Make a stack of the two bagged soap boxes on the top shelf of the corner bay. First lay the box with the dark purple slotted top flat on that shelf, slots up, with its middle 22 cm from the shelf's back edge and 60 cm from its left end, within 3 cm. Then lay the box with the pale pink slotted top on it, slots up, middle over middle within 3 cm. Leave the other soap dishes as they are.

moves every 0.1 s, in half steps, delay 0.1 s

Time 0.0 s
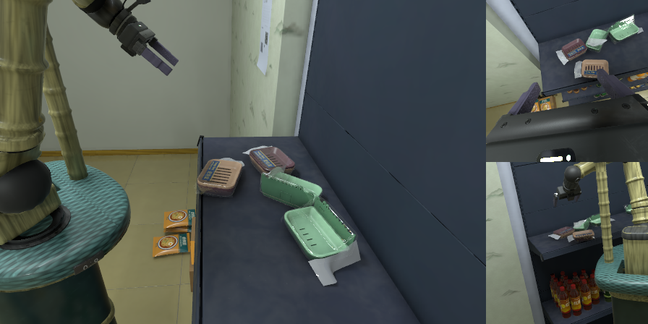C530 R454542445575566505508498400110e423491365

hold
Re488496499
Re470490497
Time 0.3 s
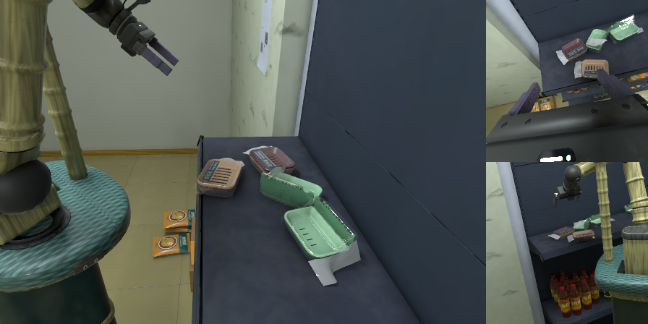C530 R454542445575566505508498400110e423491365

Re458488496
R497498499e456488497
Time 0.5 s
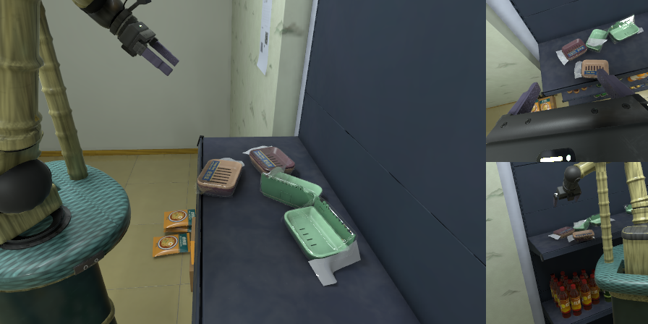C530 R454542445575566505508498400110e421490365

Re461490497
Re464490500
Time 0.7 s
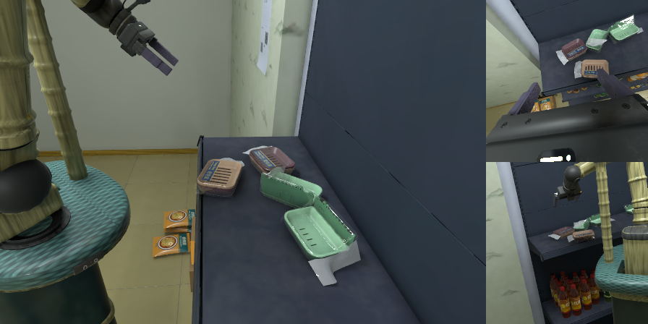C530 R454542444575566505508498400110e416488365

Re467492501
Re469494500
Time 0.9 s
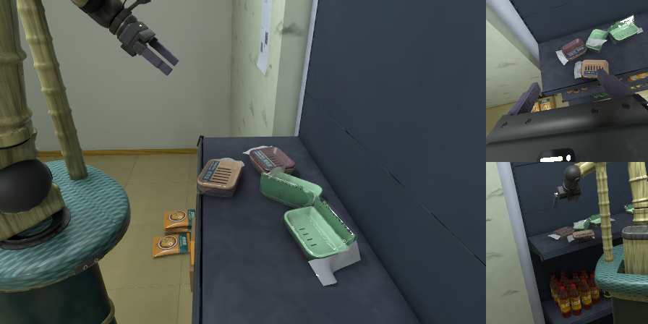C530 R454542445575566505508498400110e412487365

Re473496500
R515508499500490496500
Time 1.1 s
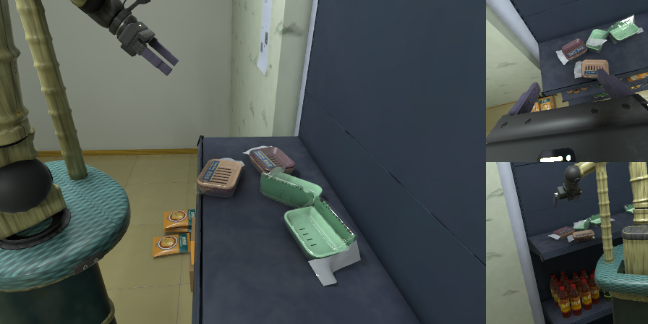C530 R454542445575566505508498400110e408487365

R538518496501476488500e531508464
R553524494502466486500e547514450
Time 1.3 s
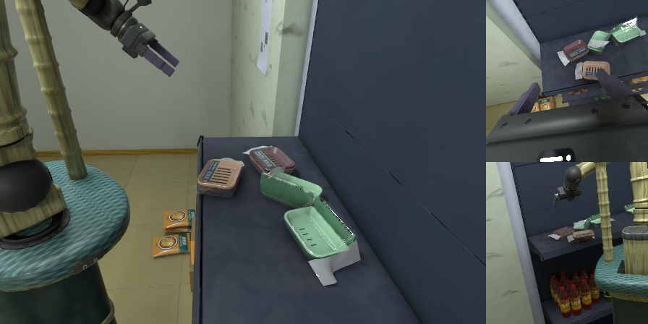C530 R456543445576564509514497401110e408486364

R555524493502464486500
R549526496504464485500
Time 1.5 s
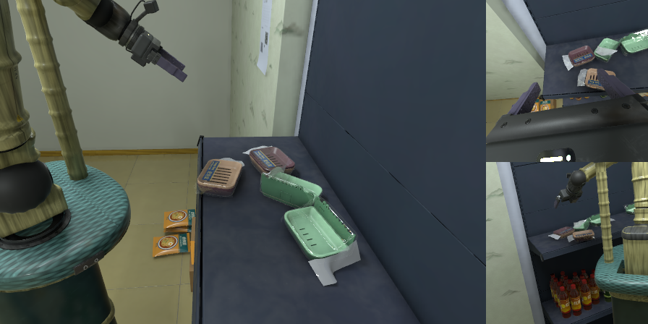C530 R462546444578560519526497404110e412488359

R547526499504464487500
R547526496504464489500
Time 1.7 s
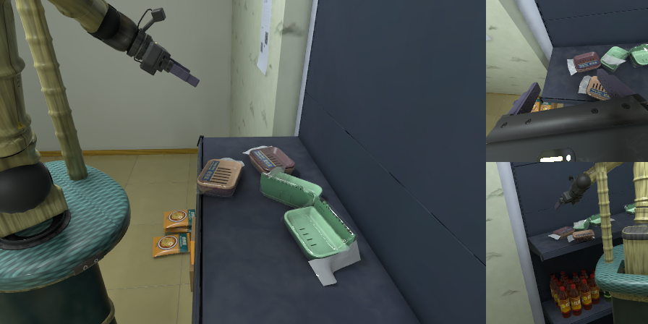C530 R467549444577556530539496408110e418490353

R549526496504462489500
R548526494504462491500
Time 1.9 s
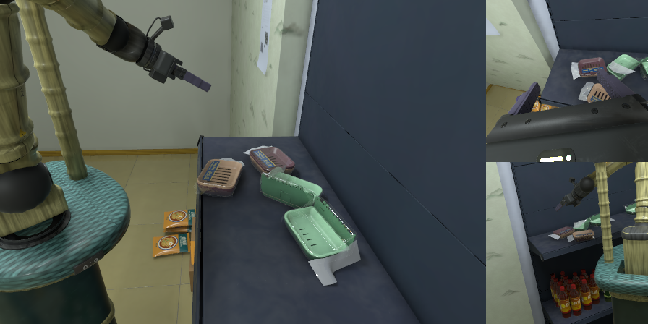C530 R472551443575552542551496414110e423493347

R545526496505462493500
R543528496504462494500
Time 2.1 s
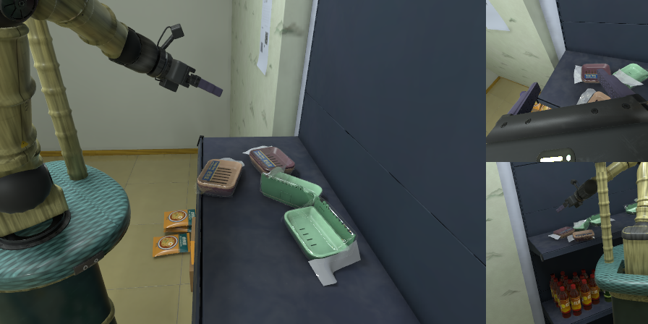C530 R478554443569549553562495422110e430497340

R544530494502462495500
R544528494503462496500
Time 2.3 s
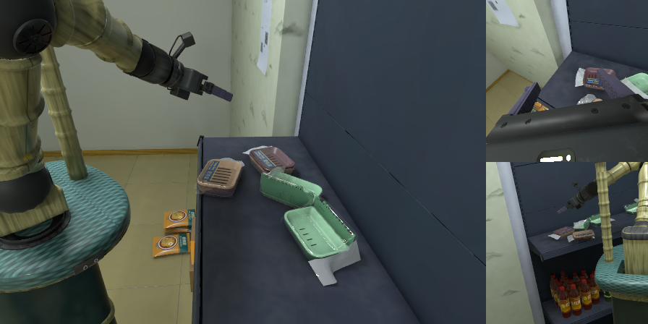C530 R482558442562547563573494432110e437504333

R542528495502462499500
R539528494498466501500
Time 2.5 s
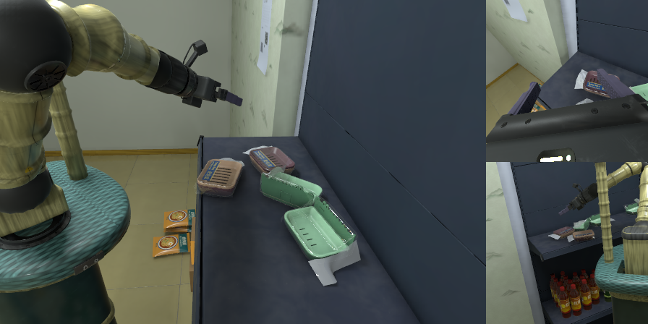C530 R488561442550546573584494446110e444513324

R535526494496468500500
R531524496496470500500
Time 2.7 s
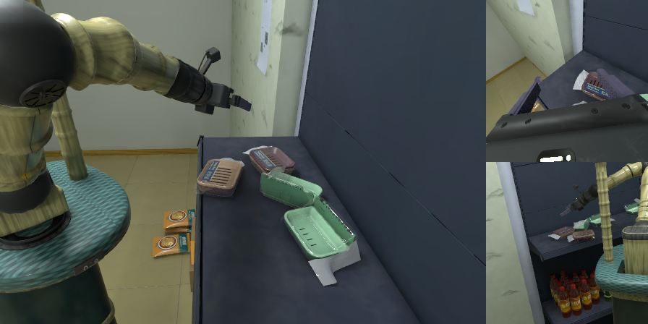C530 R492564441543547577589494454110e444513324

R530518496496474500500
R527512496496478500500
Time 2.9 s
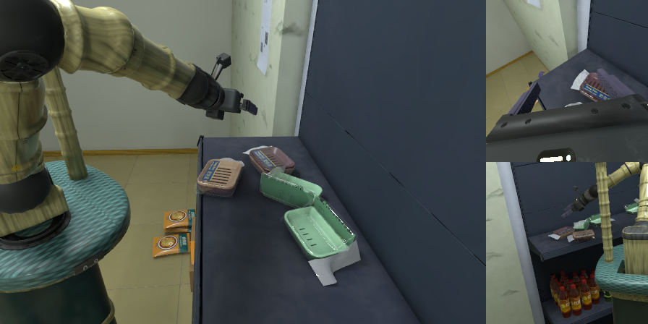C530 R496567440533549581594493466110e438504333

R524512495496478500500
R529522490492474502500
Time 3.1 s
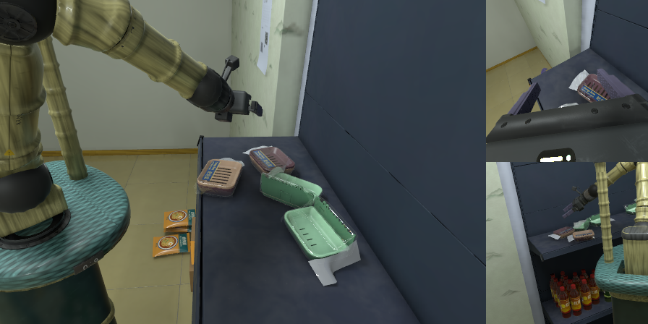C530 R498568440528550582596492472110e436501338

R538528488489468501500
R542532490487464500500
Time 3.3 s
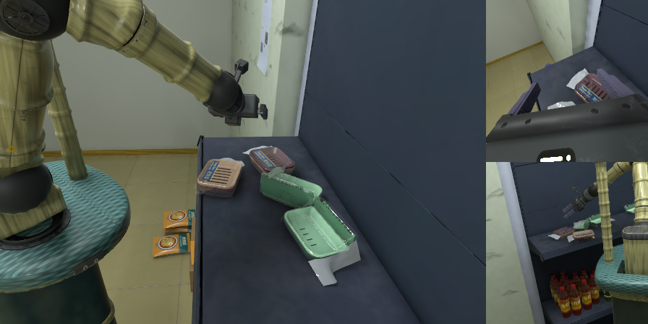C530 R503571438516553583599492487110e441502345

R541534488484466499500
R537532488481466498500
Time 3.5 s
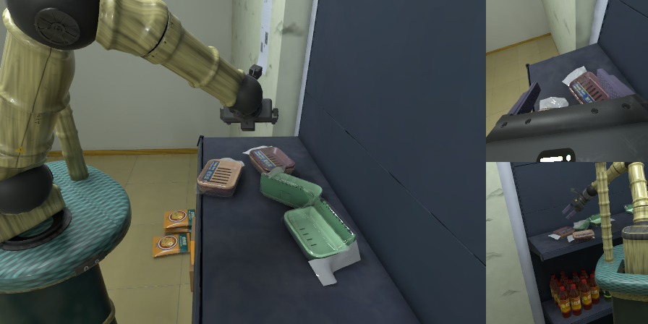C530 R507574437508556582600491497110e444503346

R538532488481466498500e554532549
R544534489482466496500e552532559
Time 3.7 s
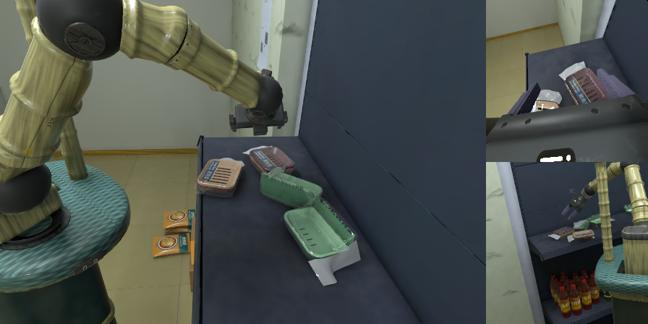C530 R510577435498562578599491510110e450507350

R547532490481466494500e549536563
R547532486481468494500e548540561
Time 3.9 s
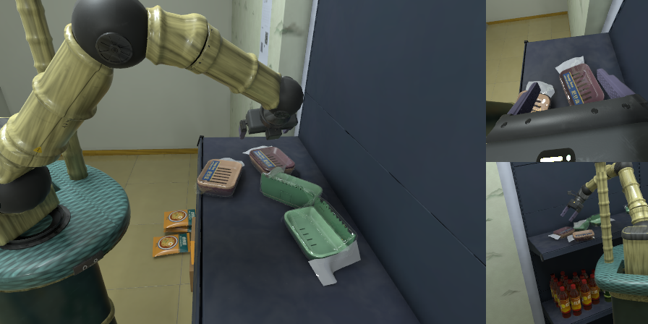C530 R516581434489567573597490524110e456511356

R543530483482470491500e545544558
R530522488487480493500e529530539
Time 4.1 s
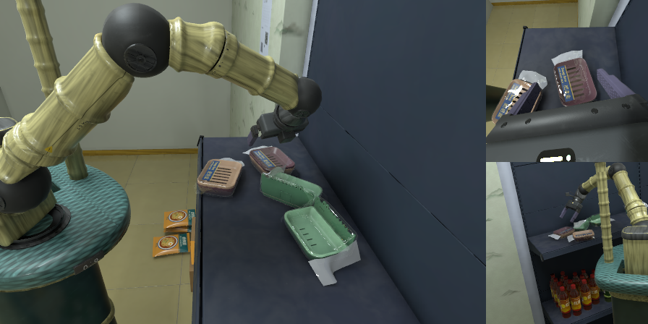C530 R520585433482572567593490536110e461515363

hold
hold
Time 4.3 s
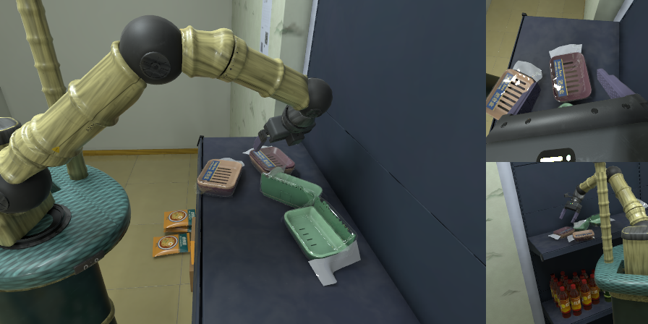C530 R523587432479575562590490542110e465519368

hold
hold
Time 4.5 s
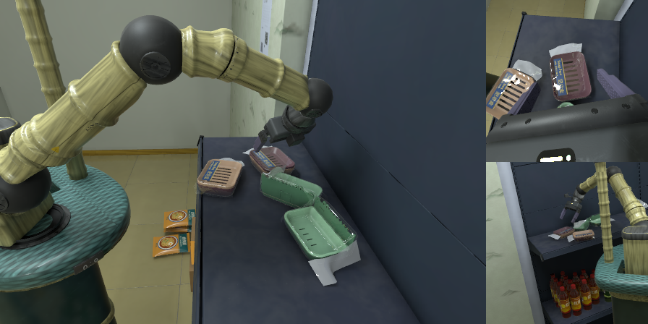C530 R523587432480575563590489542110e465519368

R502500499
hold
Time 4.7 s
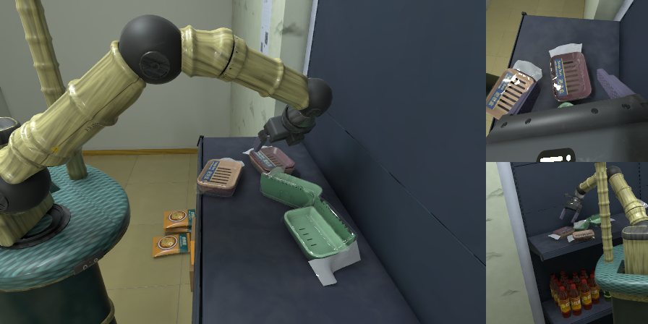C530 R523587432480575563590489542110e465519368

R501498497
hold
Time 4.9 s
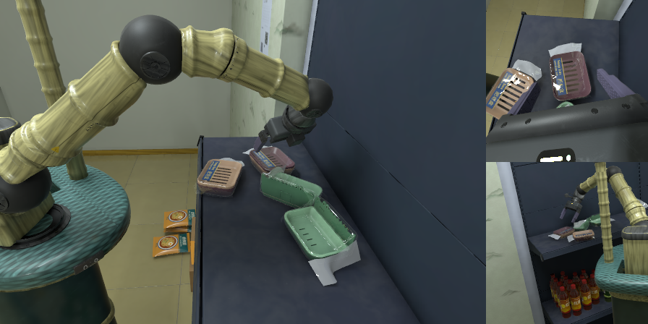C530 R523587431480575563590489542110e465519368

R499498503
hold
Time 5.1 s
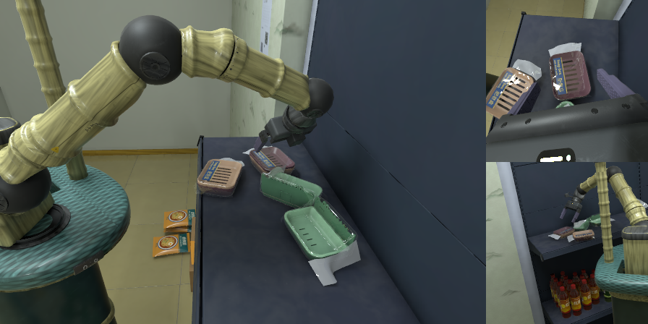C530 R524587431480575563590489542110e465519368

hold
R497522513e504506518
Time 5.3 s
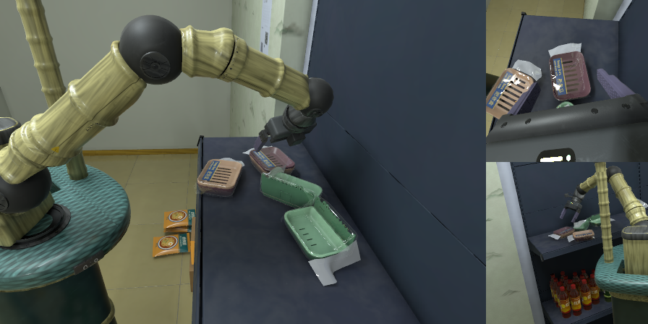C530 R523586431480575563590489542110e465519368

R495546525e507510537
R494558532e508514538
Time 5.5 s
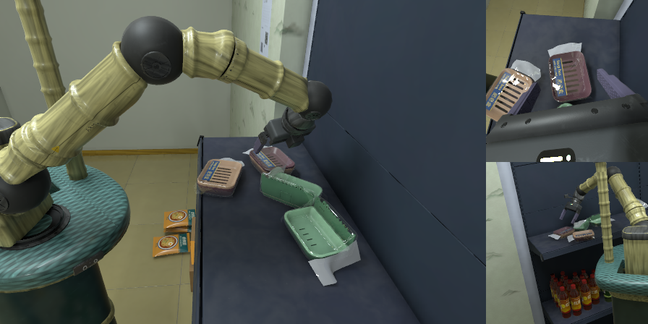C530 R523590433480575563590489542110e465519369

R495558530e512516530
R495552522500502500500e512518525
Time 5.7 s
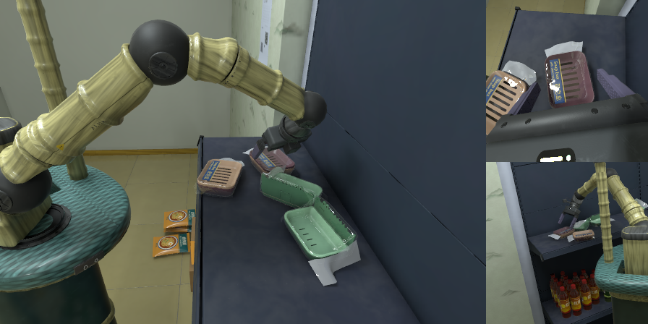C530 R523596437480575563590489542110e466521373

R495546521e511516526
R497536517e507514519
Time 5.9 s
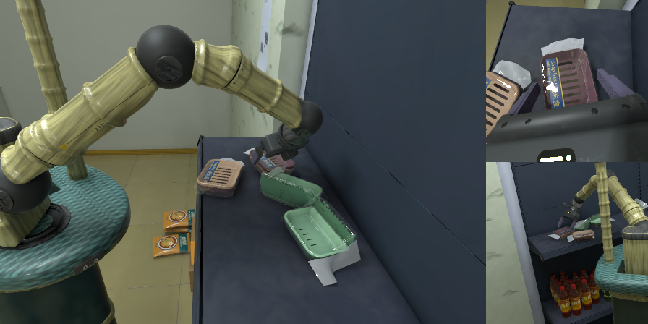C530 R522602439480575563591490541110e468523376

R496526511
R497512504
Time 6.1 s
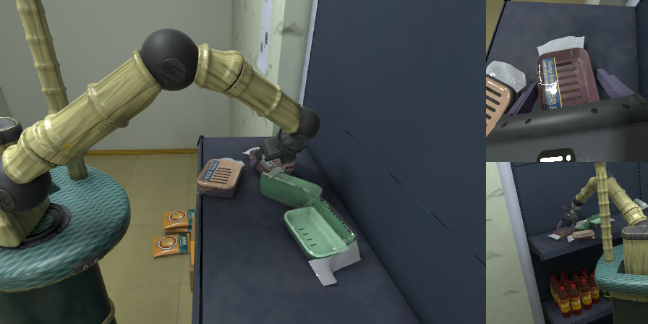C530 R522605441480575563591490541110e469524378

hold
hold
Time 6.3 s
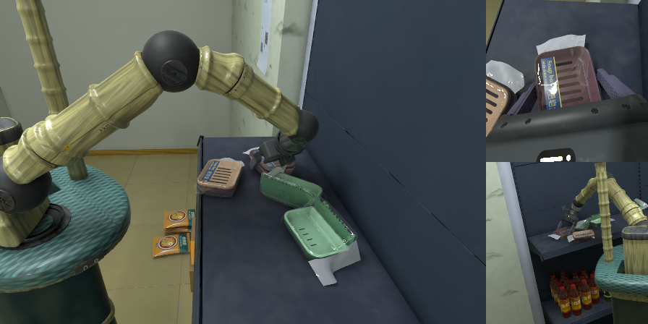C530 R522606441480575563591489541110e469525379

R498500501498500501482
hold
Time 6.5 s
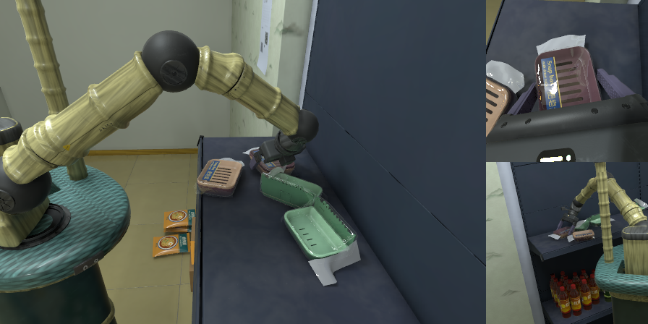C530 R522606441480575563591490541110e469525379

hold
hold
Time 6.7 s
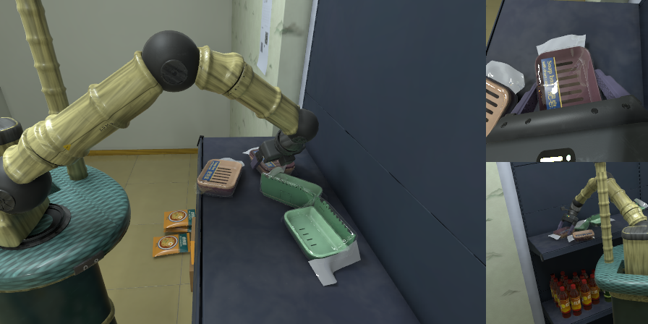C530 R521606441480575562591490541101e469525379

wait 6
R498474501
R500446500
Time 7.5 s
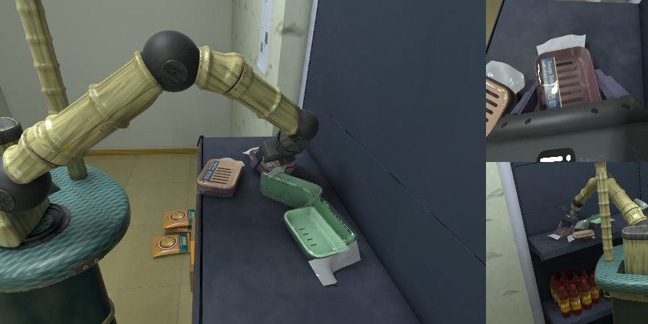C530 R521606441480575562591490541101e469525379

R500422500500508500500
R501412497502516499500
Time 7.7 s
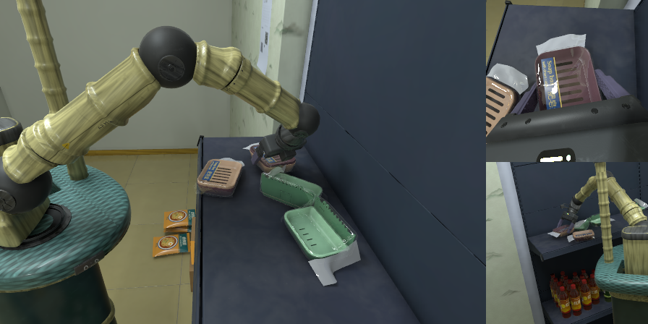C530 R522601441480576562591490541101e467523379

R500410482502526499500
R500418464500534500500
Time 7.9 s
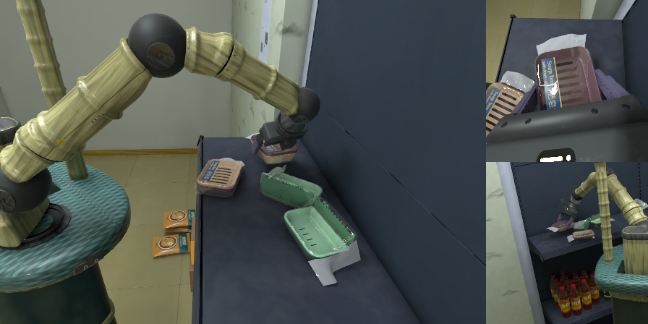C530 R522592441484575564593490536101e463518378

R499438440500538500500
R498460420500538500500
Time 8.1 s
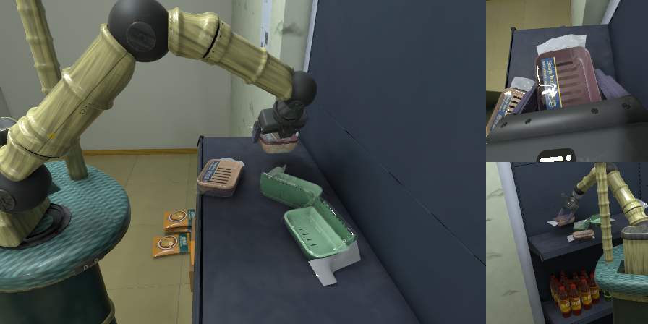C530 R522583438492575565597490524101e457511376

R497482408500536500500
R497494405500536500500
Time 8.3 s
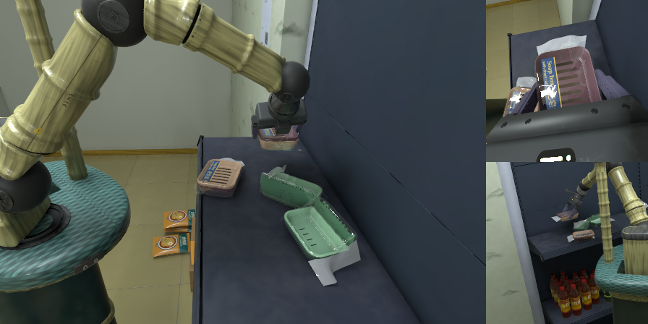C530 R522578429502575566599490509101e450505373

R497498403500538500500
R496498406500538500500
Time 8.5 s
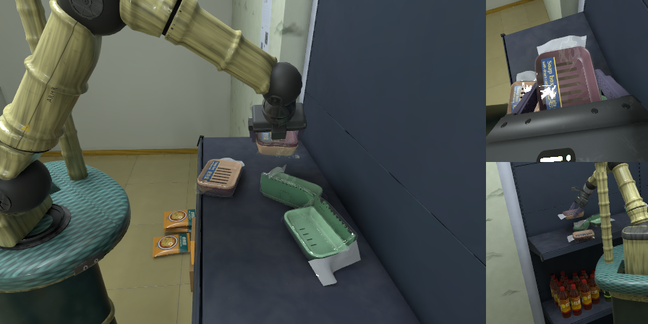C530 R522578419511575565599489495101e444501369

R495500404500536500500
R495500404500536500500
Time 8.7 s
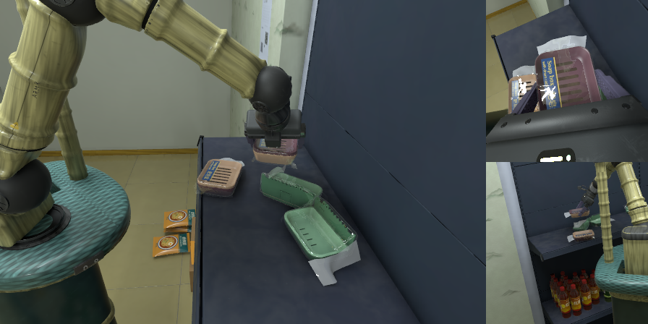C530 R521577408520575563598489481101e439498366

R496500402498538501500
R496498402498538501500
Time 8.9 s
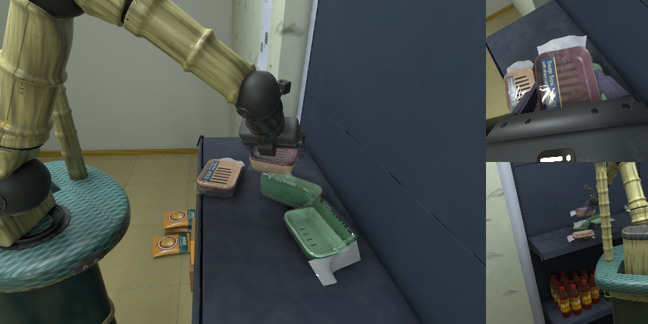C530 R521578398529575560594489468101e435496363

R496498402500536500500
R496500402500536500500
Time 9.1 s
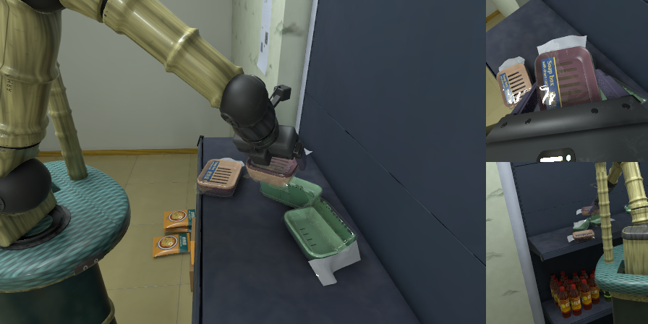C530 R520577387537575555589490455101e431494361

R496500402500538500500
R494500402500538500500
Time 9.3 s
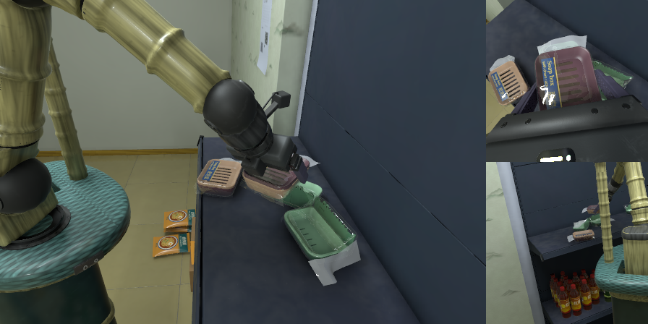C530 R520578376544575549582490443101e428493360

R493502401500538500500
R494506402500538500500
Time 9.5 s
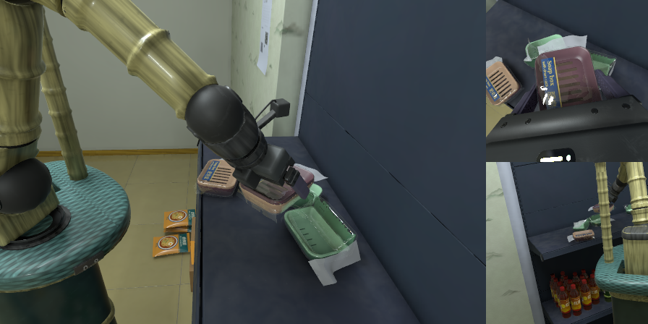C530 R519578366551575543572490432101e425492358

R493526410498538501500
R496548424498536501500
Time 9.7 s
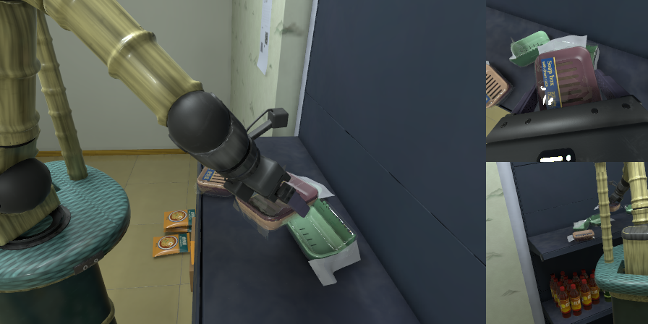C530 R519578355556575535562490422101e424491357

R498570447499536498500
R501580470499534498500
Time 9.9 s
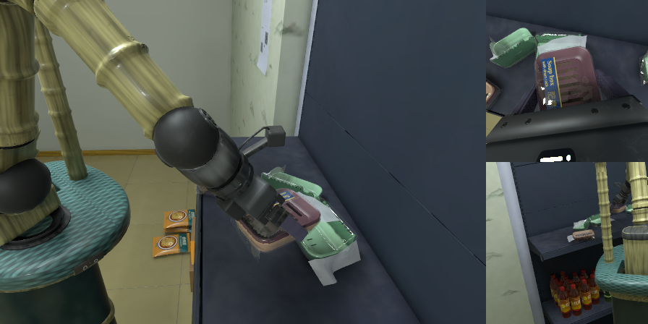C530 R518585345561575525548490413101e426493354

R499578485498528501500
R497562495498518501500
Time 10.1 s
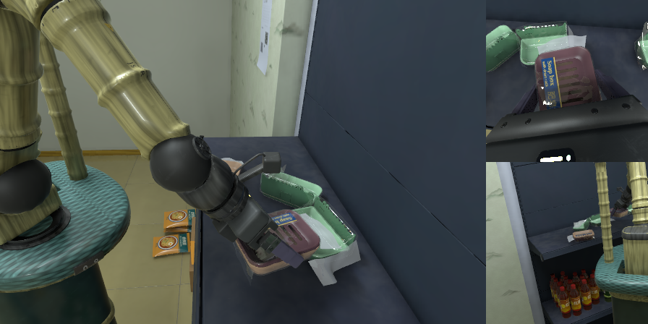C530 R518592343564575519539490408101e428494353

R497536499
R498512501500502500500
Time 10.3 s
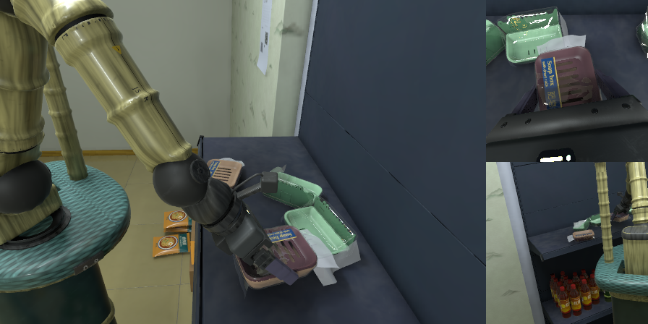C530 R518599342565575513532489406101e432495351

hold
hold
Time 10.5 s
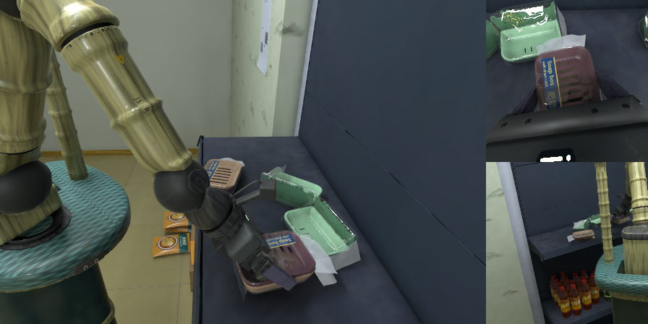C530 R518601342565575513531489406101e433496351

hold
hold
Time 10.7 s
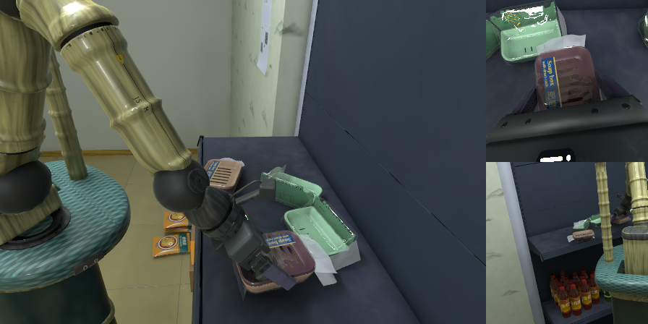C530 R518601342565575513531489406101e433496351

R501498502
hold
R501498502
hold
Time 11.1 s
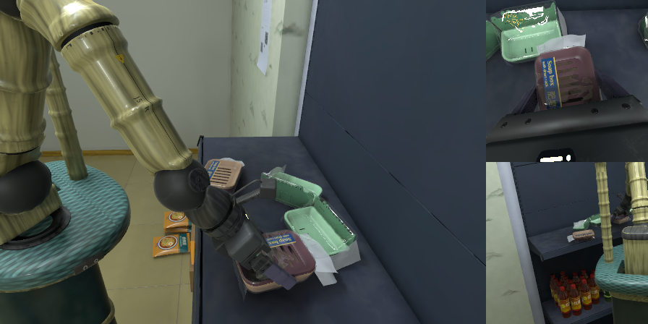C530 R518601342565575513531489406101e433496351

hold
hold
R500512500502502499500
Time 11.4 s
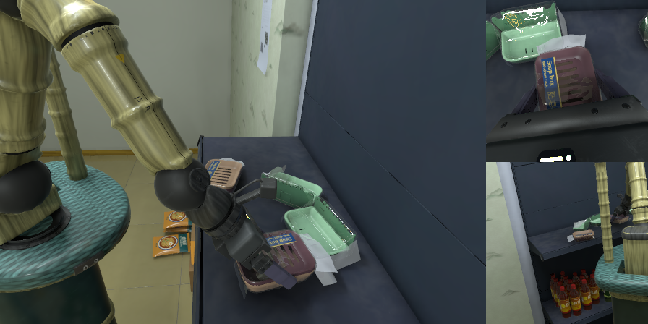C530 R518601342565575513531489406101e433496351

R500526500
R501528497
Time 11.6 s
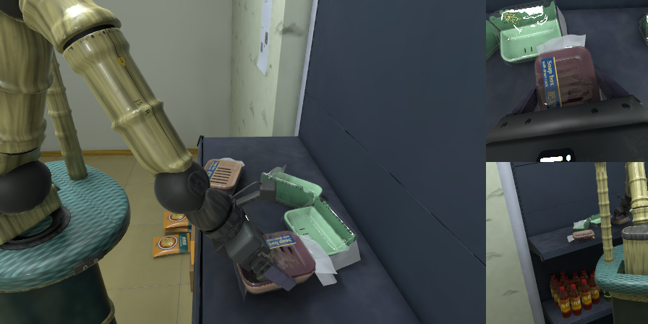C530 R518603342565575513530490405101e435497351

R501518497501500502510
R498508501
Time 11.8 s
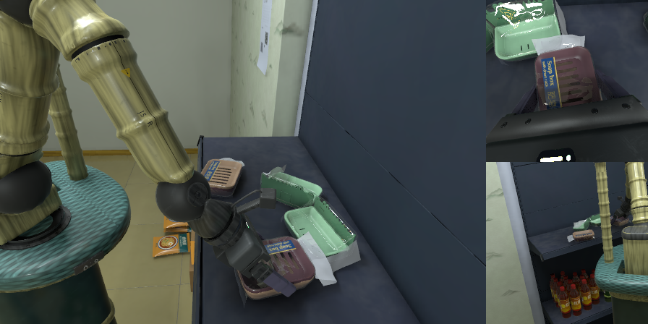C530 R519606342565575513531490405102e437498351

hold
R498502501
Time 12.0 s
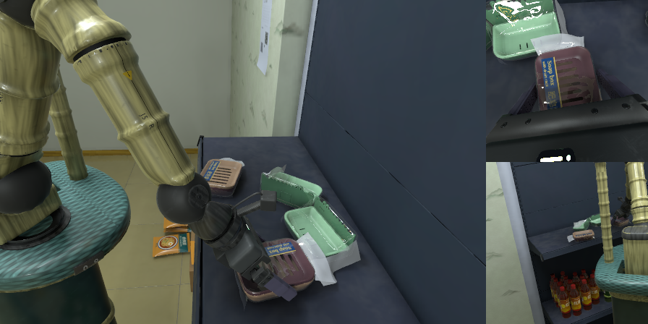C530 R518606342565575513531490405110e437498350

hold
hold
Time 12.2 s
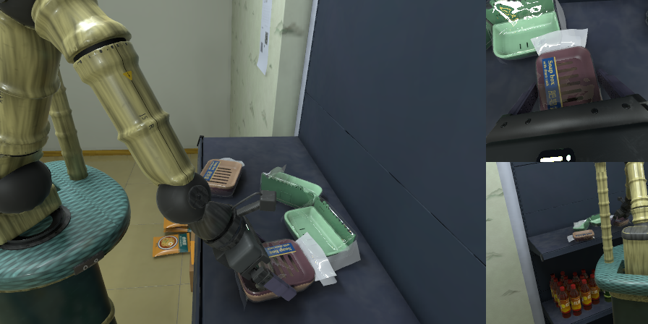C530 R518606342564575513531490405110e437498351

hold
hold
hold
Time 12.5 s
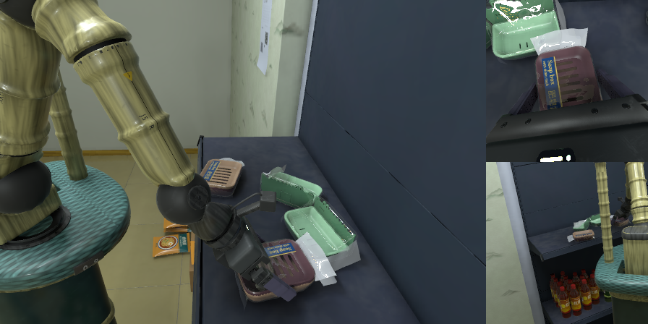C530 R518606342564575513531490405110e437498350

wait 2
R489472496
R479442497
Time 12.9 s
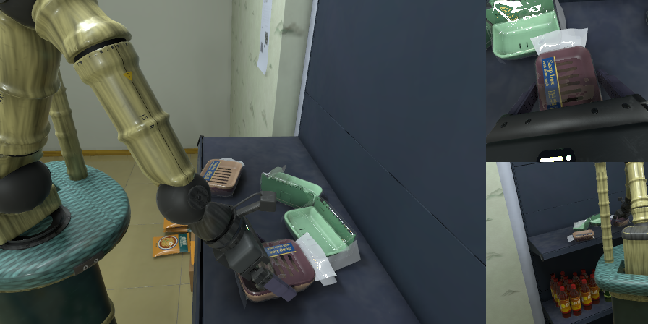C530 R518606342564575513531490405110e437498350

R470430511500490500500
R464432527500478500500
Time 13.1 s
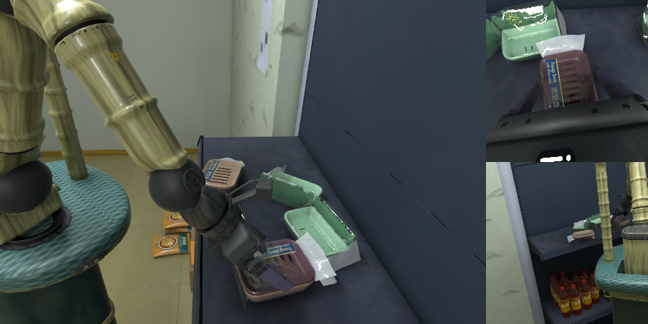C530 R515598342564575513531490406110e431495351

R464448549501470502500
R461464571500466504500
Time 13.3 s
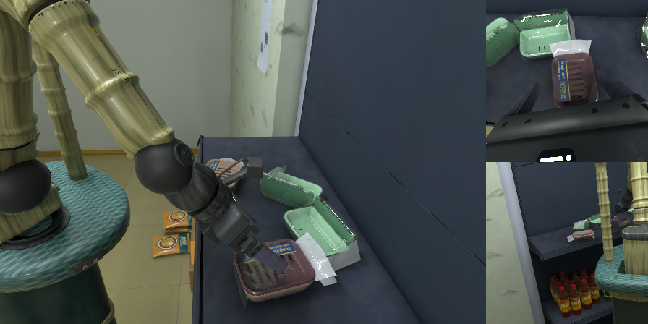C530 R511591345563575520540490409110e425492353

R461482584500464504500
R461492588499462503500
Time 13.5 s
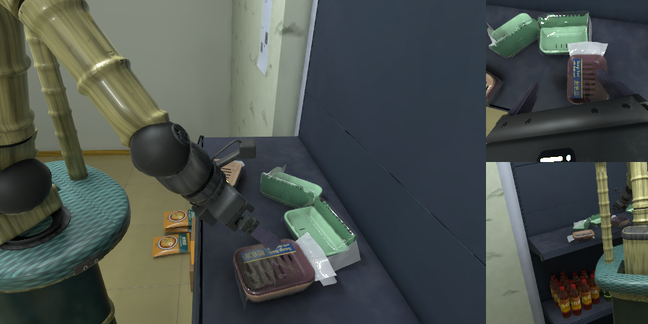C530 R507588354559576527552491415110e420490356

R465498591501462502500
R467500590501462502500
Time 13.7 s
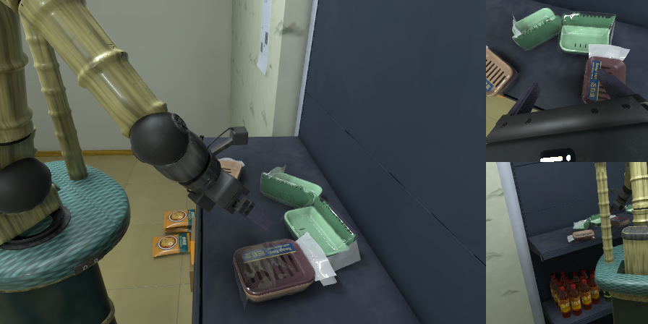C530 R503588364553577535564491423110e417489358

R464502589499462503500
R462500590499462503500
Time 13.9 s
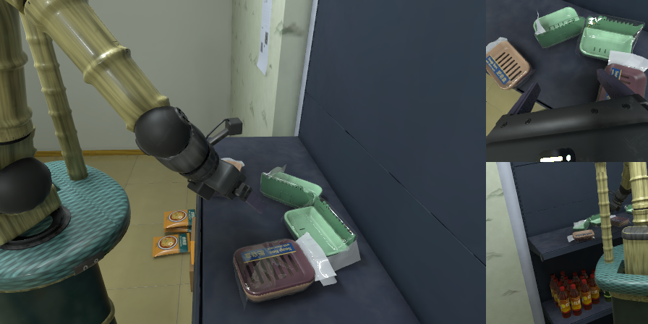C530 R499588373547577542574491433110e416489359

R464498589499464503500
R465500587499464503500
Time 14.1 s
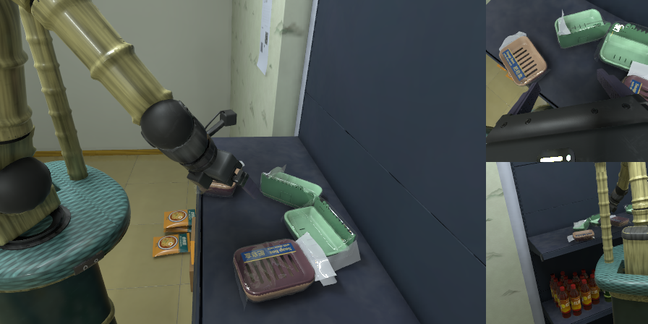C530 R495588383540578548583492444110e415488361

R463500588499462503500
R463500588499462503500
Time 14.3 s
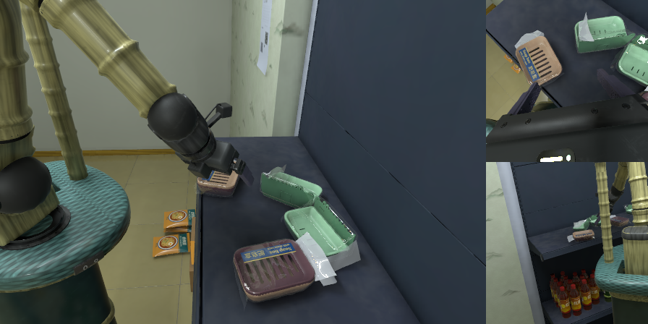C530 R491588392533579552589492456110e415488363

R464500580499466503500
R469500572499470503500
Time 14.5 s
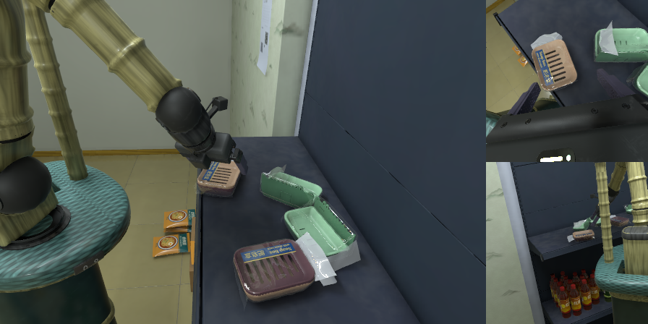C530 R488588402524579556595493469110e415488364

R482498545501480502500
R493498517
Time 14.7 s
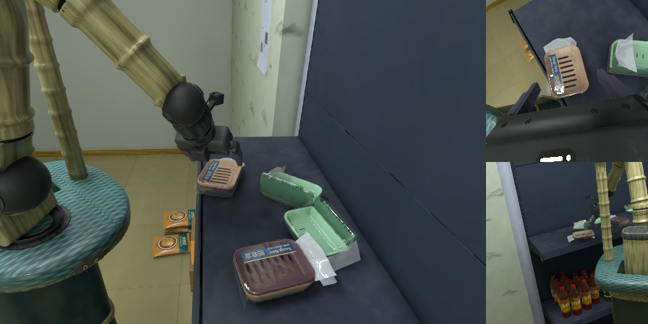C530 R484588409518580558598493479110e416488366

R498500501
hold
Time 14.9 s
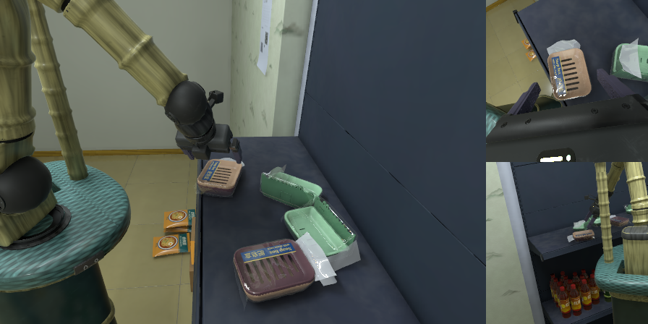C530 R484588410517579558598494480110e417489366

hold
hold
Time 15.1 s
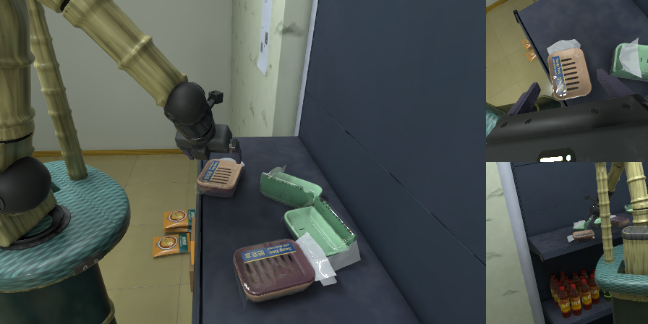C530 R484588410517579559598494480110e417489366

R504520512
R507540523497498499500
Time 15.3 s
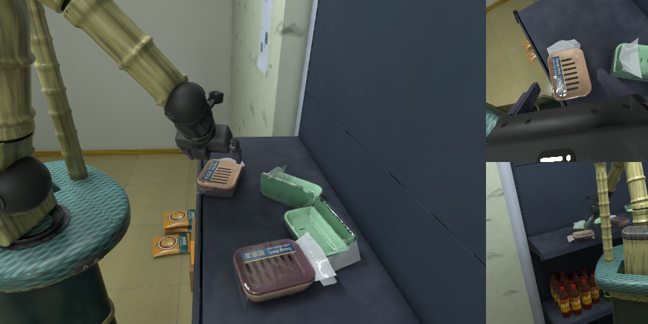C530 R484589410517579559598494480110e417489366

R512550528
R511552526
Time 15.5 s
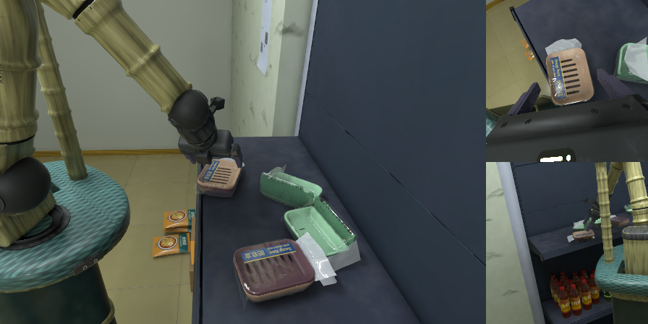C530 R485594413517580558598493481110e421490366

R506550521
R504542518
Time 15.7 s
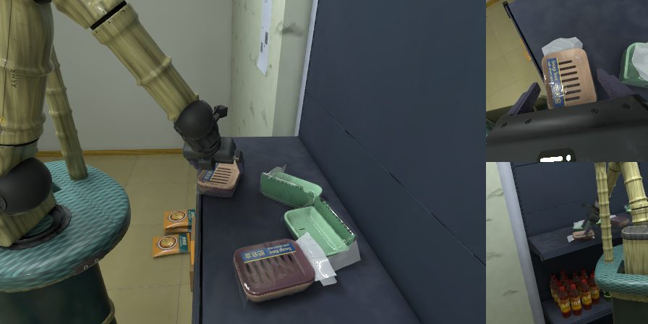C530 R486600416516580558598493481110e427492366

R504532513
R504522509
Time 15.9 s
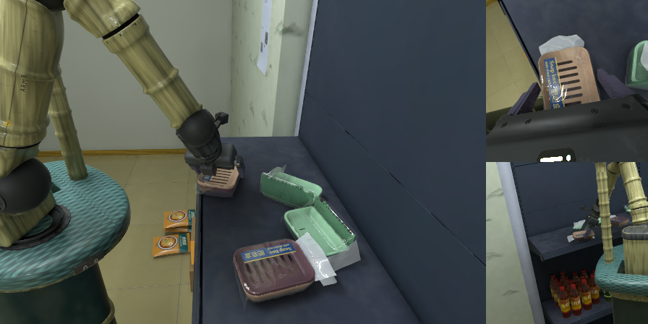C530 R487604418516580558598493481110e432494366

R502512504
hold
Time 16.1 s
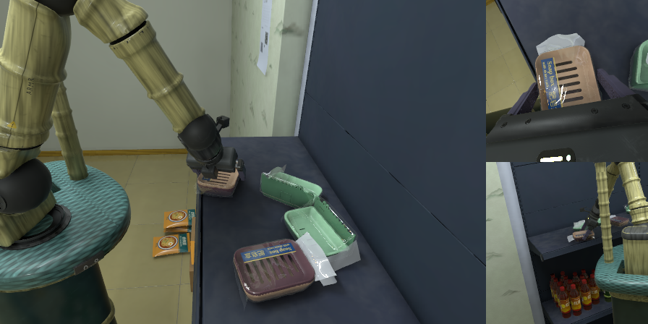C530 R487606418517580558598493481110e435495366

hold
R500498500500500500482
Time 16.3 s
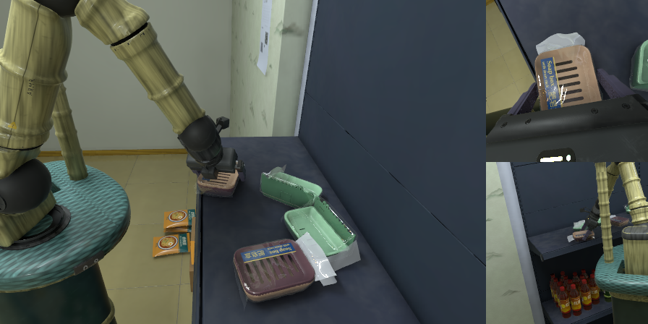C530 R487606418517580558598493481110e435496366

hold
hold
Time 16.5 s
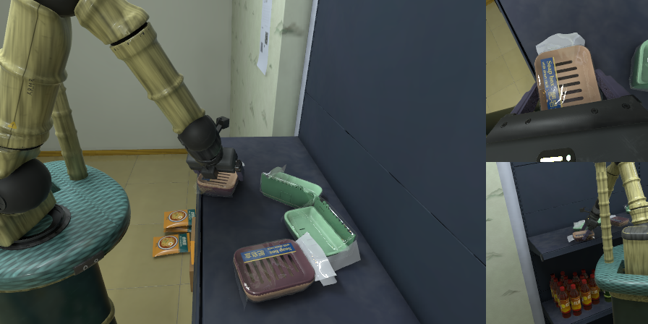C530 R487606418517580558598493481101e435496366

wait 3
R500474500
R500446500
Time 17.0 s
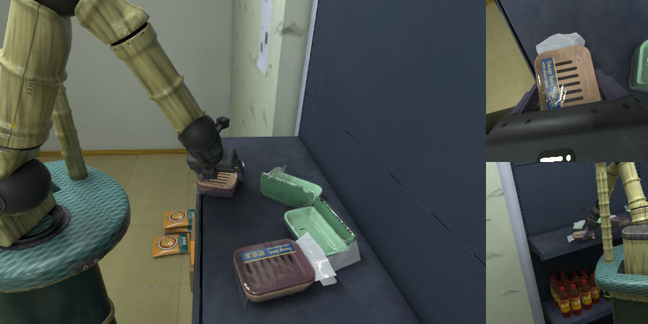C530 R487606418517580558598493481101e435496366

R500422496500506500500
R503414487500516500500
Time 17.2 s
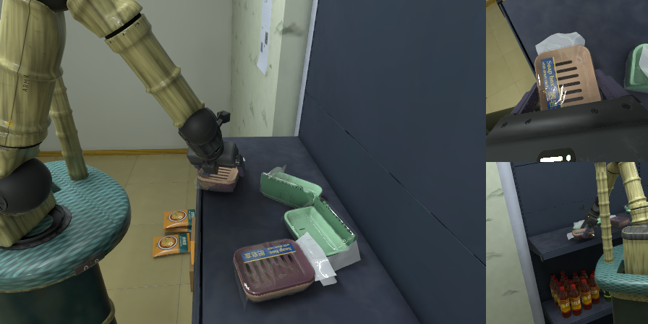C530 R488601418517580558598493481101e430493367

R515416463500526500500
R527428437502532499500
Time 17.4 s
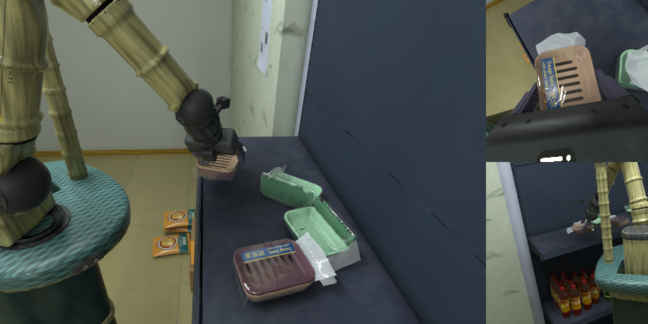C530 R488591417520580557597493476101e422490368

R538456414502536499500
R542482401500538500500
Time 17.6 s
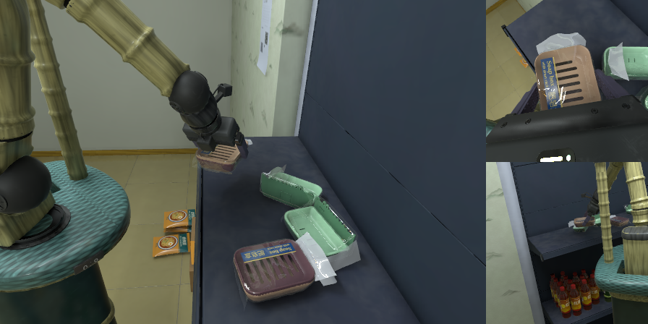C530 R490583411526580554593493464101e414488367

R544496395500538500500
R544498395500536500500
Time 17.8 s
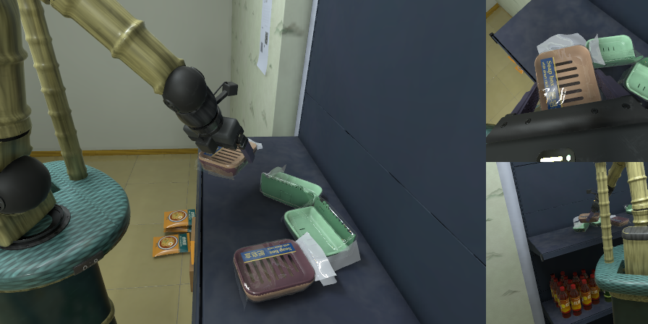C530 R495581400534579550587493452101e412488366

R541500395500536500500
R541500395500538500500
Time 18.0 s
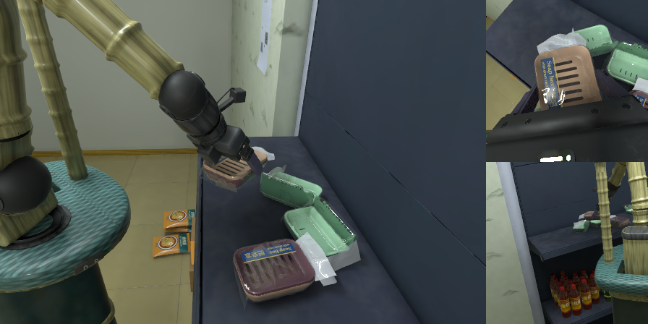C530 R500581389540579545580494440101e413488364

R541500395499538498500
R541500395497538499500
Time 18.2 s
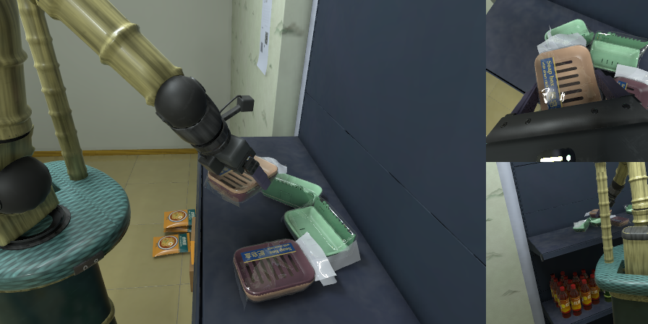C530 R504581377546579540571494429101e414488362

R540500393500538500500
R539502395500536500500
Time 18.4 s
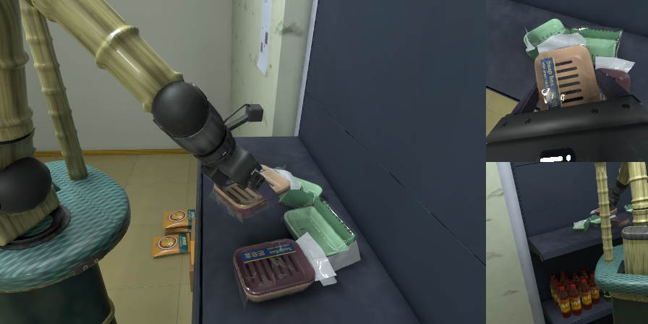C530 R509581366552579532560493420101e416489361

R536514402499534498500
R531528418499532498500
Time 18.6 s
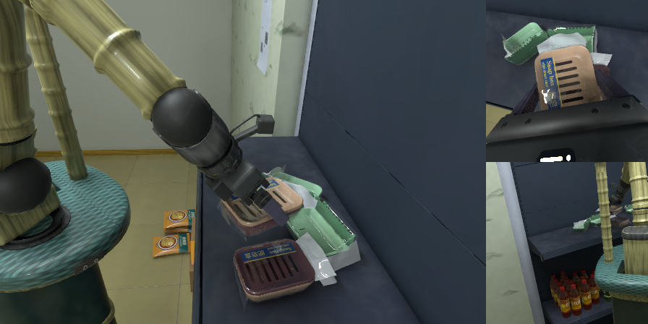C530 R513581354555579525549494413101e419490358

R519542448500524500500
R508548476498516501500
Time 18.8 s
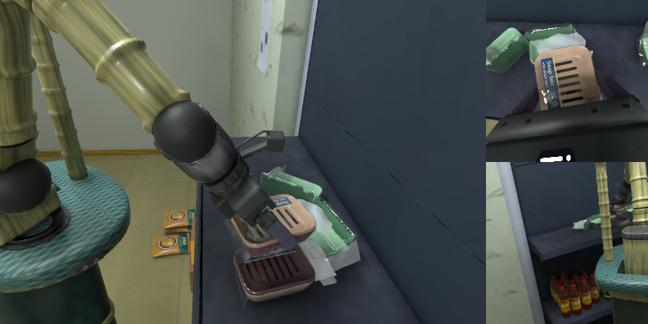C530 R517584345558579518538494408101e423491356

R501534493
hold
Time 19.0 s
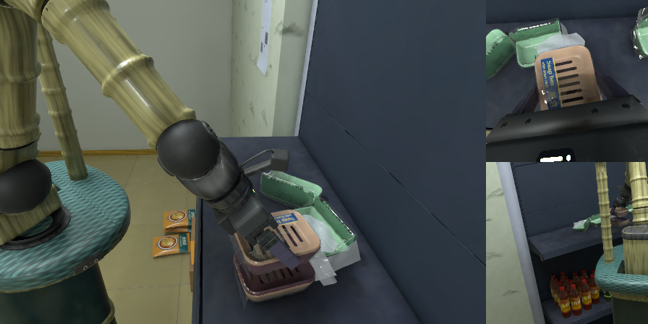C530 R518590342559579514532493405101e426493354

hold
hold
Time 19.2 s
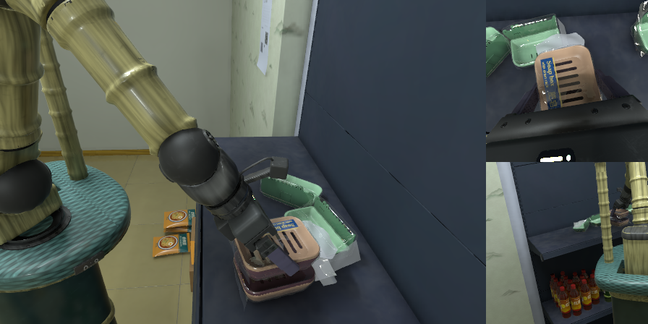C530 R518592342559580513531493405101e427493353

R501512502
R501526502502500499500
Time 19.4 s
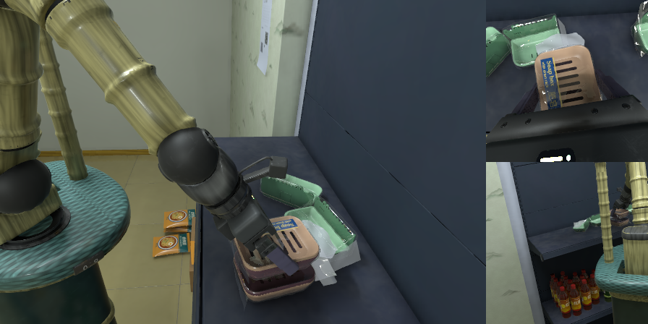C530 R518591342559580513531493405101e427493353

R500526500
R500518500500500500510
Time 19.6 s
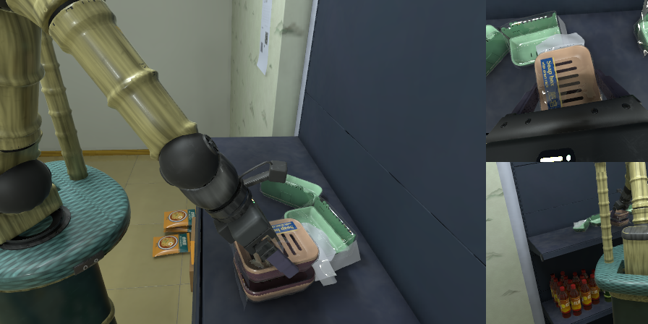C530 R518594342559579514531493405101e429494352

R498510501
hold
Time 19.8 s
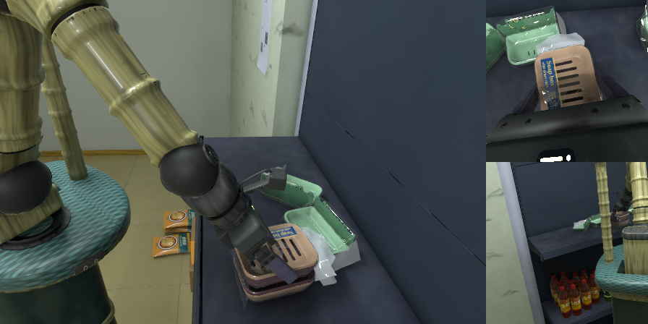C530 R518596342559579514531493405107e430495351

hold
hold
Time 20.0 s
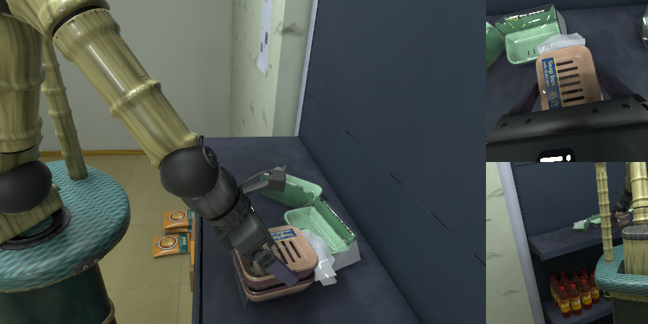C530 R518597342559579514531493405110e430495351

hold
R500498500
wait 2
R489476496
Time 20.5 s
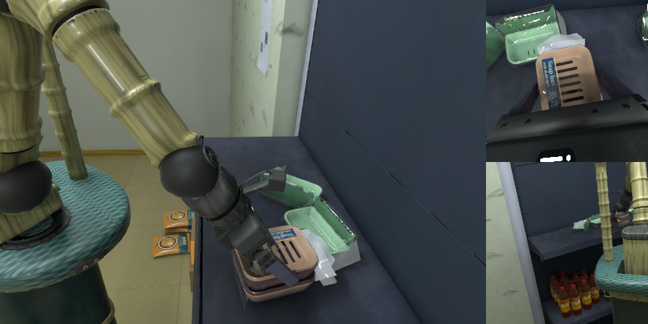C530 R518597342559579514531493405110e430495351

R477450494
R460432491
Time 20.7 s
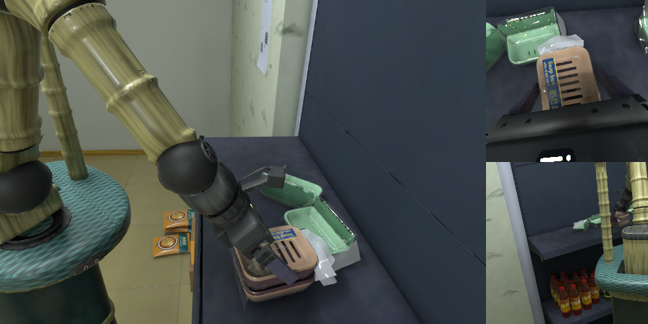C530 R517593341559579514531493405110e429494351

R452430488
R445432485
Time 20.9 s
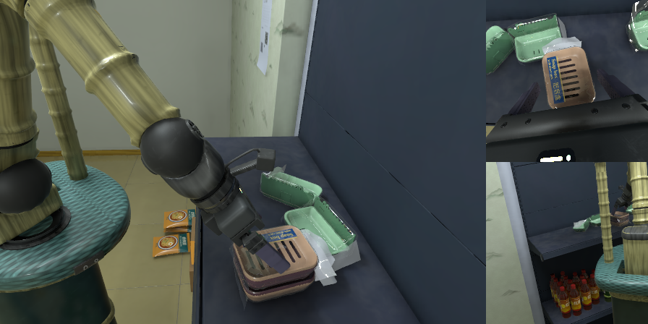C530 R512586340560579514531493405110e422491355

R441438485
R441448485
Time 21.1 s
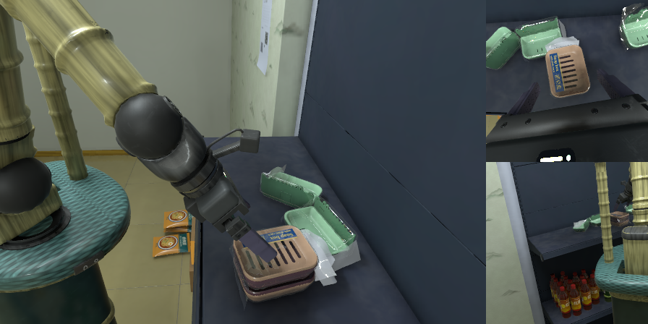C530 R506579338560579514531493405110e414488357

R449460487
R472480494
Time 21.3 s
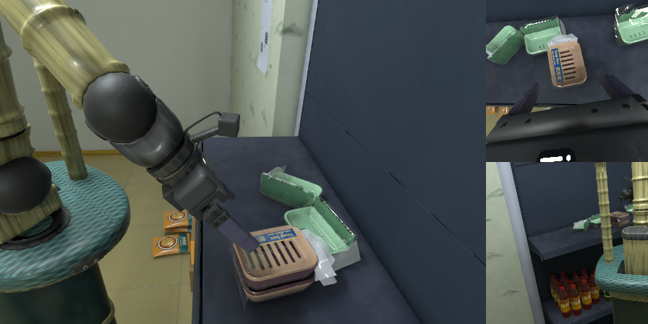C530 R500573337560579514531493405110e407487360

R492494497
hold
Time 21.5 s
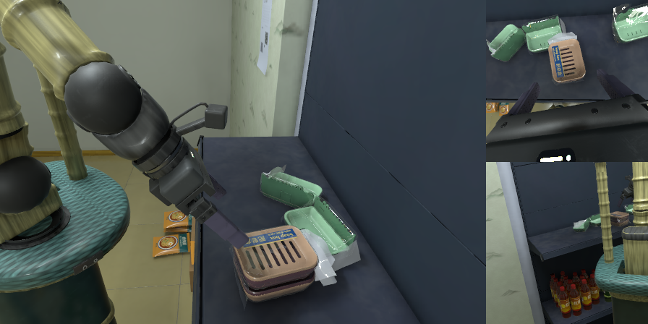C530 R497572336559579514531493405110e403486361

hold
hold
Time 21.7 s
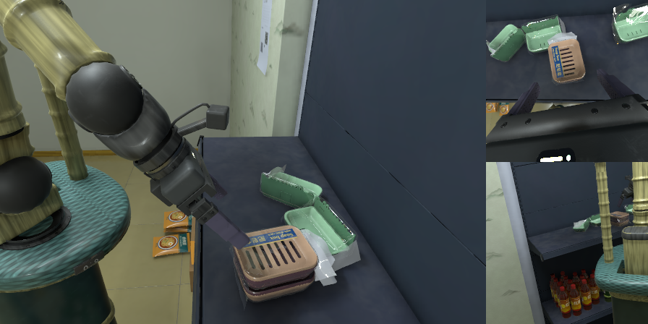C530 R498572336559579514531493405110e403486361

hold
hold
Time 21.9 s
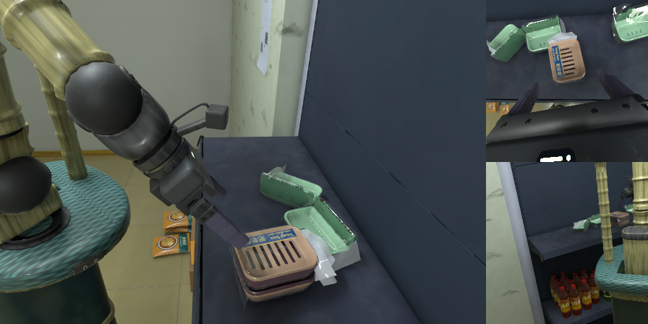C530 R497572336559579514531493405110e403486361

hold
hold
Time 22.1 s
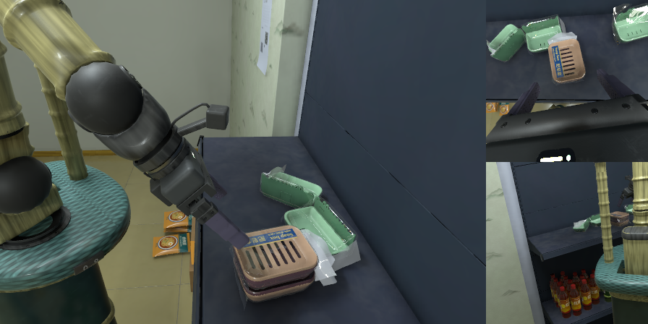C530 R497572336559579514531493405110e403486361

hold
hold
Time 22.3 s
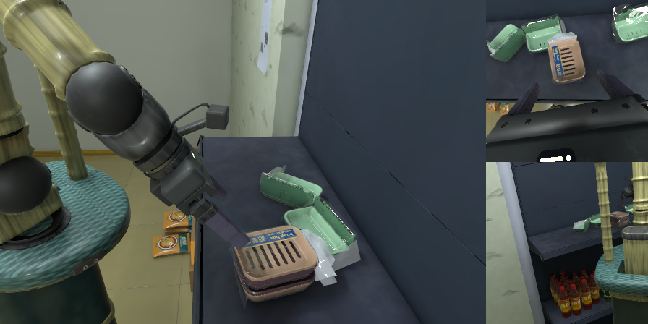C530 R497572336559579514531493405110e403486361

hold
hold
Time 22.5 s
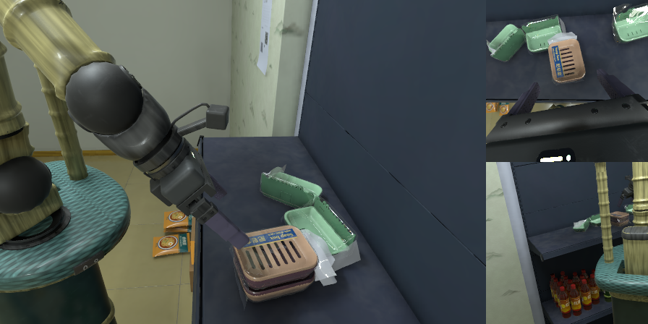C530 R497572336559579514531493405110e403486361

hold
hold
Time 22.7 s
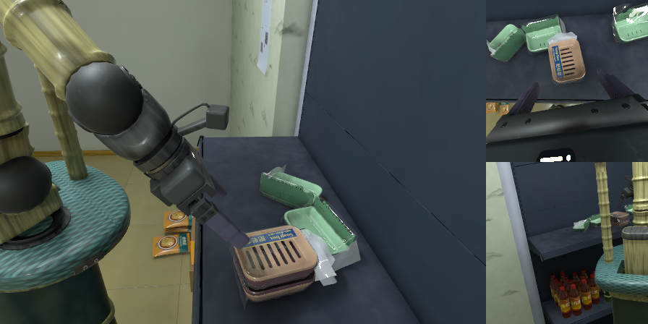C530 R497572336559579514531493405110e403486361

done
